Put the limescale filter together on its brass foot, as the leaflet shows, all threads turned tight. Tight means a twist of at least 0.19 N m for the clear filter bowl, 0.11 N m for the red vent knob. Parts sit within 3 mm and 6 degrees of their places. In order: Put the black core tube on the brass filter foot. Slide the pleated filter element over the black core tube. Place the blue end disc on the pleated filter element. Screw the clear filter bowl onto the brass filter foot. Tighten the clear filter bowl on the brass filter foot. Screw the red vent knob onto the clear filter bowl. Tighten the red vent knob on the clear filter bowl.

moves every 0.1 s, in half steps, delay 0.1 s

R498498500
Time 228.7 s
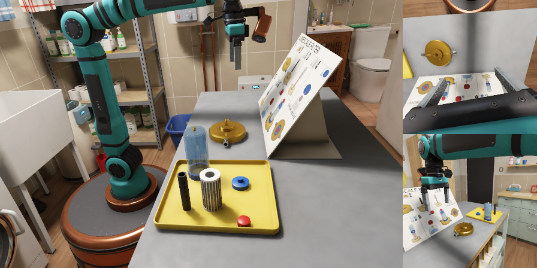C528 R524552470500600500497500600110

R494498494
R491496482500502498493
R483496459500506494500
R474494431500510490493
R465494404500512486500
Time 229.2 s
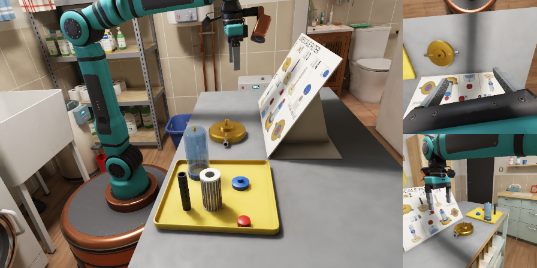C528 R522552464503600500500500600096

R461494384500514484493
R457494376497514482500
R454494373497516482494
R455496370496516482500
R455498369495516483493
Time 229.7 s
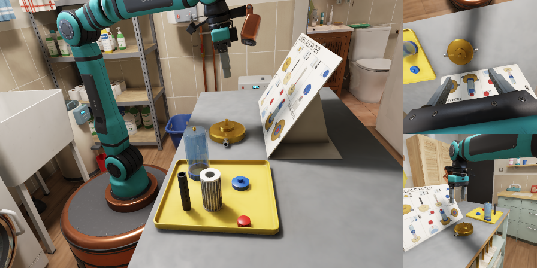C528 R514551439515599499510499599083

R456498368497516482500
R453500369496516482493
R454500370495516483500
R454504370495516483494
R455504370494516483500
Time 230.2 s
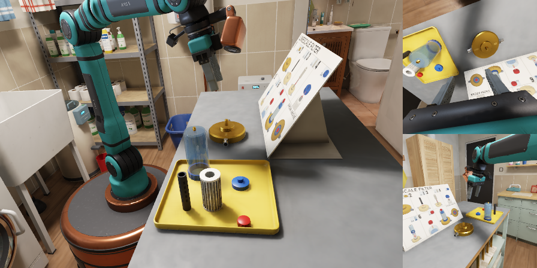C528 R505552411527596495522499598063

R453508368494516485493
R454510369493516484500
R453512369492516484494
R453516371491516484500
R454520371493516483494
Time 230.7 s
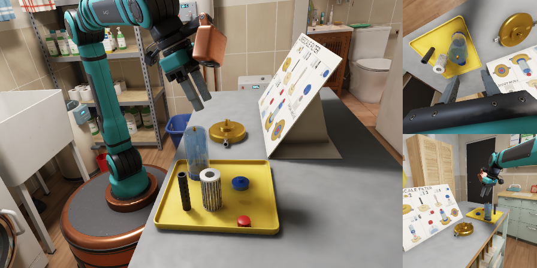C528 R495554383537592488533499595050

R455528374493516485500
R458536379493516486497
R462544391493514488500
R468550411494512489500
R475554437494508492500
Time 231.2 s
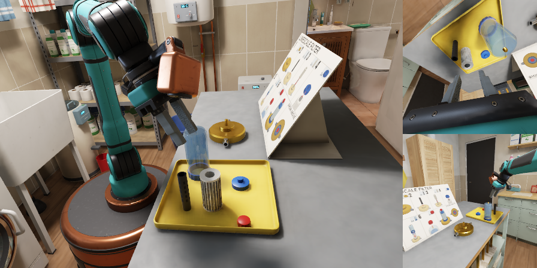C528 R487562359545587480542499591041

R484554461
R491546481
R496534493499502499500
R497520500
hold
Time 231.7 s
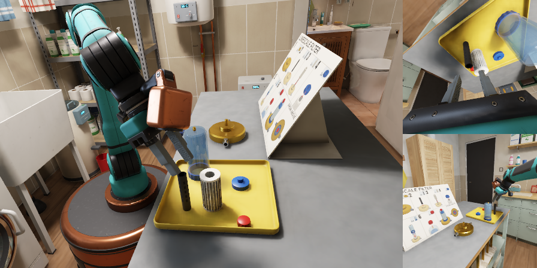C528 R485572353546586477544500590041

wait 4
R497496503
R497494503
hold
hold
hold
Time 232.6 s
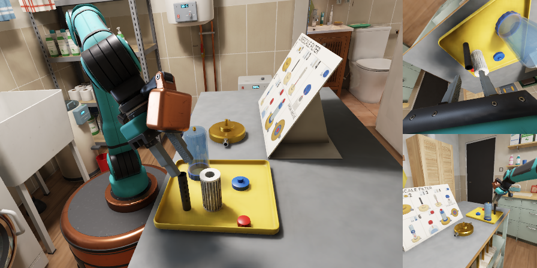C528 R485572353546586477545500590041

R497506503
R499516504
R499532504
R500546503
R500552503
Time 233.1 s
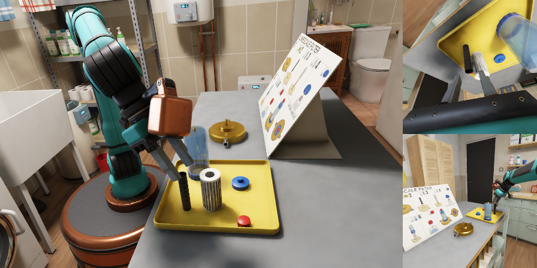C528 R485577354546586477545500589041

R499550501
R497538503
R497524503
hold
R499502501
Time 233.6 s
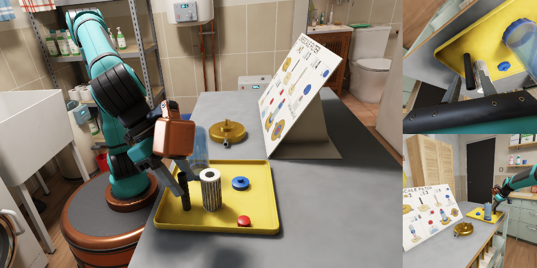C528 R485585354546586477545500590041

hold
R499498501500500500465
hold
hold
hold
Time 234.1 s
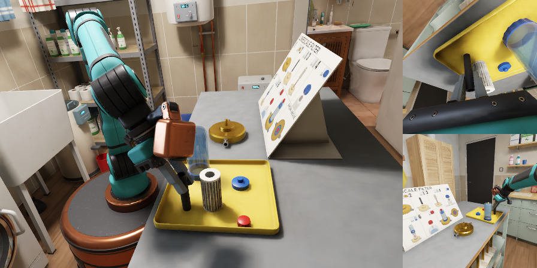C528 R485585354546586477545500590018

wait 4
R497484503
R496466504
R490436510
R481416524
R462414553500498500500
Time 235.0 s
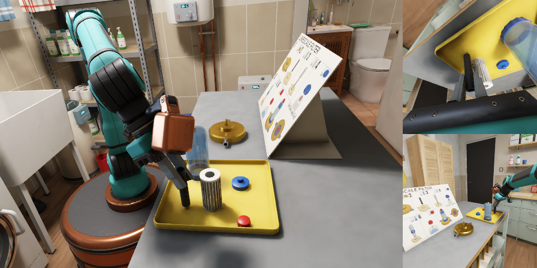C528 R485579354546586477545500590017

R449422585500496500500
R450438612500494500500
R461448628500492500500
R483460634501492501500
R504466637501490501500
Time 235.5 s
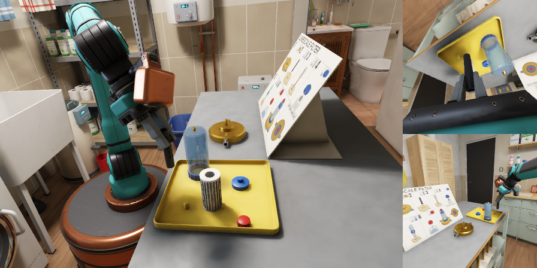C528 R476565374547585478542500591017

R528474636500490500500
R549478633500490500500
R567484626502490499500
R580488620502492499500
R590494613502492499500
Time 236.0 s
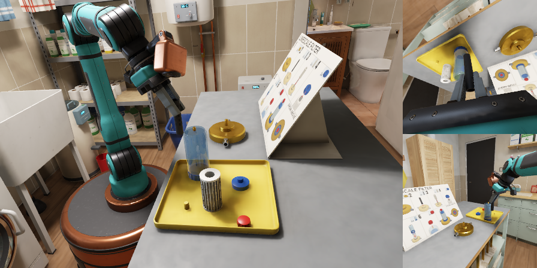C528 R485560402548586481535501594017

R596498608502492499500
R599504603502490499500
R597512600502490499500
R588518592502492499500
R575524582500492497500
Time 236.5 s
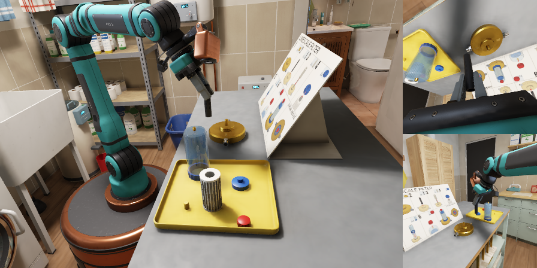C528 R505561424548586484530501595017

R553532563
R533538545
R517534525502498499500
R506526513
R501514504
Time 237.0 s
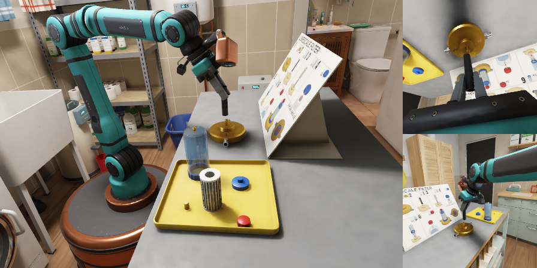C528 R514568435550586486527500596017

hold
hold
hold
R500502500
R500504500
R500506500
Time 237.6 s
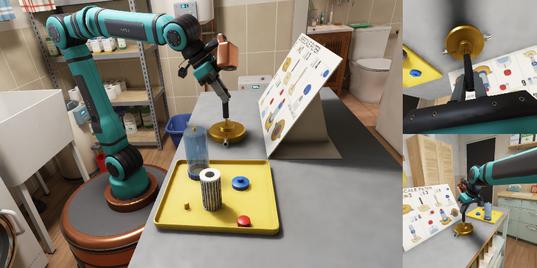C528 R514570435550586486527500596017

R500506500
R498510501
R497516499
R497522499
R497524499
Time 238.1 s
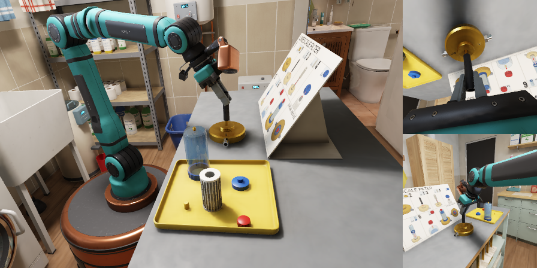C528 R515573435550586486527500596017

R498522501
R498516501
hold
hold
hold
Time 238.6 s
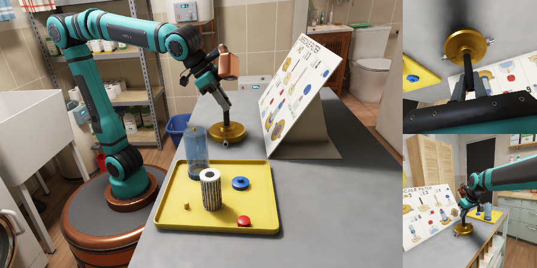C528 R515577435550586486527500596017

hold
hold
R498500501
hold
R497500499
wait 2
R498500501500500500521
hold
R498500501
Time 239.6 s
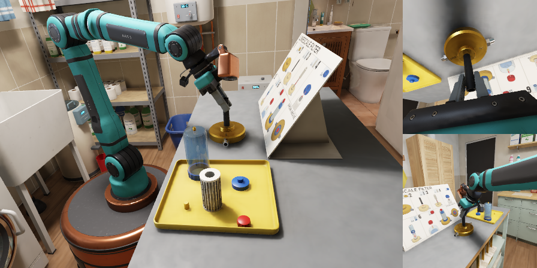C528 R515577435550586487527500596039

hold
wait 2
R497484499
R502470499500502500503
R516452492500510500500
R532444479500522500505
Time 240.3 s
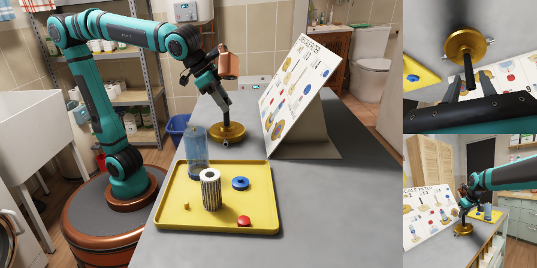C528 R515575435550586486527500596041

R533450444500532500500
R522464408499536498504
R498480379499532498500
R482492366499528499503
R469500363500522500500
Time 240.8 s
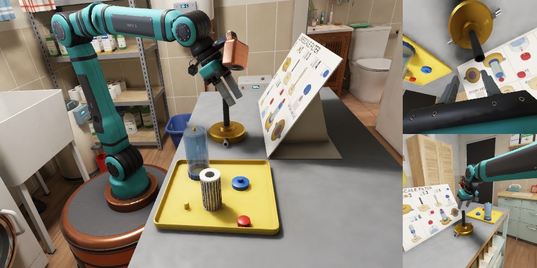C528 R519567419546586476547499588053

R463504364497518500503
R458506367497514500500
R455506368497512500500
R453506367498510499500
R452508366499510502505
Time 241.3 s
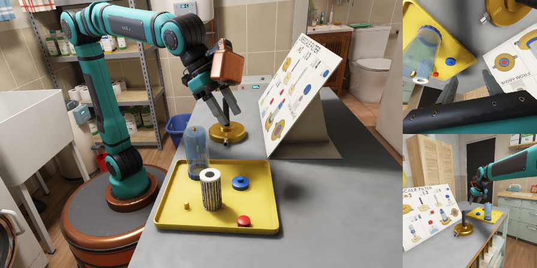C528 R512568390543586471557499582056

R452506371
R454508377497506500500
R458506388498504499500
R462508402
R471512423
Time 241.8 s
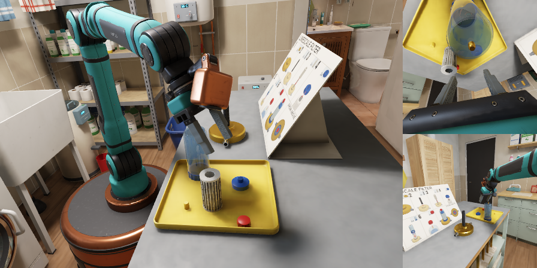C528 R503570364541585469561499579061

R478516444497502500503
R487518469
R493514485
R495510497
R497504501500500500500
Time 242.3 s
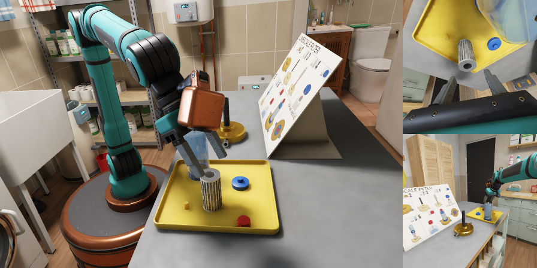C528 R500574354541585468562500579064

hold
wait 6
R498494503
hold
hold
hold
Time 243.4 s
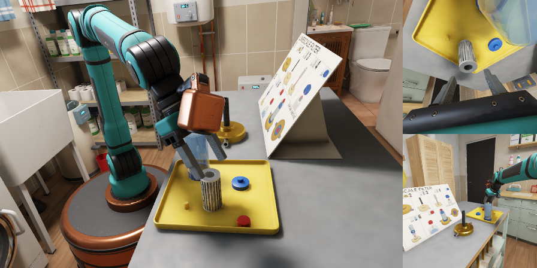C528 R499574354541585468562500579064

hold
R499508502
R499522502
R499542502
R496552502
R496548502
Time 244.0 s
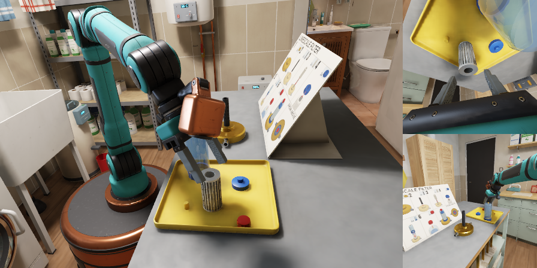C528 R500579354541585468562500579064

R496536502
R499518502
R499506502
hold
R498498503500500500462
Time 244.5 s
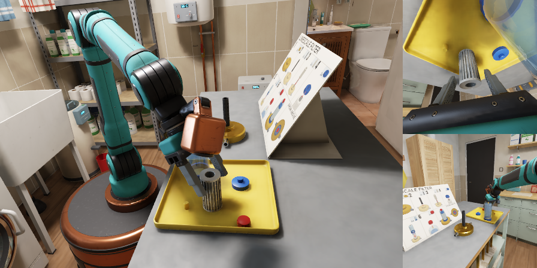C528 R500585354541585468562500579064

hold
hold
hold
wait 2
R497486501
R499470502
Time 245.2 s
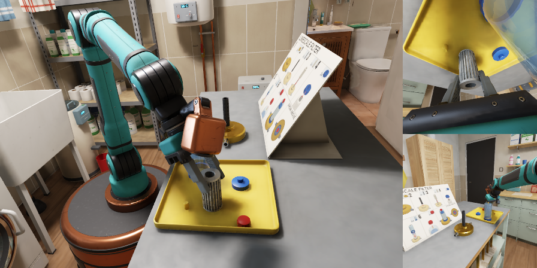C528 R499585355541585468562500579041

R503442507
R509416518500498500500
R520400538500496500500
R530396559500494500500
R539402581498492499500
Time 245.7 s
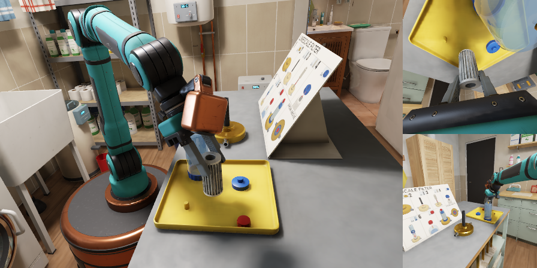C528 R502571358541586469561500579041

R541410595498490499500
R541424607501488498500
R538432613501488498500
R535442618501486498500
R532448623500486500500
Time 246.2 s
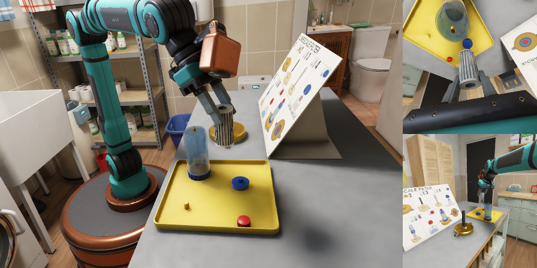C528 R511554379543585471555500584041

R526456628500486500500
R521464632501486498500
R514470634501486499500
R509476634501486499500
R502484633503486500500
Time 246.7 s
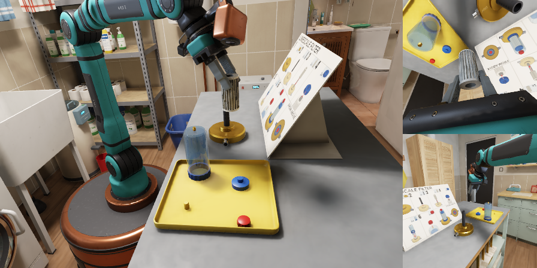C528 R516546406546585475546501589041

R498492629503488500500
R491502616501488499500
R489512600500490500500
R489522574500492500500
R491530550
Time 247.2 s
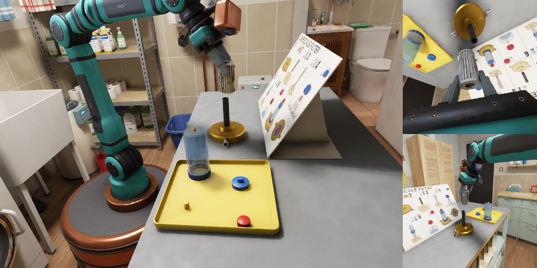C528 R515546430548585479539500592041

R494530526
R495524512
R495512504
hold
hold
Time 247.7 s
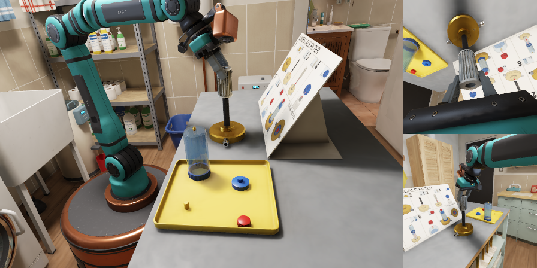C528 R514552435548585480537500593041

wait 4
R497498500
hold
hold
R498500501
R498502501
R498504501
R498504501
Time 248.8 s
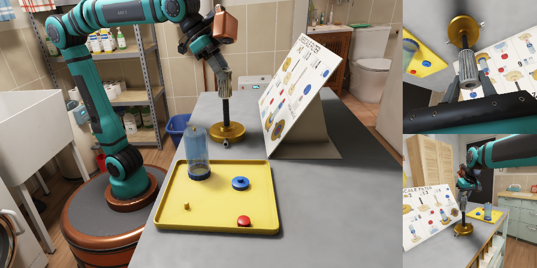C528 R514552435548585480538500593041

R497506500
R497508500
R497510500
R498510501
hold
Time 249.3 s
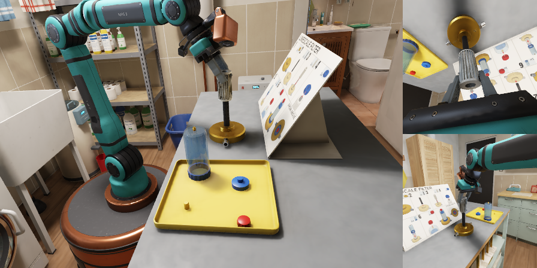C528 R514554435548585480537500593041

hold
hold
hold
R497508500
R497522500
R498542501
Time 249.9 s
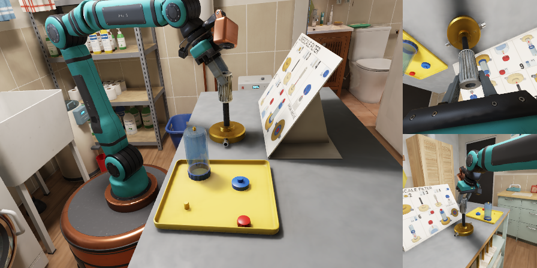C528 R515556435548585480537500593041

R498560501
R498572501
R497574500
R497566500
R496554501
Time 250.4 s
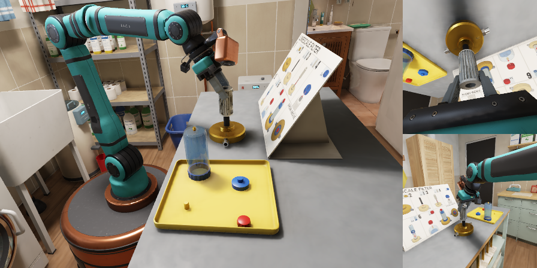C528 R515570435548585480537500593041

R497538503
R498524501
R498510501
hold
hold
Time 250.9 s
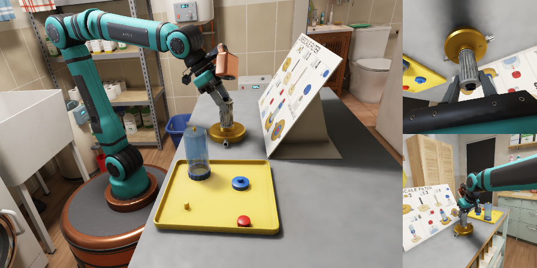C528 R515577435548585480538500593041

hold
R498498501500500500521
hold
hold
hold
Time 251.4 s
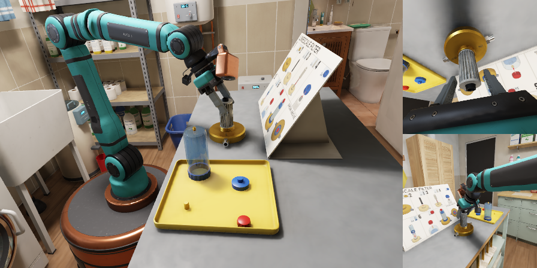C528 R515577435548585480537500593062

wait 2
R497486500
R497474500500500500497
R505456496500508500500
R512446493500520500500
R520452483500532500500
R523468474500540500496
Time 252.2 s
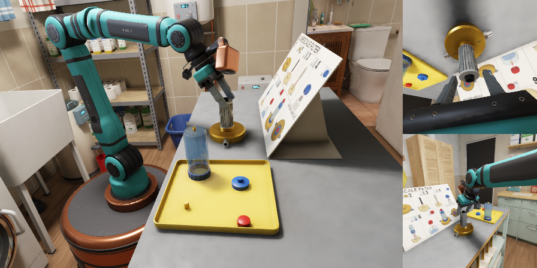C528 R516570434547585477543500590059

R520486463499544499500
R519496455499546499497
R513504447498546499500
R511508440500546500500
R507514432500544500500
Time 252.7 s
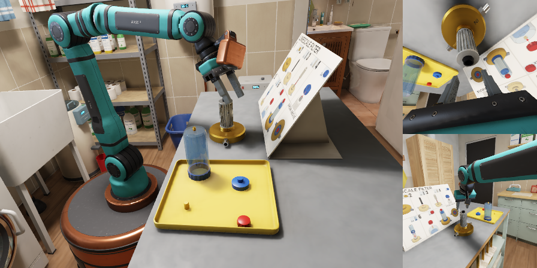C528 R520568425537585464570500572052

R502516428500544500495
R498518421498546499500
R496520414498546499497
R491524409498546499500
R490526402500546502496
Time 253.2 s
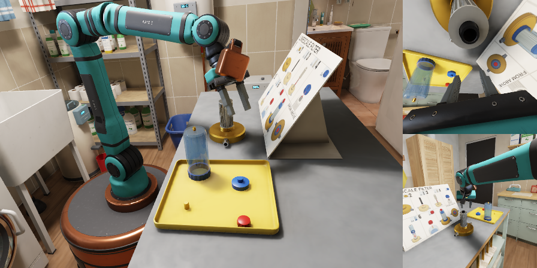C528 R521572409524585453590499545044

R487528398500546502500
R484530393500546502497
R481536390498544500500
R480536391498542500500
R480538400498538500500
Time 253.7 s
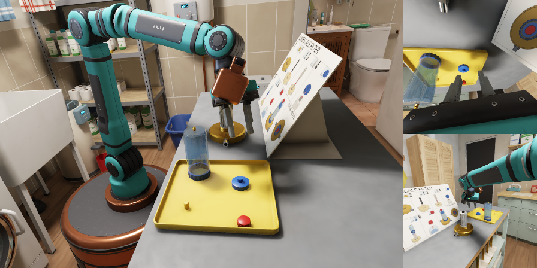C528 R518579386507586449599500513037

R482536414498532500497
R485536436498524501500
R488536456498516501500
R491530476500510500500
R496520489
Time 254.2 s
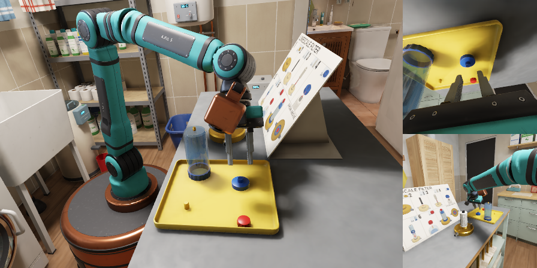C528 R515588370497585448600500493034

R497510497
hold
hold
hold
hold
hold
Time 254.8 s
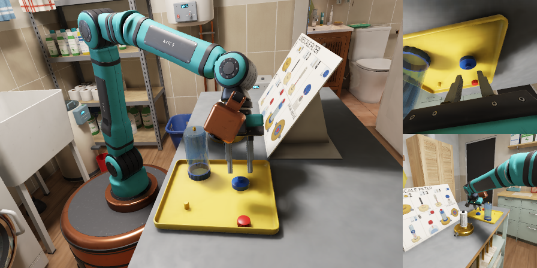C528 R515590369496585448600500492034

hold
R500498504
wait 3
R496496502
hold
hold
R499502503
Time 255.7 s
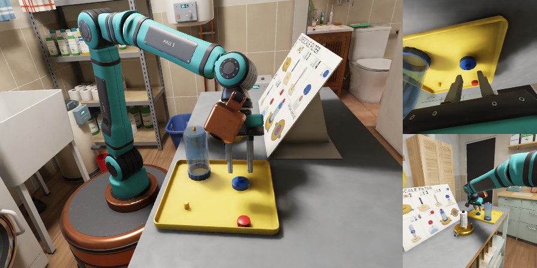C528 R515590370496585448600500492034

R499510503
R499520503
R498526501
R498524501
R498518501
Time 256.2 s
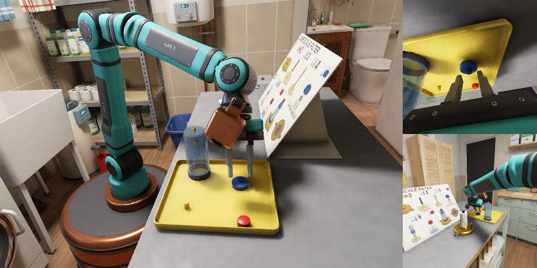C528 R515594370496585448600500492034

hold
hold
hold
R499498503500500500466
hold
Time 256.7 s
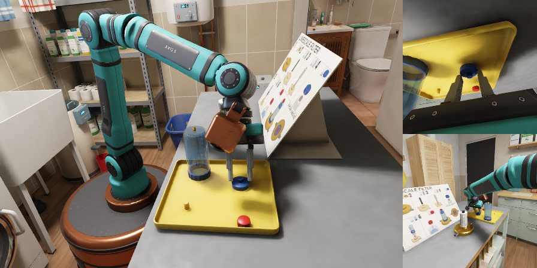C528 R515596370496585448600500492021

hold
hold
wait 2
R496484502
R497466503
R498434512498496501500
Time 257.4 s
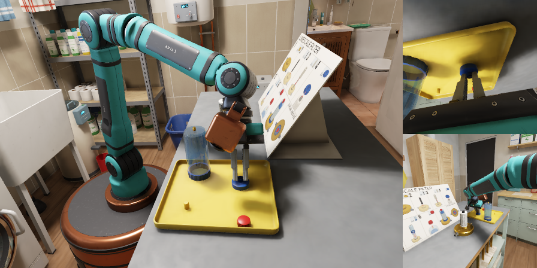C528 R515594370496585448600500492013

R498410522498492501500
R497392546500482500500
R495390571500474500500
R494396596499466498500
R495410611499460498500
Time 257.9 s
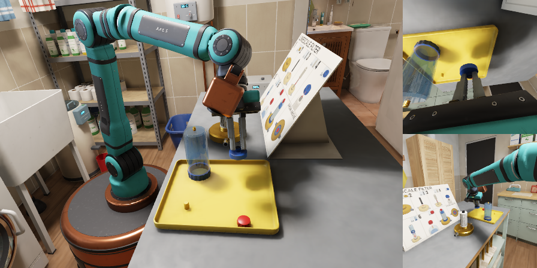C528 R515574380502585447600500505013

R495424621500456500500
R495434627502454500500
R495444632502452500500
R495454633502452500500
R495466632500452498500
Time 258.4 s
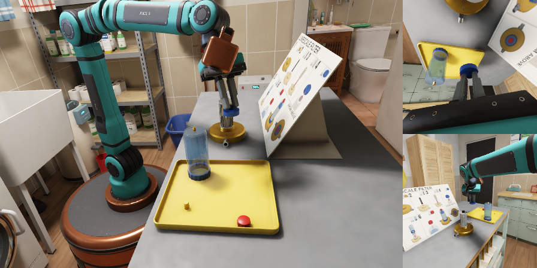C528 R514560407519585451593501538013

R496474630500454498500
R495486618502458498500
R496496605502462500500
R496512582502470501500
R496524560502478501500
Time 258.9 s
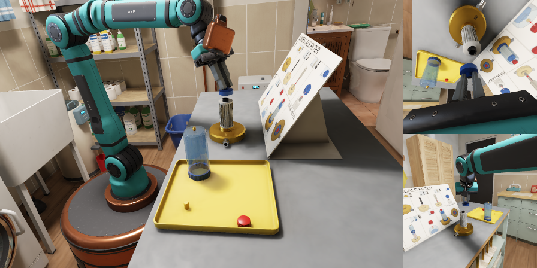C528 R513558431533585459577501563013

R497528535503486499500
R499524517
R498514505
hold
hold
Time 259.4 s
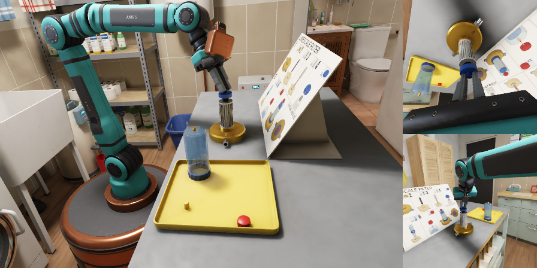C528 R513562435536585462573500568013

hold
R497500501
R498504499
R498506499
R498506499
R497508501
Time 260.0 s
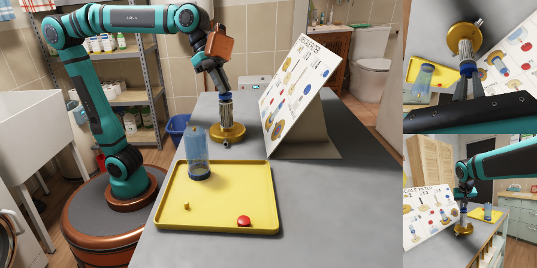C528 R513564435536585462573500568013

R497510501
R497512501
R497510501
hold
hold
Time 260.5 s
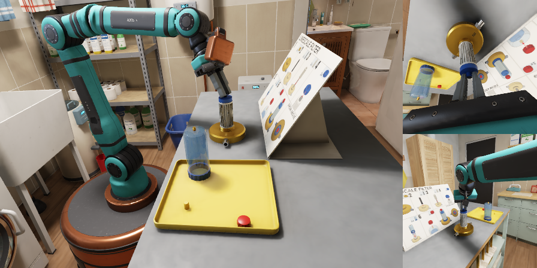C528 R513566435536585462573500568013

R499500502
hold
hold
R498500499500500500520
hold
hold
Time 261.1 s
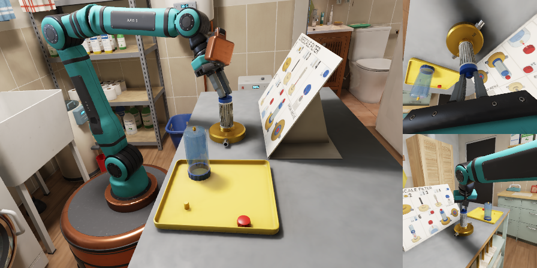C528 R513566435536585462573500568033

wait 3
R497488501
R498472499500498500503
R493448486503486504500
R486432469507470508510
R477436448511450514500
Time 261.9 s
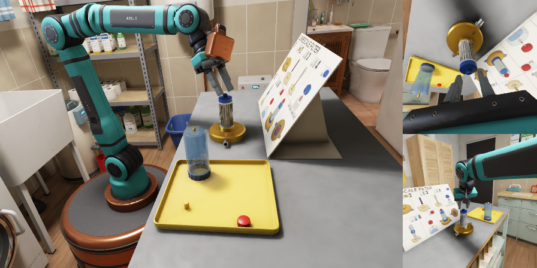C528 R513561434536586464571500571045

R469450437512434519500
R465466424512424521508
R460478416510416525500
R453486406509408529509
R447494398504402533500
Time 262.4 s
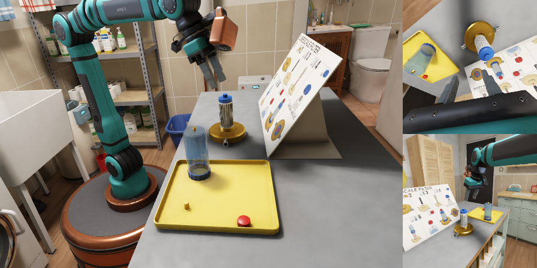C528 R506552419534593490527501596062

R445502393500398535509
R444510392494398534500
R446516393490402533505
R450522401488412529500
R457528415486426525500
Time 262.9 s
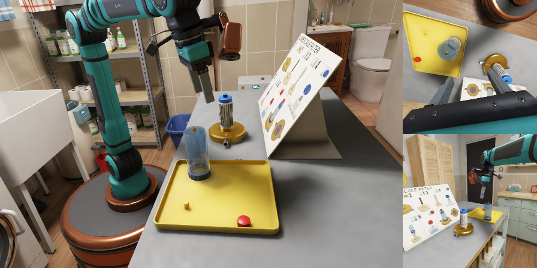C528 R495554396512599505456501590076

R468534438489444519500
R477536458489462512500
R487530479494480508500
R494522492496492504503
R497510500499498501500
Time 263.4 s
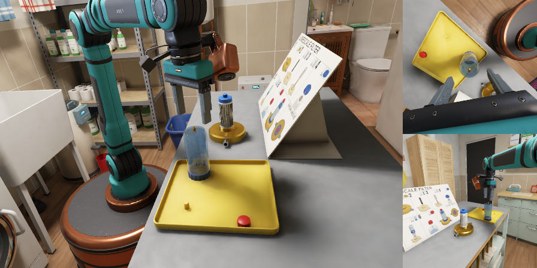C528 R490561385500600501428500570076

R499504501
hold
hold
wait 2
R497506503
R497518503
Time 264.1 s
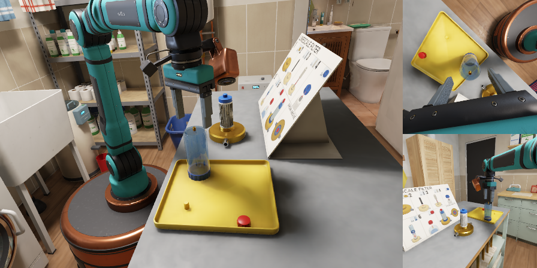C528 R490562385500600500428500570079

R497538503
R499552501
R499560501
R499558501
R497544503
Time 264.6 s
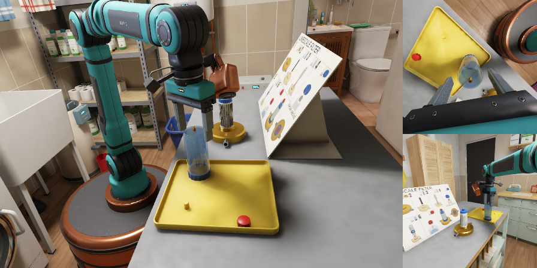C528 R490573385500600500428500570079

R497530503
hold
R499504501
hold
R499498501500500500463
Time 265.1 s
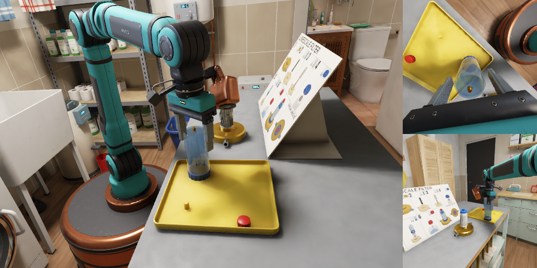C528 R490577385500600500428500570079

hold
hold
hold
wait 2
R499486501
R497470503
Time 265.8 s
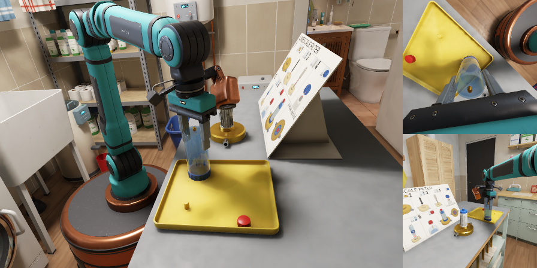C528 R490577385500600500428500570057

R501444507500496500500
R504420516499488499500
R511400531500472500500
R518392549500456500500
R527396569500438500500
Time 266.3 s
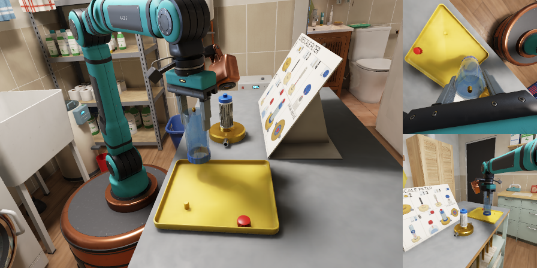C528 R492561389500600500419500559057

R534406584500426500500
R539416596500414500500
R541426602500408500500
R545436608502402499500
R545448610502400500500
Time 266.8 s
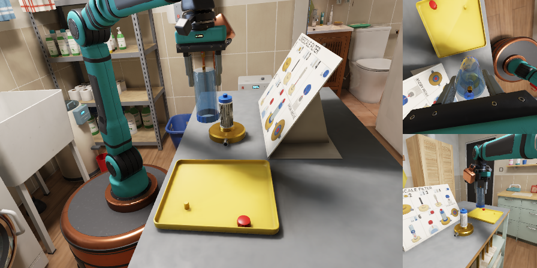C528 R500544408500600499400500501057

R547458612502400500500
R546468607500402500500
R542480600500410500500
R535492587500422500500
R526506567503440499500
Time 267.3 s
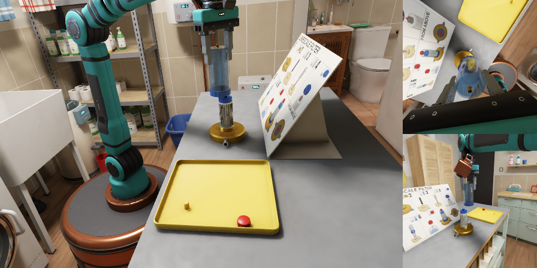C528 R510538430500600499422499437057

R518518548503458500500
R508522527501476499500
R502518514
R498510504
R498504501500500500500
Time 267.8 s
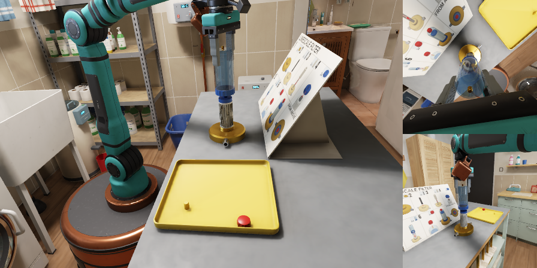C528 R513542436500600500436500423057

hold
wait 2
R498498501
R497502503
R497512503
R497524503
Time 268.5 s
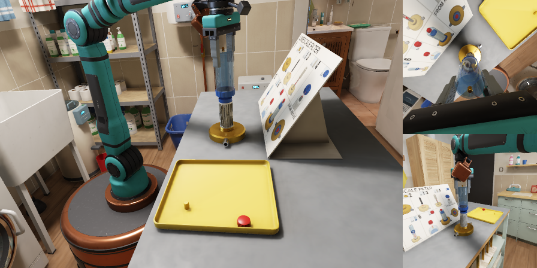C528 R513543436500600500435500424057

R498544501
R498562501
R498576501
R497580503
R496576501
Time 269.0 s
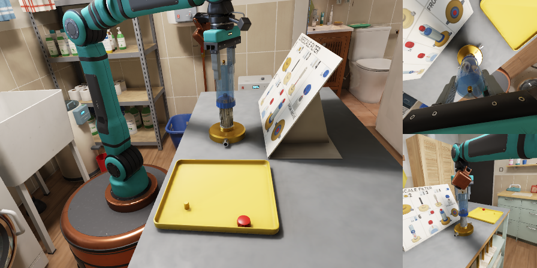C528 R513555436500600500435500424057

R496570501
R497552503
R497536503
R497522503
R498512501
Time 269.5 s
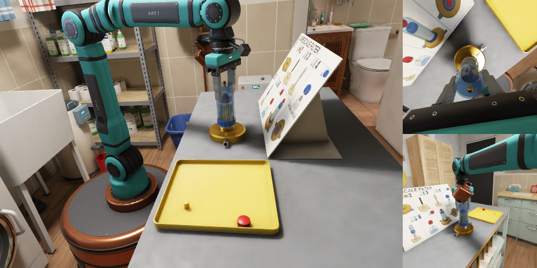C528 R512568436500600500435500424057

R498508501
R498506501
R498504501
hold
hold
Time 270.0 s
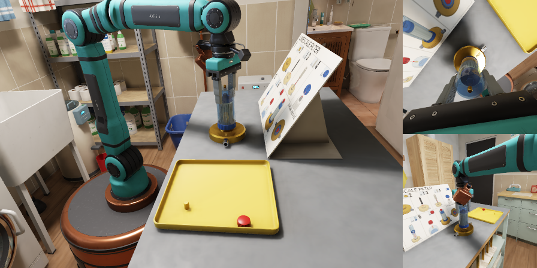C528 R513570436500600500435500424057

R498500501500546500500
R498500501500594500500
R497502500500630500500
R497502500500640500500
R497502501500642500500
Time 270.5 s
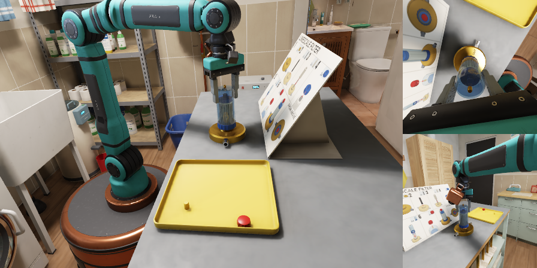C528 R513570436500600500403500475057

R498502501500642500500
R498502502500642500500
R496502501500642500500
R496502501500644500500
R497502502500644500500
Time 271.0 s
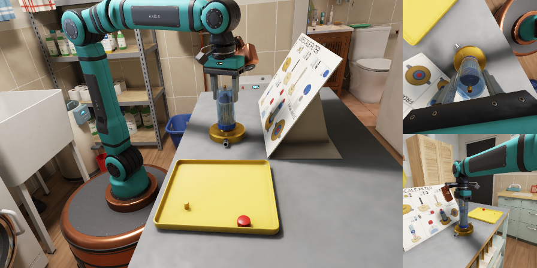C528 R512570436500600500430500571057

R497502500500644500500
R497502501500644500500
R497502501500644500500
R498502502500642500500
R498502502500642500500
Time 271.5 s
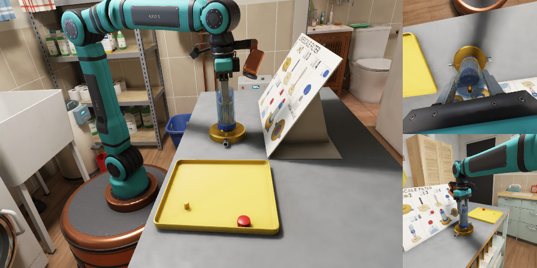C528 R512570436500600500527500596057

R498502501500642500500
R498502501500644500500
R498502501500644500500
R497502500500644500500
R497502501500642500500
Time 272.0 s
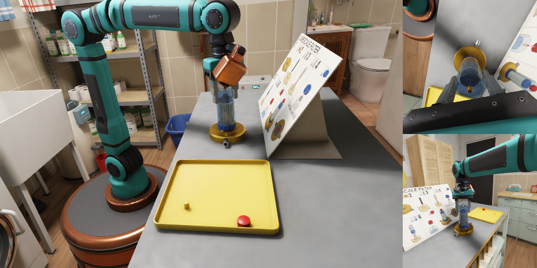C528 R513570436500600500597500525057

R498502501500642500500
R498502502500644500500
R498502500500644500500
R498502501500644500500
R498502501500642500500
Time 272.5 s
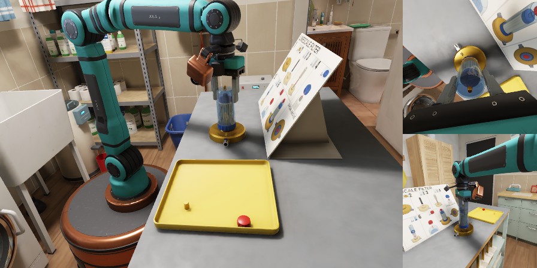C528 R513570436500600500570500428057

R497502500500642500500
R497502501500644500500
R497502501500636500500
R498500502500598500500
hold
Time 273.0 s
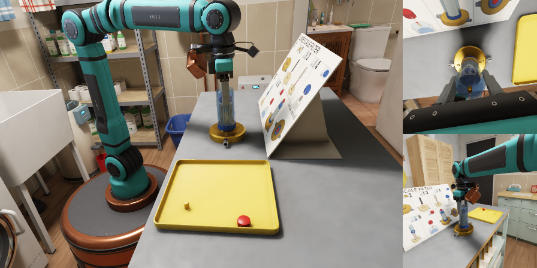C528 R513570436500600500480500402057

hold
hold
hold
R496502501500500500511
hold
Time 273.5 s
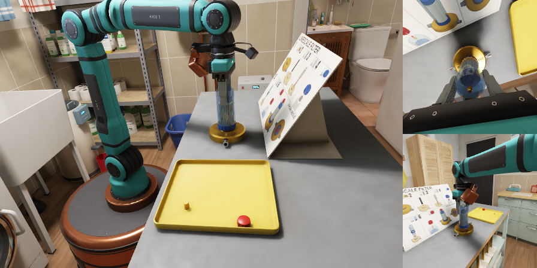C528 R513570436500600500472500404063

hold
hold
R499496502499494498500
R499496502499454498500
R499496502500410500500
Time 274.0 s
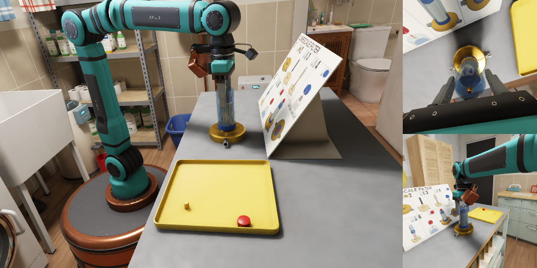C528 R512571436500600500479500402068

R498496500500376500500
R498498500500362500500
R498498502500358500500
R497498501500358500500
R499496502498358499500
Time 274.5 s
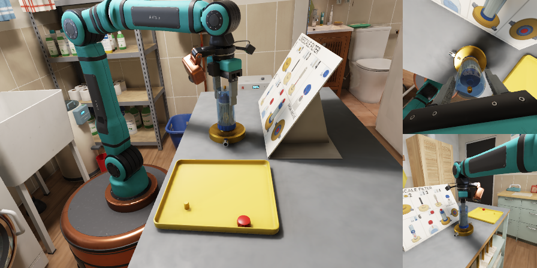C528 R512571436500600501569501428068

R499496501499358499500
R497496502499358498500
R496498502500358500500
R498498500500358500500
R498498502500358500500
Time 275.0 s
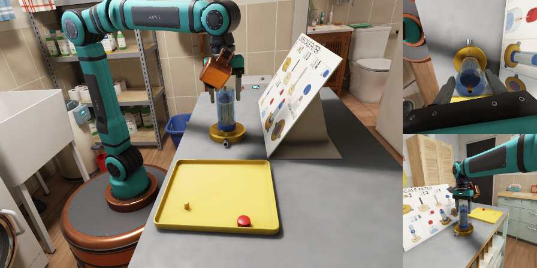C528 R512571436500600500597500524068

R500496502500358498500
R496496503499360497500
R497496500500360497500
R498498501499358498500
R498498501500358500500
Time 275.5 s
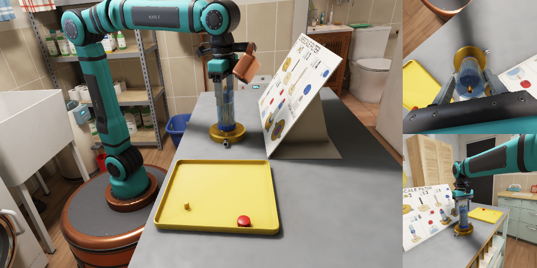C528 R512571436500600500528500596068

R499498502500358500500
R498496502500358500500
R498496502500358500500
R497496501500358500500
R497498501500358500500
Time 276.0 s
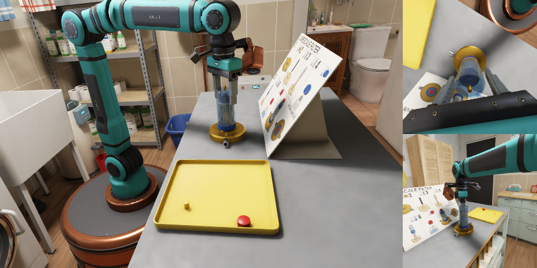C528 R512570436500600500431500572068

R497498500500358500500
R498498501500358500500
R498498501500360500500
R498496502500360500500
R498496502500358500500
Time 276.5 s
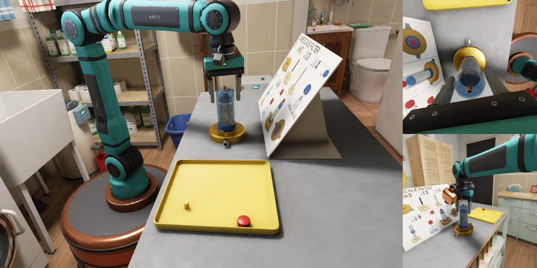C528 R512571436500600500403500477068

R498496501500366500500
R497498501500404500500
hold
R499498501
R498498501498496501474
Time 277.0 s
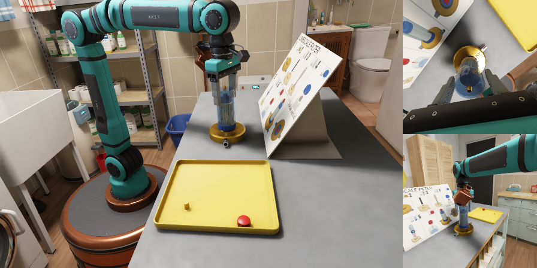C528 R512570436501600500435501424068

hold
R498498501500500500500
hold
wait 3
R498498501500548500500
R498498501500594500500
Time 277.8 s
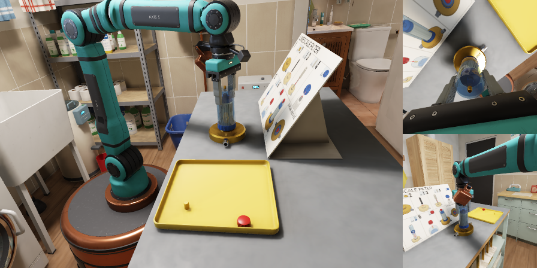C528 R513570436500600500432500427057

R497498500500628500500
R497498500500638500500
R497498501500640500500
R498498501500642500500
R498498500500642500500
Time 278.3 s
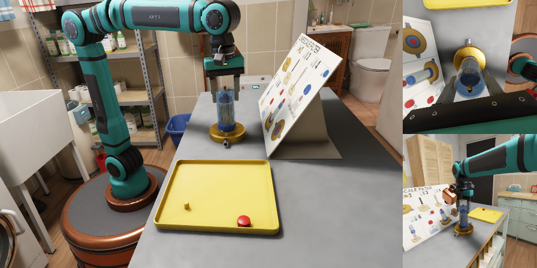C528 R513571436500600500401500517057

R498498500500642500500
R496498501500642500500
R497498502500642500500
R497498500500642500500
R497498501500642500500
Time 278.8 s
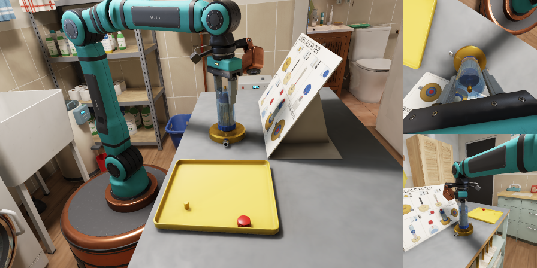C528 R513571436500600500466500594057

R497498501500642500500
R498498502500642500500
R496498502500642500500
R496498501500642500500
R496498502500642500500
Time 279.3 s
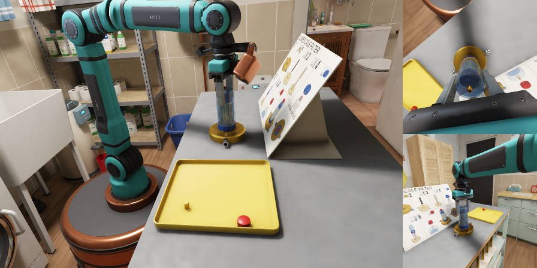C528 R513571436500600500564500577057

R497498503500642500500
R497498500500642500500
R497498501500642500500
R498498501500642500500
R498498502500642500500
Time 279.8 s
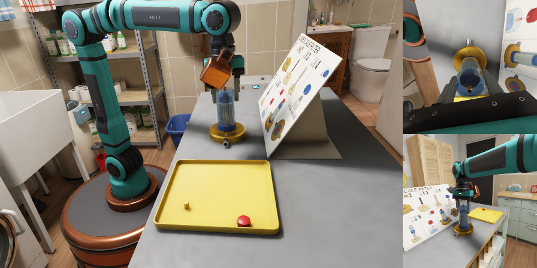C528 R513571436500600500598500483057

R498498502500642500500
R498498501500642500500
R498498501500642500500
R499498501500642500500
R497498501500642500500
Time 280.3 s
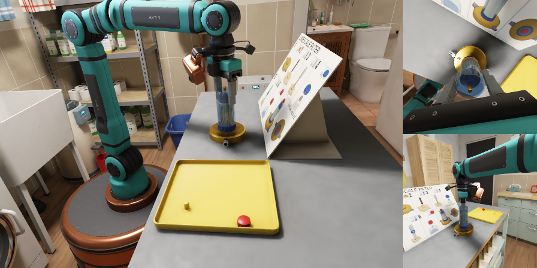C528 R512571436500600500534500406057

R497498501500634500500
R498498502500594500500
R498498500500550500500
hold
hold
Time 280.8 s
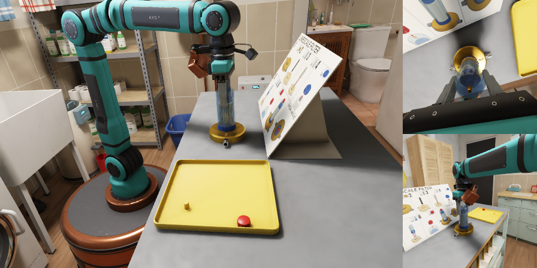C528 R512571436500600500472500404057

hold
hold
R498498501500500500511
hold
hold
hold
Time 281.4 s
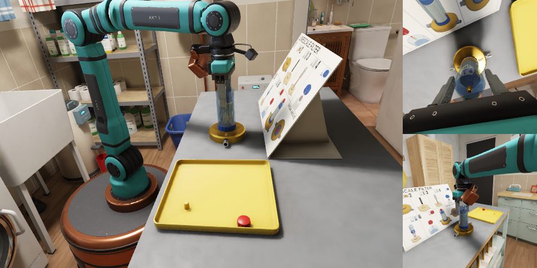C528 R513571436500600500472500404068

R497496503500476500500
R497496503500430500500
R499498502500390500500
R498498500500366500500
R498498500500360500500
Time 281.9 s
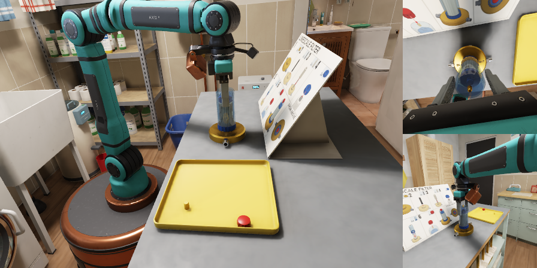C528 R512571436500600500513500401068

R498498501498358500500
R498498504498358499500
R498498503498358499500
R498496501500358500500
R498496501500358500500
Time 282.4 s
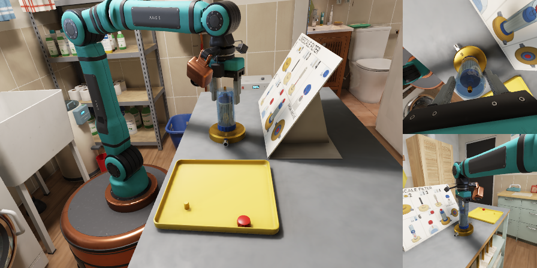C528 R512571436500600500593500462068

R498496501500358500500
R498498502500358498500
R498498502500360498500
R497498501501360498500
R497498501498358499500
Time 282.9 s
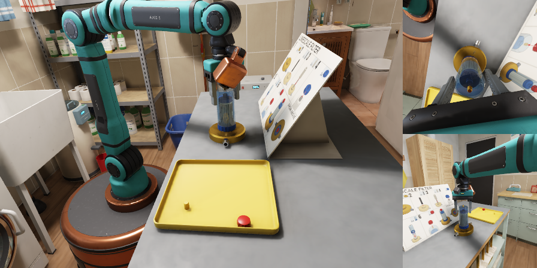C528 R513571436500600500579500561068

R497498500499358499500
R497498502500358500500
R497496503500358500500
R498496502500358500500
R498496502500358500500
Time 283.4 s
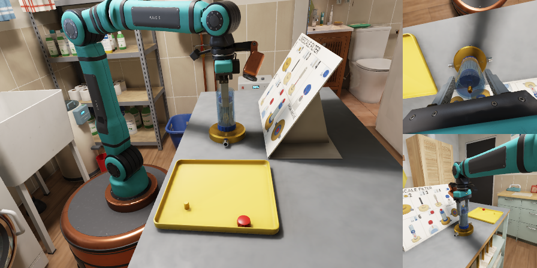C528 R512571436500600500487500599068

R498498500500358500500
R497498501500358500500
R499498502500358500500
R498498501500360500500
R498498501500360500500
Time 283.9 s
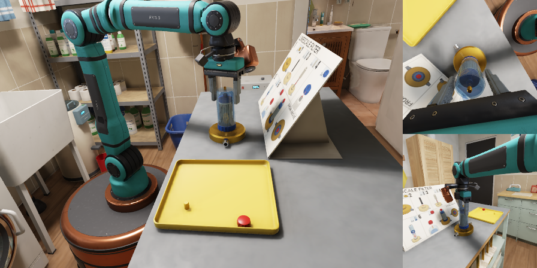C528 R512571436500600499407500538068

R498498501501358502500
R498498502500358502500
R498498502500358500500
R497498501500384500500
R497496501500428500500
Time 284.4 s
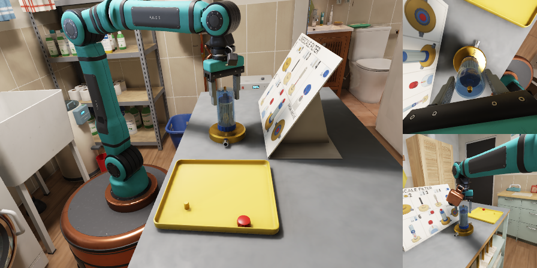C528 R512571436500600500420500439068

hold
hold
R498498501500498500474
R498498501500500500500
hold
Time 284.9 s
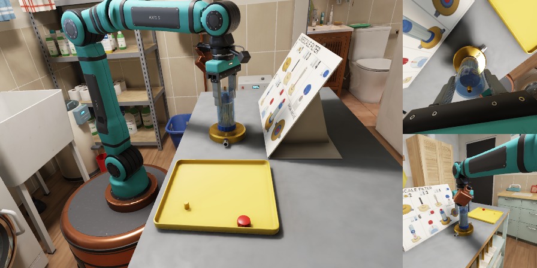C528 R513571436500600500436500423057

hold
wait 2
R498498501500546500500
R498498501500594500500
R499498501500630500500
R497498500500640500500
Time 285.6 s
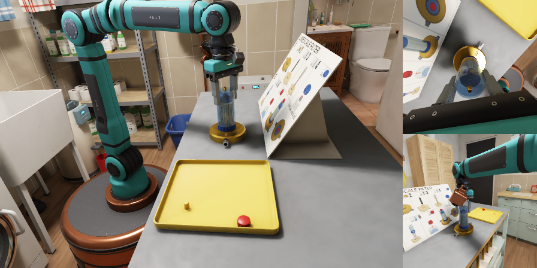C528 R513571436500600500410500457057

R497498501500640500500
R498498501500642500500
R498498502500642500500
R498498500500642500500
R498498501500642500500
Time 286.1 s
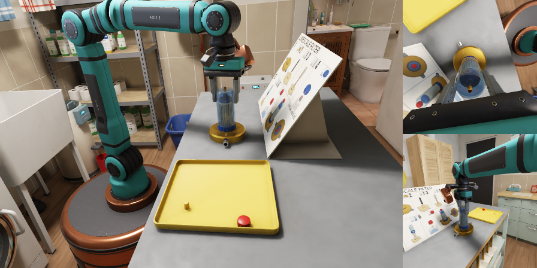C528 R513571436500600500417500556057

R498498501500642500500
R497498500500642500500
R497498501500642500500
R497498501500642500500
R498498502500642500500
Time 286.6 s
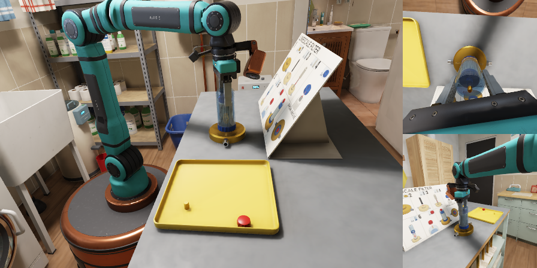C528 R513571436500600500507500600057

R498498502500642500500
R498498501500642500500
R498498501500640500500
R498498501500640500500
R497498500500642500500
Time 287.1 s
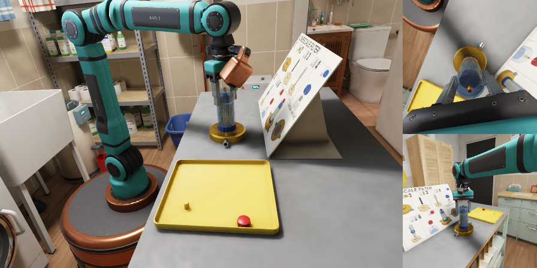C528 R513571436500600500590500544057

R497498501500642500500
R498498501500642500500
R498498502500642500500
R498498500500642500500
R498498501500642500500
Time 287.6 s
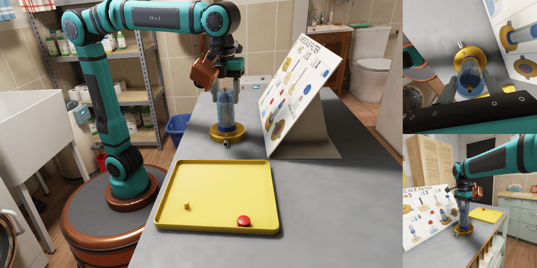C528 R513572436500600500583500444057

R498498501500642500500
R497498500500642500500
R497498501500642500500
R497498501500634500500
R498498502500596500500
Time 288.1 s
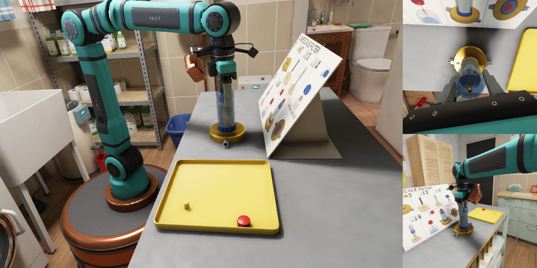C528 R513572436500600500494500400057

hold
hold
R498498501500504500500
hold
hold
R496498501500500500511
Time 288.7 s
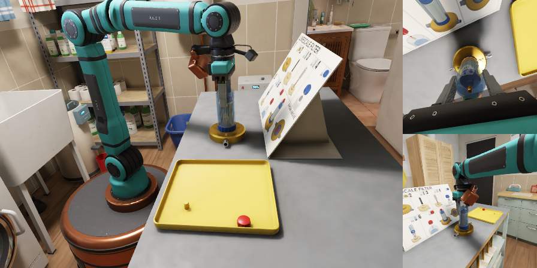C528 R513572436500600500472500404057

hold
hold
hold
R499498502500478500500
R499498502500438500500
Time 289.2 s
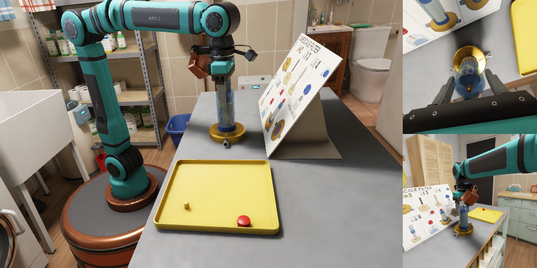C528 R512572436500600500475500403068

R499498502500400500500
R498498500500380500500
R498496500500374500500
R498496502500372500500
R499496502498372499500
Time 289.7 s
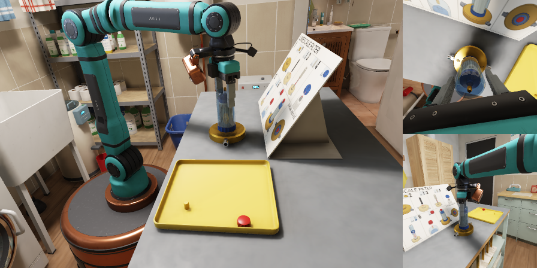C528 R512572436500600501553501415068

R499498502498372499500
R499498501499372499500
R497498502500374500500
R496498502500396500500
R498498500500436500500
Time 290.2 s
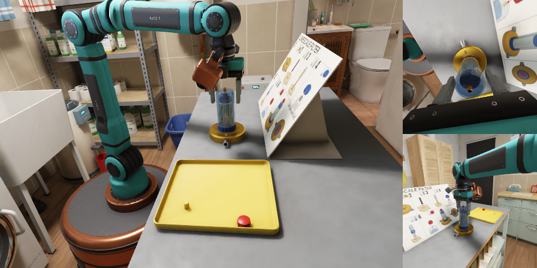C528 R512572436500600500600500491068

hold
hold
R498496502500498498474
hold
R498496502500500500500
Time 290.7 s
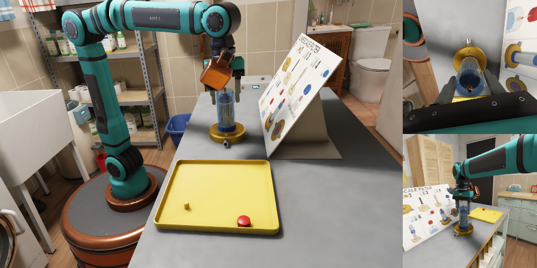C528 R513572436500600500600500504057

hold
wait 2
R498498502500544500500
R498498502500590500500
R498498502500624500500
R498498502500634500500
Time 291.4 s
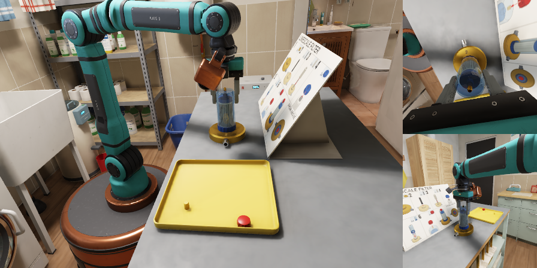C528 R512572436500600500593500464057

R499498503500636500500
R498498501500632500500
R499498501500610500500
R499498502500584500500
R499498502500550500500
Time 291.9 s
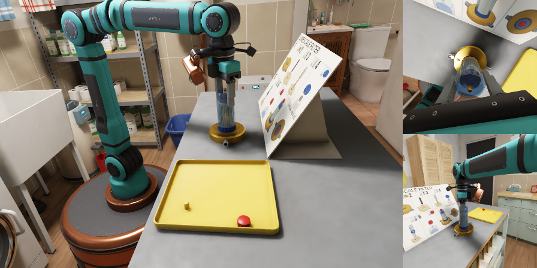C528 R512572436500600500533500406057

hold
hold
hold
hold
R498498501500504500520
hold
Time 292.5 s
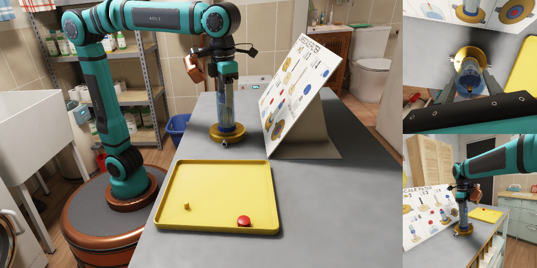C528 R513572436500600500524500403057

hold
hold
hold
hold
R498484502
R494474501500494500497
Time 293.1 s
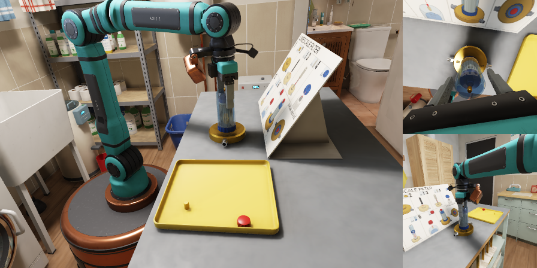C528 R513572436500600500522500403077

R475474494500468500500
R456486486500438500500
R445500466500410500500
R450512448498394499495
R459520426498388499500
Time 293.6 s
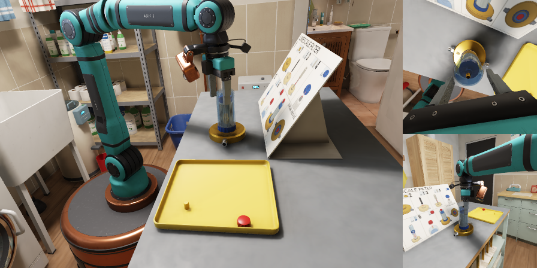C528 R506569432500600501556500417069

R469526411498386499497
R481530394500386500500
R491532381498386501497
R500532371498390501500
R506532366498396500497
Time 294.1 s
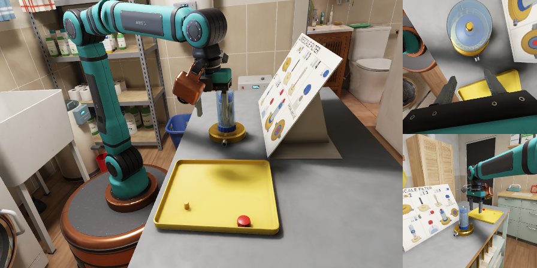C528 R501575411500600501599500487063

R514530363498402498500
R518530363498408500497
R522526365498412500500
R524526365498416499500
R527524366498418499500
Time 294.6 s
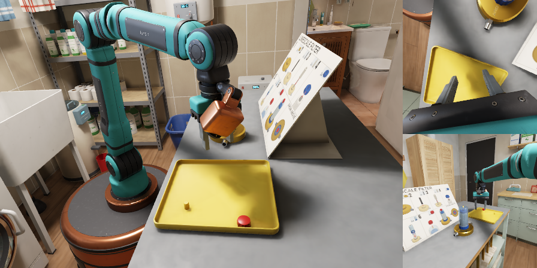C528 R505582383500600501584500554057

R527524366498420499494
R526522368499422499500
R526520372499424498500
R522518383499430498500
R516516398497438499496
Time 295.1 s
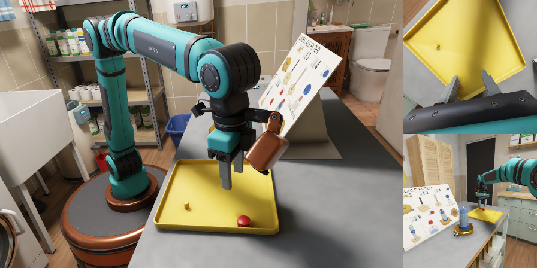C528 R511587354500600501540499591051

R508518420497450499500
R502520441498460501500
R499522467500476500500
R498518486500488500500
R498510496
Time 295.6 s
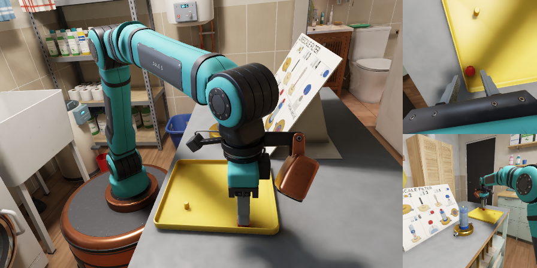C528 R513592340500600500510500600047

hold
hold
R498498502
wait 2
R498504502
R498510502
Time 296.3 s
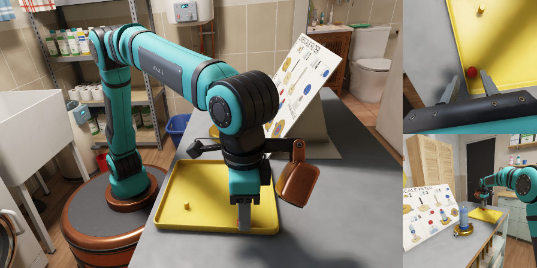C528 R513593339500600500509500600047

R498522502
R498528502
R498526502
R498520502
hold
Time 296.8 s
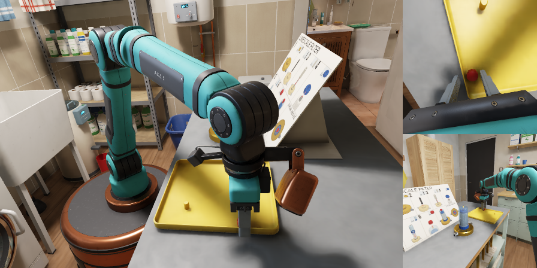C528 R513599340500600500509500600047

hold
hold
R498496502500500500463
hold
hold
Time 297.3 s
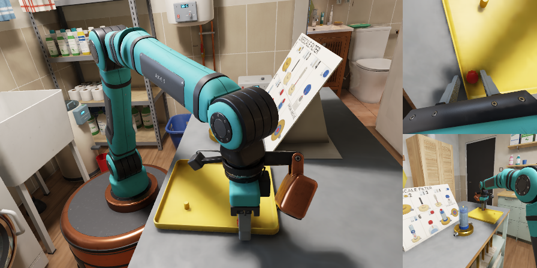C528 R513600340500600500509500600029

hold
hold
hold
hold
hold
hold
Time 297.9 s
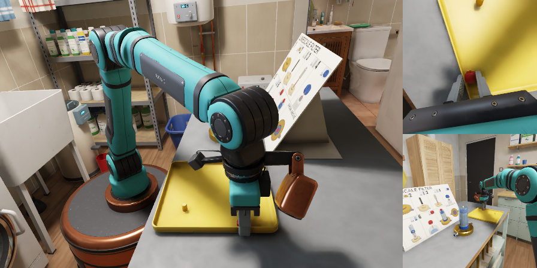C528 R513600340500600500509500600027

hold
hold
hold
hold
hold
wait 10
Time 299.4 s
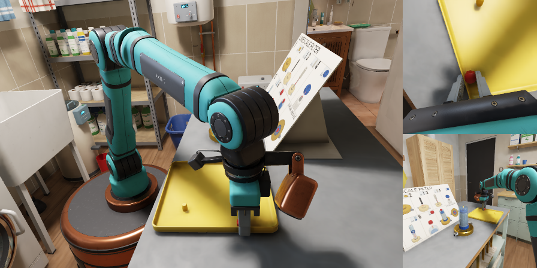C528 R513600340500600500509500600027

hold
hold
hold
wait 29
R498484500
R498468502
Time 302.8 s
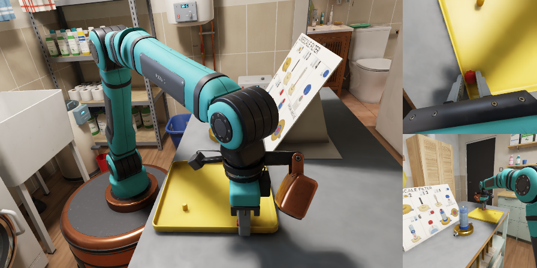C528 R513599339500600500509500600027

R497436508500494500500
R496408522500486500500
R498388542500470500500
R498384564502454500500
R498390586502438500500
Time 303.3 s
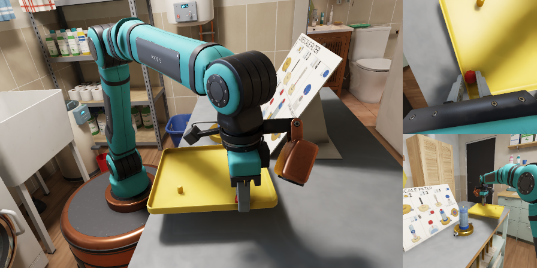C528 R513582345500600499494501600027

R498398600502428502500
R499410611502420502500
R499420618502414501500
R498430625502408501500
R497438630502406501500
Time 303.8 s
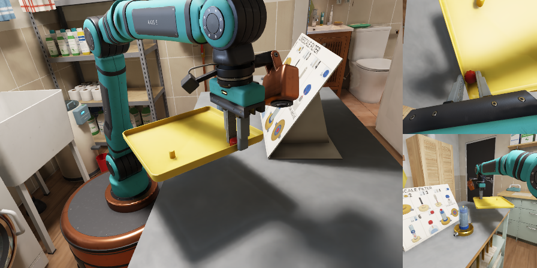C528 R513564368501600499439501579027

R497444634503404502500
R497450636503402503500
R497456637501400502500
R496462637501398502500
R498468638501398502500
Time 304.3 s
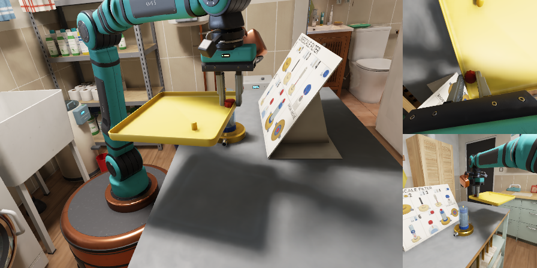C528 R513554396501600499401501517027

R497474638500398502500
R498482638500398502500
R497490637500402502500
R496500624499410502500
R498510607499422502500
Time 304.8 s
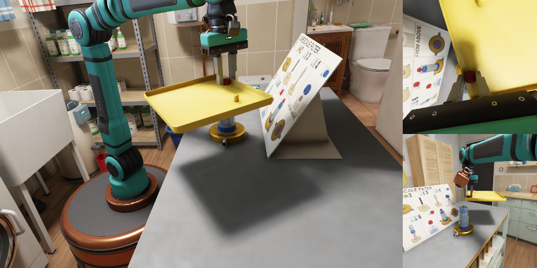C528 R513551425501600500416501446027

R498522580499442502500
R498530556499460502500
R499530530
R498524513500492500500
hold
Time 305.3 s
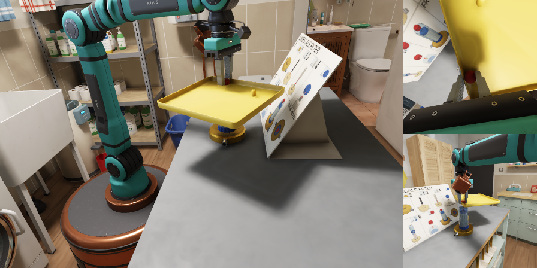C528 R513557436500600501435500424027

hold
hold
hold
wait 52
R497490503
R497480500
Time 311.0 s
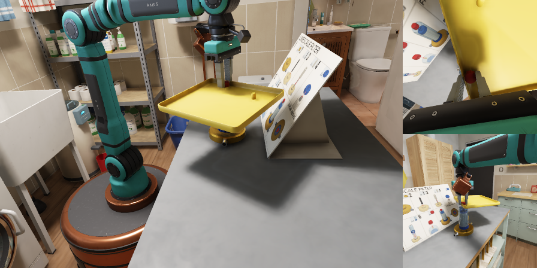C528 R513558436500600501435501424027

R498472491497506500500
R499468480497516500500
R498472464498528501500
R498478453499538501500
R497488443499544501500
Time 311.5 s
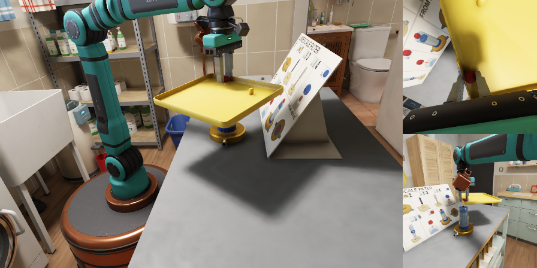C528 R513553431500600501425501433027

R498492439497546500500
R497494438497546500500
R499496437497548501500
R499496437497548501500
R498498439497548501500
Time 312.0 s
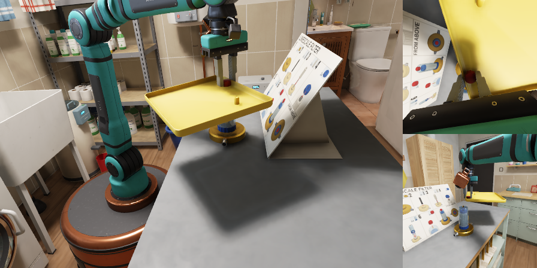C528 R513553417500600501407501464027

R498500439497548501500
R498502439498548501500
R498502438498548502500
R497502437498546502500
R497504438498546502500
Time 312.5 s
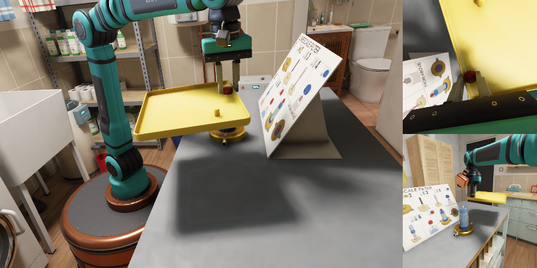C528 R513554404501600501400501499027

R496506438498548502500
R496506438498548500500
R498506438498548500500
R497508439498548500500
R499510440499548502500
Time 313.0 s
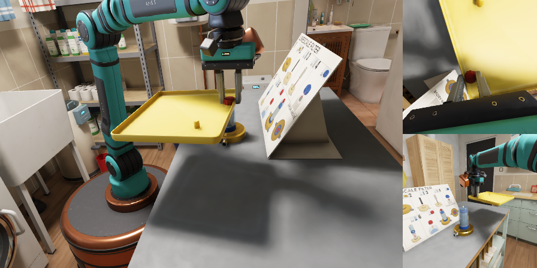C528 R513556390501600501406501534027

R499510439499548503500
R498510437499546503500
R496514438499546503500
R496514438498548501500
R498516440498548501500
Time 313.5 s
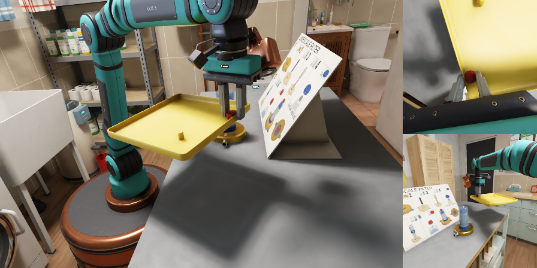C528 R513559377501600500424500565027

R498518439498548501500
R497518438500548503500
R497520439500548503500
R498524439500548503500
R498526440500546500500
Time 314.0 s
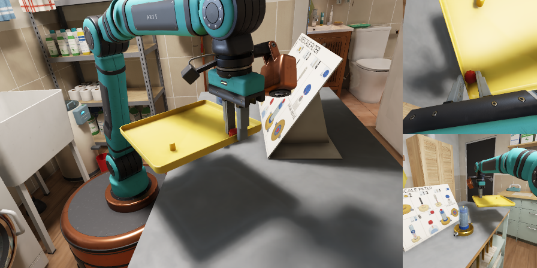C528 R513564363500600500452500588027

R498530440500546500500
R497534439500548500500
R495540438501548503500
R497544439499548502500
R499556438500546502500
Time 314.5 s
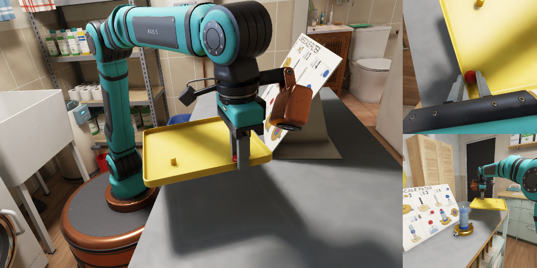C528 R513573350501600500486500599027

R498566441500544502500
R497574452502538502500
R498574464502530500500
R497566480500518500500
R497554490500510500500
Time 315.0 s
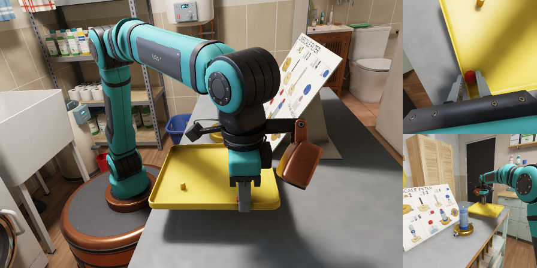C528 R513588340501600500513500599027

R498538496
R498524500
hold
hold
hold
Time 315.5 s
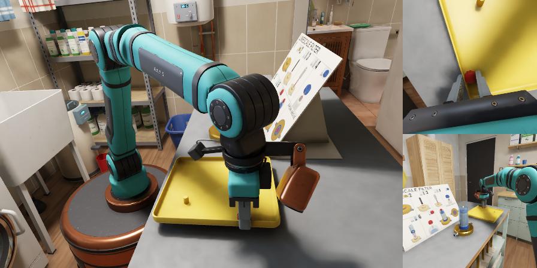C528 R513595339500600499514501599027

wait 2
R498498502
R496502503
R496508503
R496512503
R498512502
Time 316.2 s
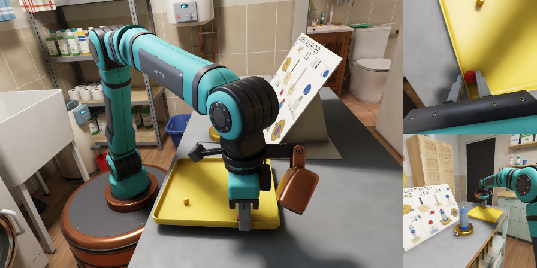C528 R513596339500600499514501599027

R498512502
R498510502
R498508502
R498504502
R498502502500500500515
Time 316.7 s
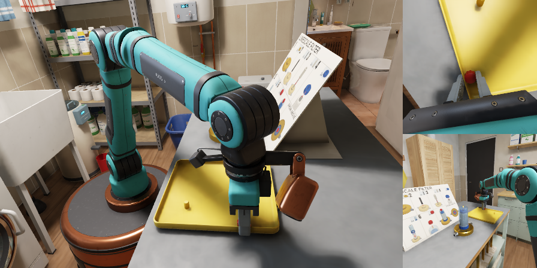C528 R513599339500600500514500599027

hold
hold
hold
hold
hold
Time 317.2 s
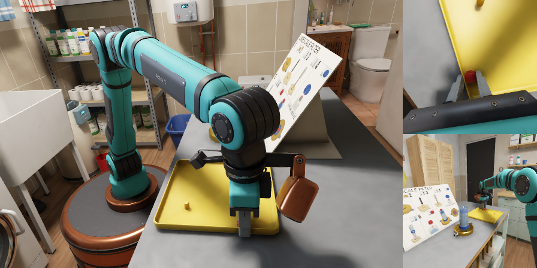C528 R513599339500600500514500599042

hold
hold
R498486500
R498476500500496500500
R498468502500476498500
R498470502500450500500
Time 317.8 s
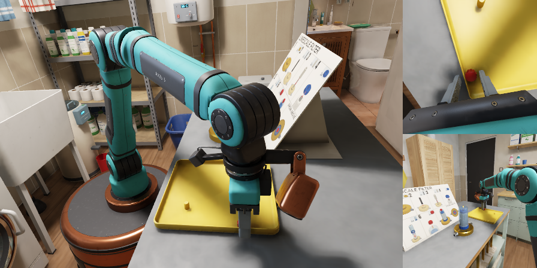C528 R513597339500600500510500599042

R498478504500422500500
R498486504500404500500
R498492504500392500500
R497494503500388500500
R497494503500388500500
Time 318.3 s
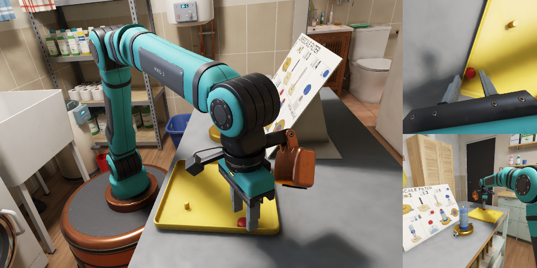C528 R513594339500600500446500584042

R496494502500390500500
R497492503500396500500
R497494502500406500500
R497494504500426500500
R497496503500450500500
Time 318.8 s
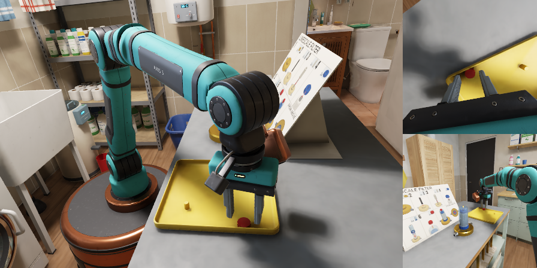C528 R513594340500600500403500526042

R499496502500472500500
hold
hold
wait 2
R498502502
R498510500
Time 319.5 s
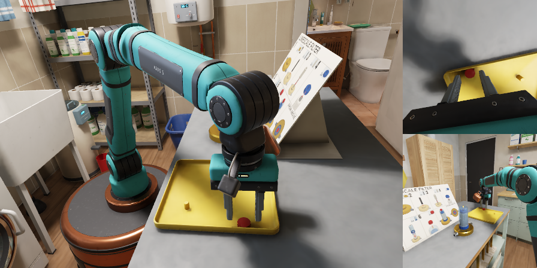C528 R513594340500600500401500514042

R498520500
R498528500
R498526502
R498518502
R498508502
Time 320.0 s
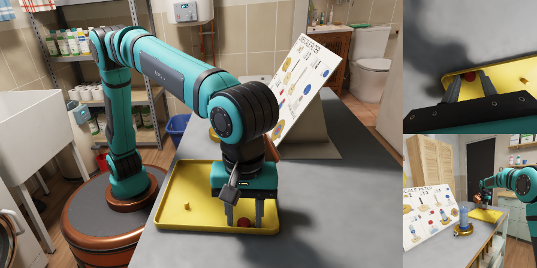C528 R513599339500600500401500514042

hold
hold
R498496502500500500468
hold
hold
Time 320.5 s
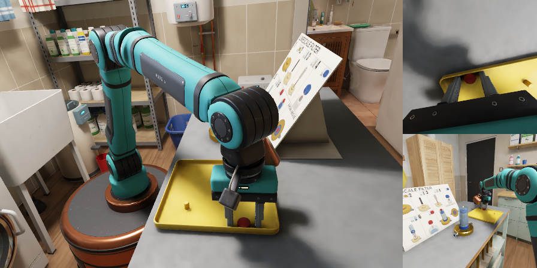C528 R513599340500600500401500514025

hold
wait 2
R498484502
R498468502
R497436508500498498500
R497410521500496498500
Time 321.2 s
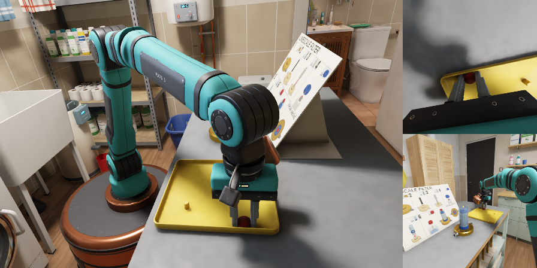C528 R513597340500600500401500514024

R498392543500488500500
R498384563500482500500
R500392585500474500500
R498400598500470500500
R497412612500468500500
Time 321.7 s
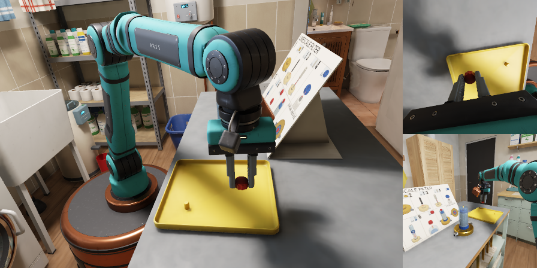C528 R513575351500600500400500502024

R497422618502466500500
R497430624502464500500
R497438628502462500500
R497446631500460500500
R497452635500460500500
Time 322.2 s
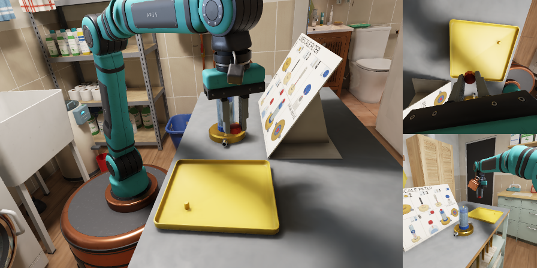C528 R513560376500600500403500476024

R497458636500460500500
R499462637502460501500
R498468640502458501500
R499476640502458501500
R497484639501458498500
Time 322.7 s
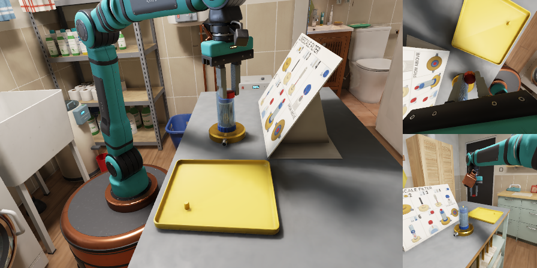C528 R513552405500600499414499448024

R498492635501460498500
R498500623501464498500
R498510608502468501500
R498524581501476501500
R498532555503484500500
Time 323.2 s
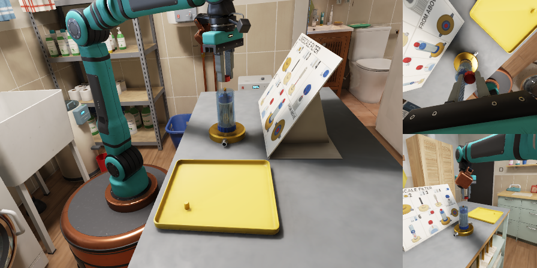C528 R513552431500600499432499427024

R497532530501492499500
R499524514
R497512505
hold
hold
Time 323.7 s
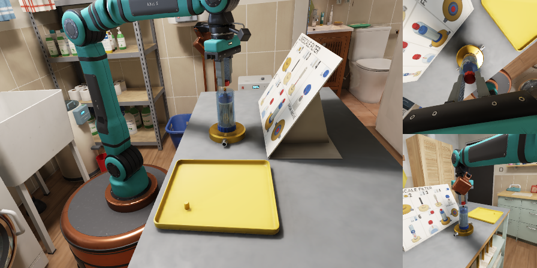C528 R513558436500600500435500424024

R498498501
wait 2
R498500501
R498502501
R498504501
R498504501
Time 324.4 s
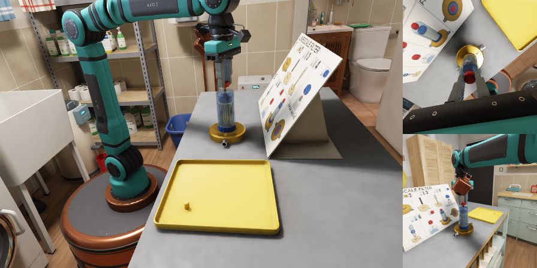C528 R513559436500600500435500424024

R497506500
R497508500
R498508501
R497508503
hold
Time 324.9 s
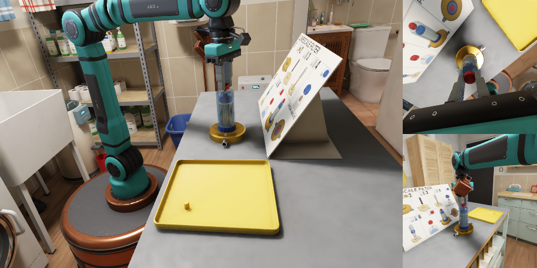C528 R513560436500600500435500424024

hold
R498500501
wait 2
R498500501500546500500
R498500501500592500500
R499500501500628500500
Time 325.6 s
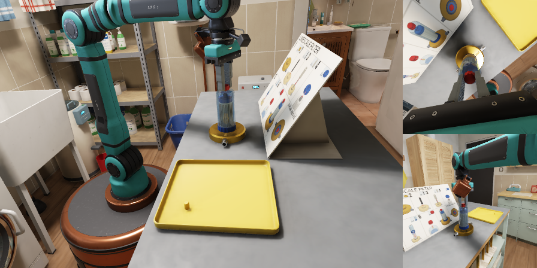C528 R513561436500600500426500432024

R499500502500640500500
R499500502501642498500
R498500501501644498500
R498500502500642498500
R498500502500642500500
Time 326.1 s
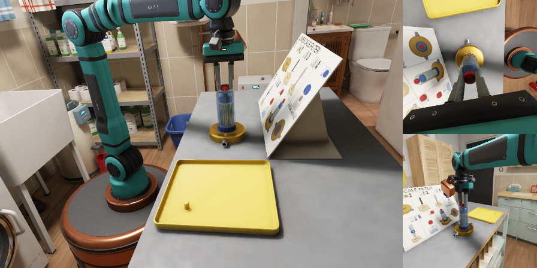C528 R513561436500600500404500527024

R498500501500642500500
R498500501500644500500
R499500501500644500500
R499500502500642500500
R499500502500642500500
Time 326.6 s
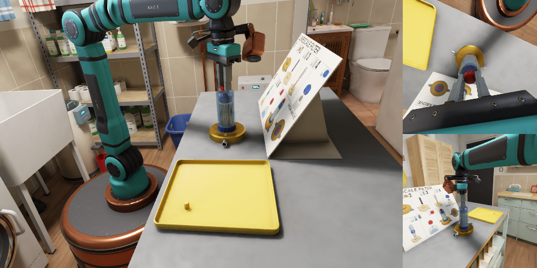C528 R513561436500600500476500597024

R498500502500642500500
R498500502500642500500
R499500502500642500500
R499500503500642500500
R498500501500642500500
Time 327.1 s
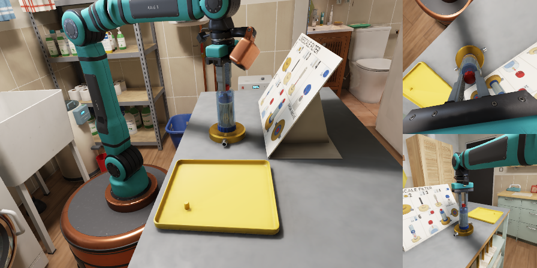C528 R513561436500600500571500570024

R499500502500642500500
R499500502500642500500
R499500502500642500500
R498500502500642500500
R498500502500644500500
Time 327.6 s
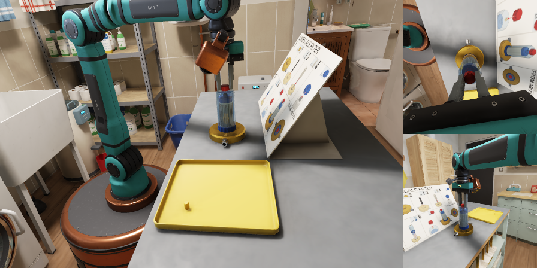C528 R513561436500600500596500473024

R498500501500644500500
R498500501500642500500
R499500501500642500500
R499500502500642500500
R499500502500636500500
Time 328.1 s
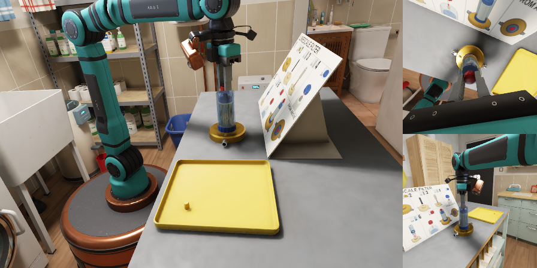C528 R513561436500600500525500403024

R498500502500596500500
hold
hold
R499500502500504500500
hold
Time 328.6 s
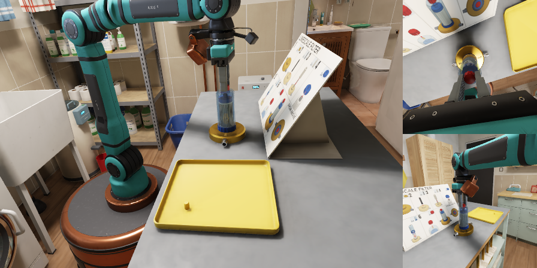C528 R513561436500600500473500404024

hold
hold
R498500501500500500512
hold
hold
hold
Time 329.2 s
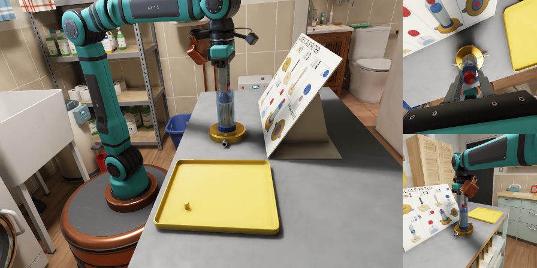C528 R513561436500600500472500404036

R499498502500476500500
R499498502500432500500
R499498502500392500500
R496496503500372500500
R498496502500366500500
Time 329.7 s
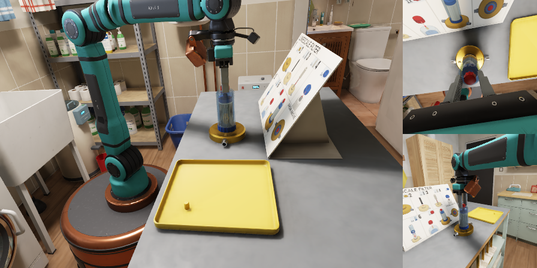C528 R513561436500600500512500401036

R498496502500364500500
R497498501500362500500
R497498500500362500500
R497498503499364499500
R498498501499364498500
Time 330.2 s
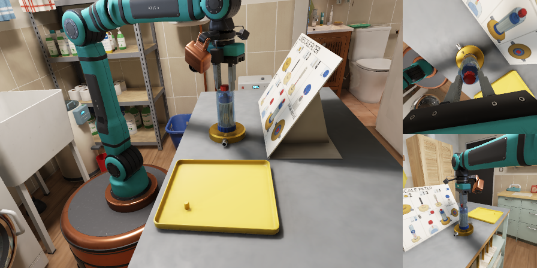C528 R513561436500600500590500457036

R497496503499364498500
R498496502500362500500
R498496502500364500500
R498498501500364500500
R497498501500364500500
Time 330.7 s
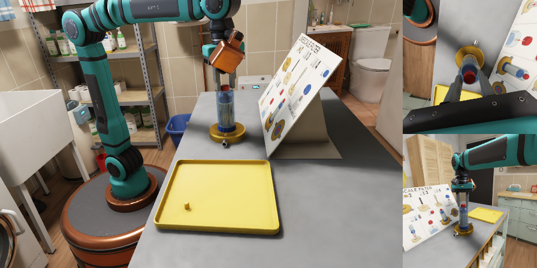C528 R513561436500600500584500554036

R497498500500362500500
R498496501500362500500
R498496501501364497500
R497498503501364498500
R496498502500364498500
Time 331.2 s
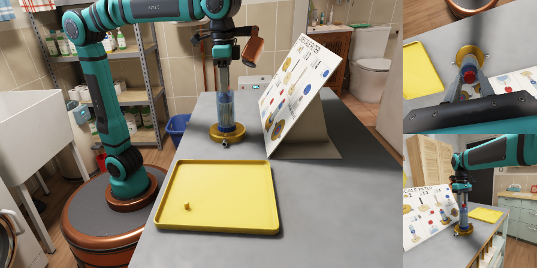C528 R513561436500600500499500600036

R498498502500364500500
R497496501500364500500
R499498502500362500500
R499498502500362500500
R498498501500362500500
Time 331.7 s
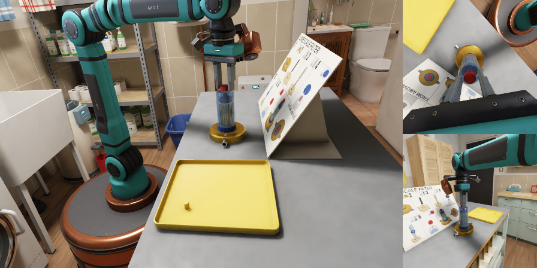C528 R513561436500600500415500553036

R498496501500364500500
R498496500500364500500
R498496502500364500500
R498498502500388500500
R497498501500430500500
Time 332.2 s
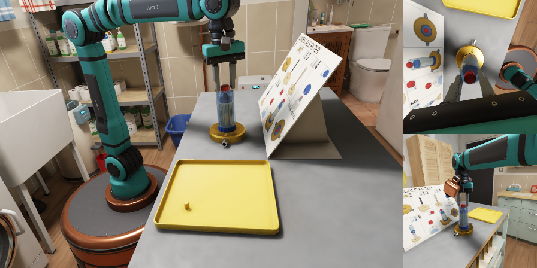C528 R513561436500600500410500456036

hold
hold
R499498502500500500474
hold
hold
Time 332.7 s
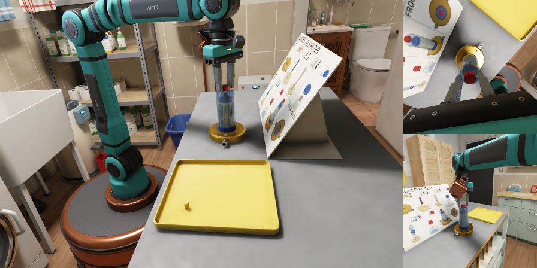C528 R513561436500600500421500439025

hold
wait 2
R499498502500544500500
R499498502500590500500
R499498502500624500500
R499498502500634500500
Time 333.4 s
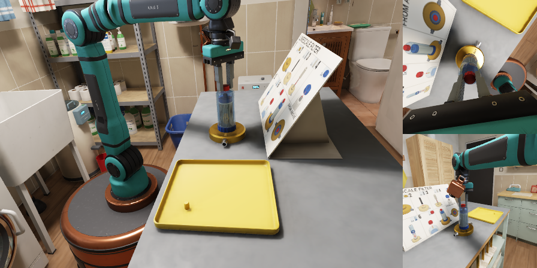C528 R513561436500600500406500465025

R498498501500636500500
R498498502500638500500
R498498502500638500500
R499498503500638500500
R499498503500636500500
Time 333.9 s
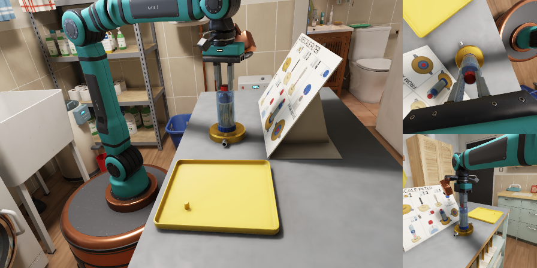C528 R513561436500600500420500561025

R500498503500636500500
R499498502500636500500
R499498502498636499500
R498498502498638500500
R498498502500638500500
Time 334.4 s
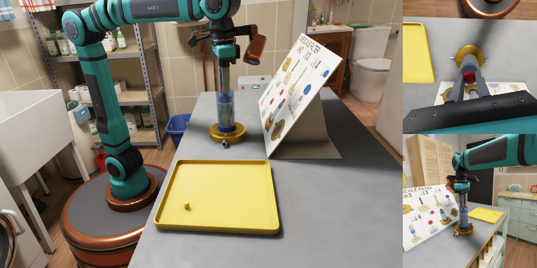C528 R513561436500600500508500600025

R498498502500638500500
R498498501500636500500
R498498501500636500500
R499498501500636500500
R499498502500638500500
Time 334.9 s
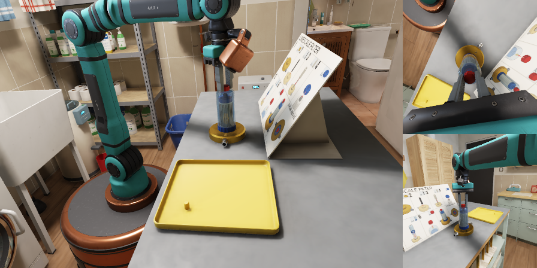C528 R513561436500600500589500546024

R499498502500638500500
R500498502500636500500
R498498502500636500500
R499498502500636500500
R499498503500638500500
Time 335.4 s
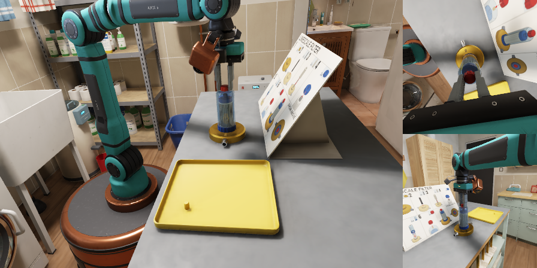C528 R513561436500600500586500449024

R500498503500638500500
R499498501500636500500
R499498502501636498500
R499498502501630498500
R500498502500592500500
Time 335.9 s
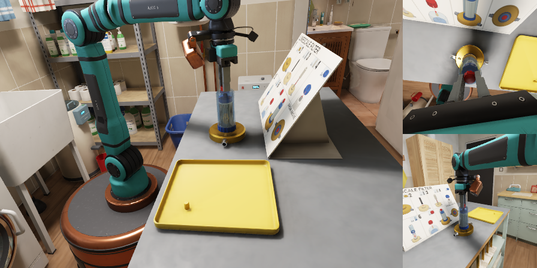C528 R512561436500600500503500400024

R500498502502548500500
R500498502502516500500
hold
hold
hold
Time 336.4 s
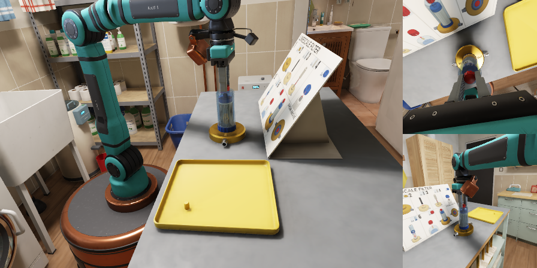C528 R512561436500600500472500404024

R499498502500500500512
hold
hold
R498496501
R498496501499474498500
R498498501499432498500
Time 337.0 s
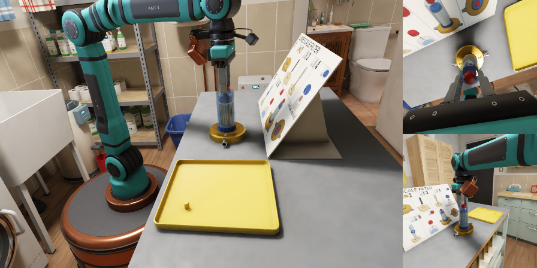C528 R513561436500600500472500404036

R496498501500392500500
R498498502500372500500
R498496502500364500500
R498498502500364500500
R497498501500364500500
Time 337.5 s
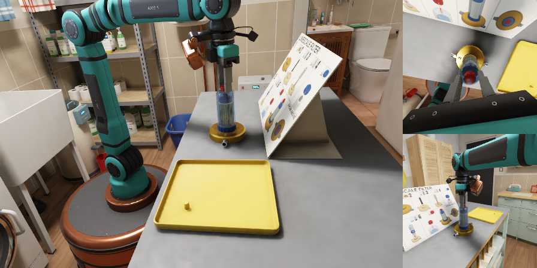C528 R513561436500600500550500413036

R499498502500364500500
R499498501499362499500
R497496502499362498500
R496496501499364498500
R498496502500364500500
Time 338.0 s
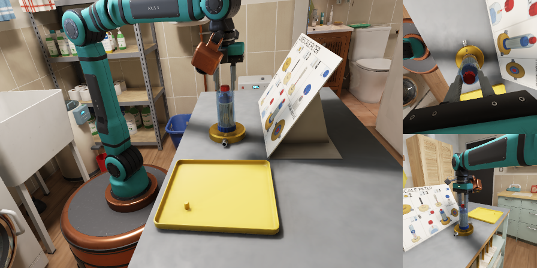C528 R513561436500600500600500496036

R498498502500364500500
R498498501500364500500
R497498501498364499500
R499498502498362499500
R497498503499362498500
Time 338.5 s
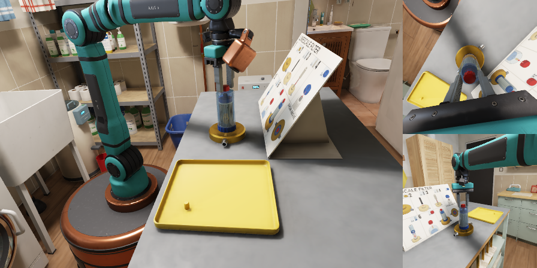C528 R513561436500600500557500582036

R496498502502364499500
R496496501502364499500
R498498500500364500500
R500498502500362500500
R499498502500364500500
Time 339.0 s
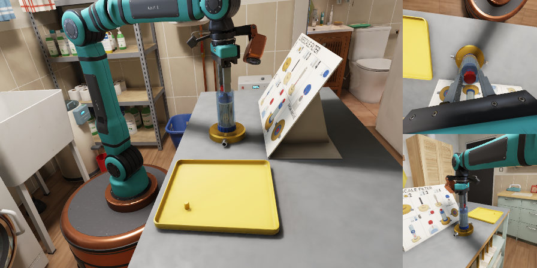C528 R513561436500600500460500592036

R499496502500364500500
R497496500500364500500
R497498502500362500500
R496498502500362500500
R499498502500364500500
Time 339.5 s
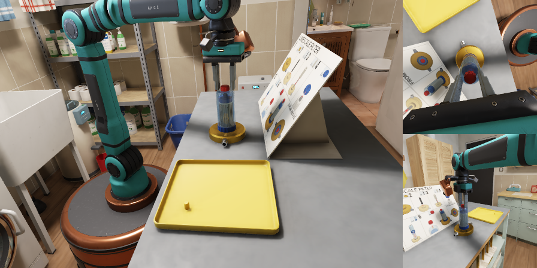C528 R513561436500600500401500515036

R498498500500364500500
R498498502500388500500
R497498501500430500500
hold
hold
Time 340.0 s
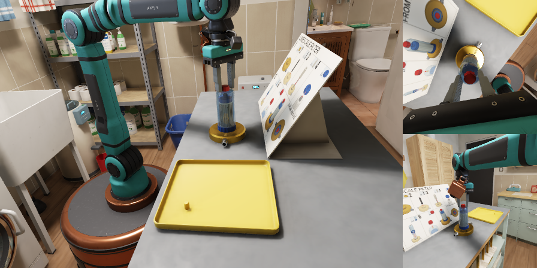C528 R513561436501600500420500440036

R499498502500500500474
hold
R499496502500500500500
hold
hold
hold
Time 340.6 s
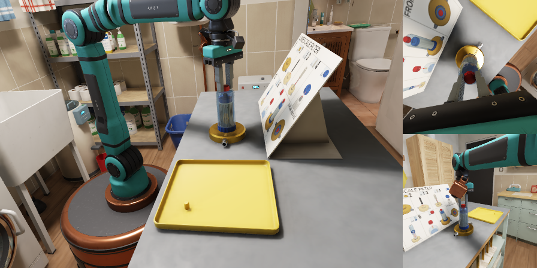C528 R513561436500600500421500439025

R499498502500544500500
R499498502500590500500
R499498502500624500500
R499498502500634500500
R498498501500636500500
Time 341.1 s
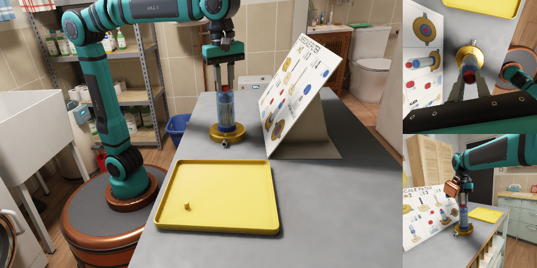C528 R513561436500600500400500494025

R498498502500638500500
R498498502500638500500
R499498503500636500500
R498498501500636500500
R499498501500636500500
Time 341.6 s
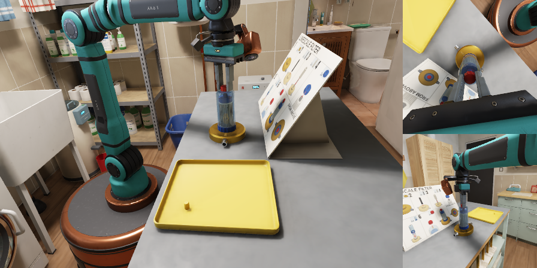C528 R513561436500600500442500581025

R499498502500638500500
R499498502500638500500
R500498502500636500500
R498498502500636500500
R498498502502636500500
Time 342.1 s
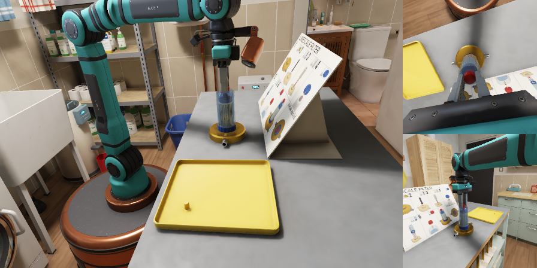C528 R513562436500600500538501592025

R499498503502638499500
R498498501502638499500
R499498501500636500500
R499498502500636500500
R499498502500636500500
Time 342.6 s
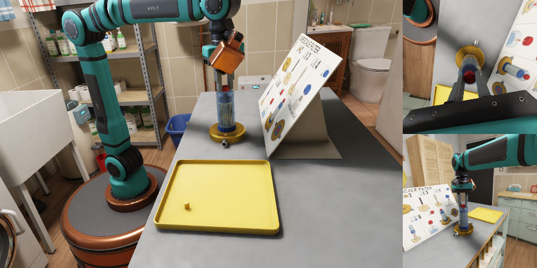C528 R513562436500600500599500517025

R500498502500638500500
R498498502500638500500
R499498502500636500500
R498498501499636498500
R498498501500636500500
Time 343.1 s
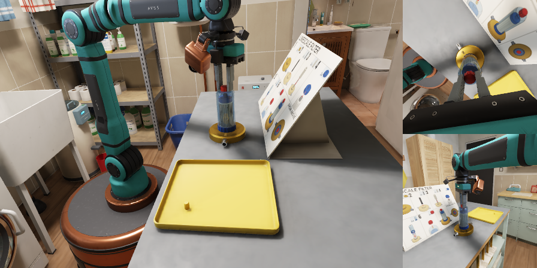C528 R513562436500600500567500426025

R499498501500638500500
R499498502500638500500
R499498502498630499500
R498498502500592500500
hold
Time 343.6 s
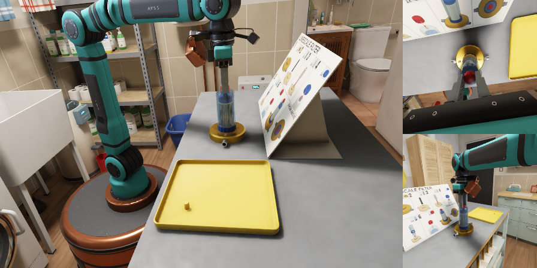C528 R513562436500600500479500402025

R498498502500516498500
hold
hold
hold
R498498501500500500511
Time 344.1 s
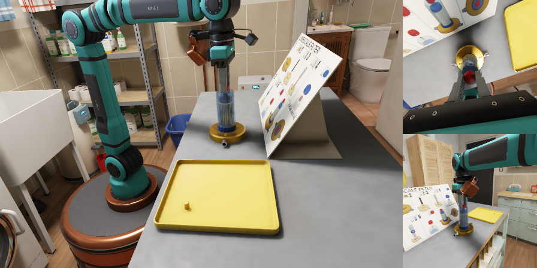C528 R513562436500600500472500404025

hold
R498496501
hold
R499496502500474500500
R499498502500430500500
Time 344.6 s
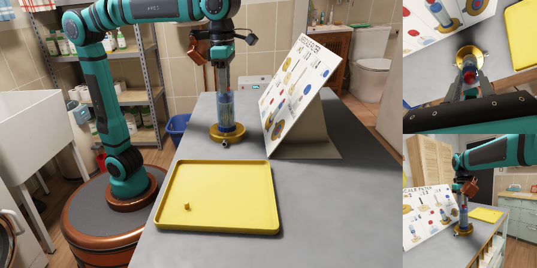C528 R513562436500600500475500403036

R499498502500390500500
R498498502500368498500
R498498502498360498500
R498498501498358500500
R497498501498358499500
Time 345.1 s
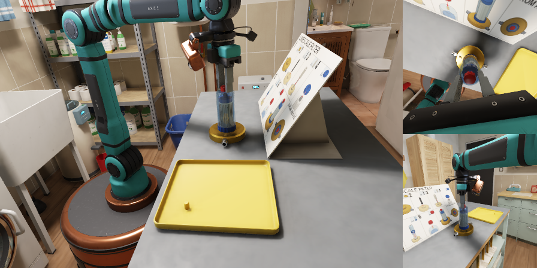C528 R513562436500600500561500421036

R497498500500358500500
R498496501500358500500
R496496502500358500500
R497498503499358498500
R496498502500358498500
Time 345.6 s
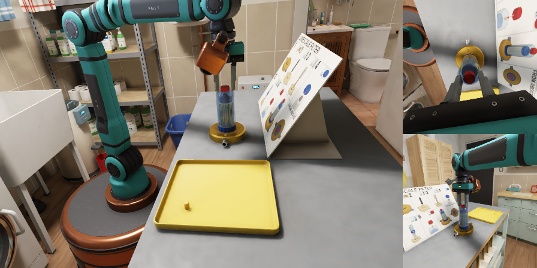C528 R513562436500600501599500513036

R498498502498384498500
R497496501498428499500
hold
hold
R499498502500498500474
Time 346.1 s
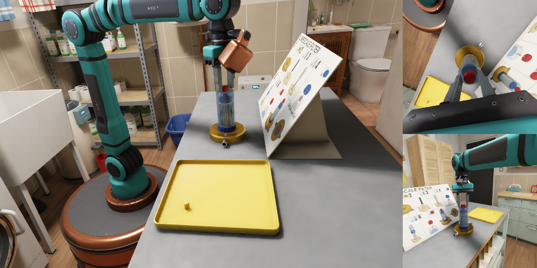C528 R513561436500600500579500561036

R499498502500500500500
hold
hold
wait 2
R499498502500540500500
R499498502500580500500
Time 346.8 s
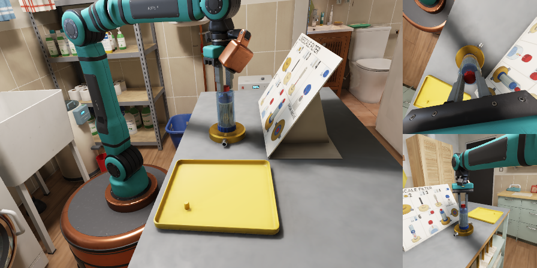C528 R513561436500600500579500561026

R499498502500610500500
R499498502500618500500
R499498502500620500500
R498498502500622500500
R498498502500622500500
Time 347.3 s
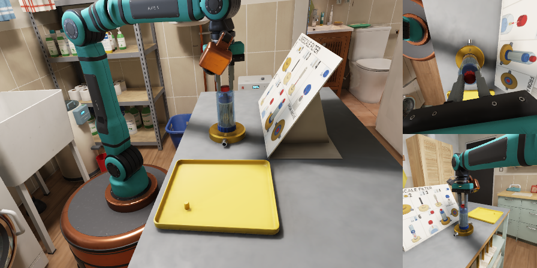C528 R513562436500600500599500487026

R498498500500622500500
R498498501500620500500
R498498501500616500500
R499498501500600500500
R499498502500578500500
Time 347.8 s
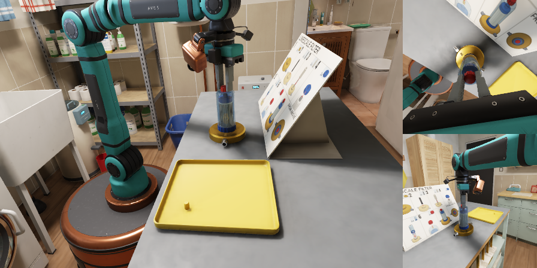C528 R513562436500600500553500415026

R499498502500548500500
hold
hold
hold
hold
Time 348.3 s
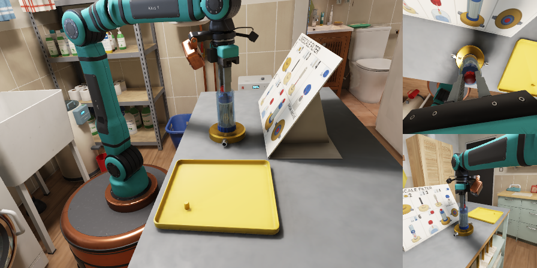C528 R513562436500600500528500404025

R498498501500528500500
R498498501500552500500
R498498501500550500500
hold
hold
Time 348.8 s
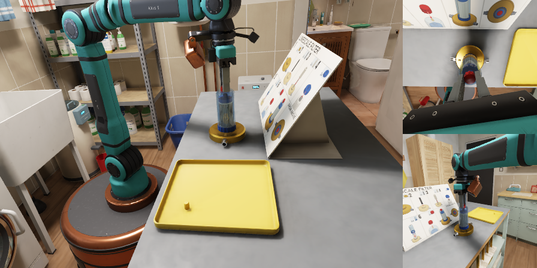C528 R513562436500600500506500400024

hold
hold
R498498502500504498521
hold
hold
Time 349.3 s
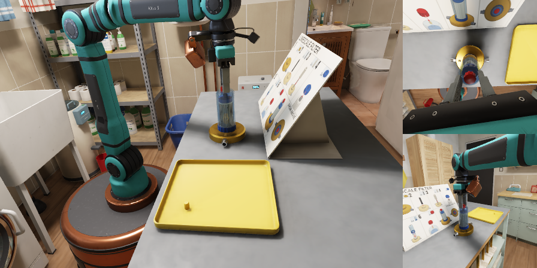C528 R513562436500600500504500400045

R498498502500502500500
hold
hold
R498486500
R498472500
R498448502
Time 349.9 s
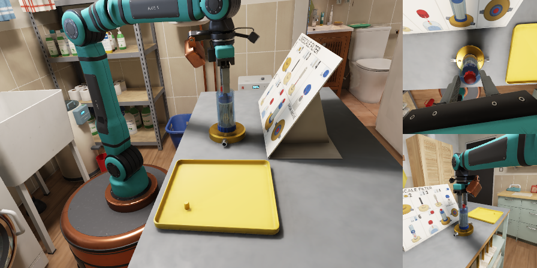C528 R513560436500600500503500400045

R496430502
R498418502
R498418502
R498428502
R498442502
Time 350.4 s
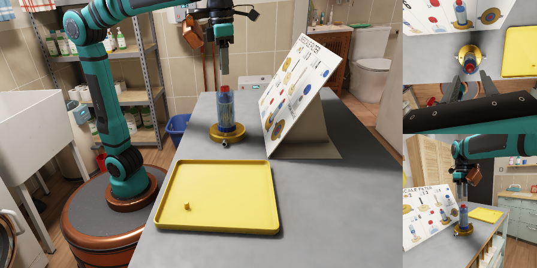C528 R513545436500600500503500400045

R498458502
R498472502
R498484502
hold
hold
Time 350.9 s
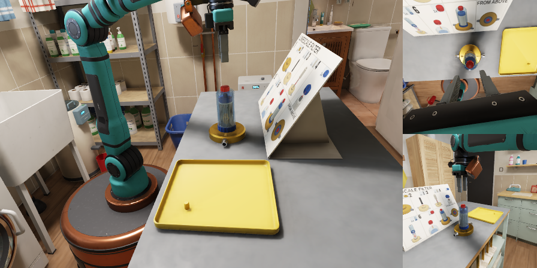C528 R513539436500600500503500400045

hold
hold
hold
hold
hold
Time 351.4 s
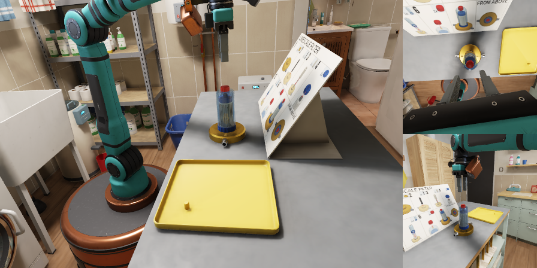C528 R513539436500600500503500400045

hold
hold
hold
hold
hold
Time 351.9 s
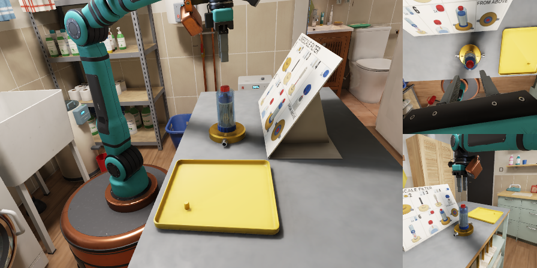C528 R513539436500600500503500400045

done
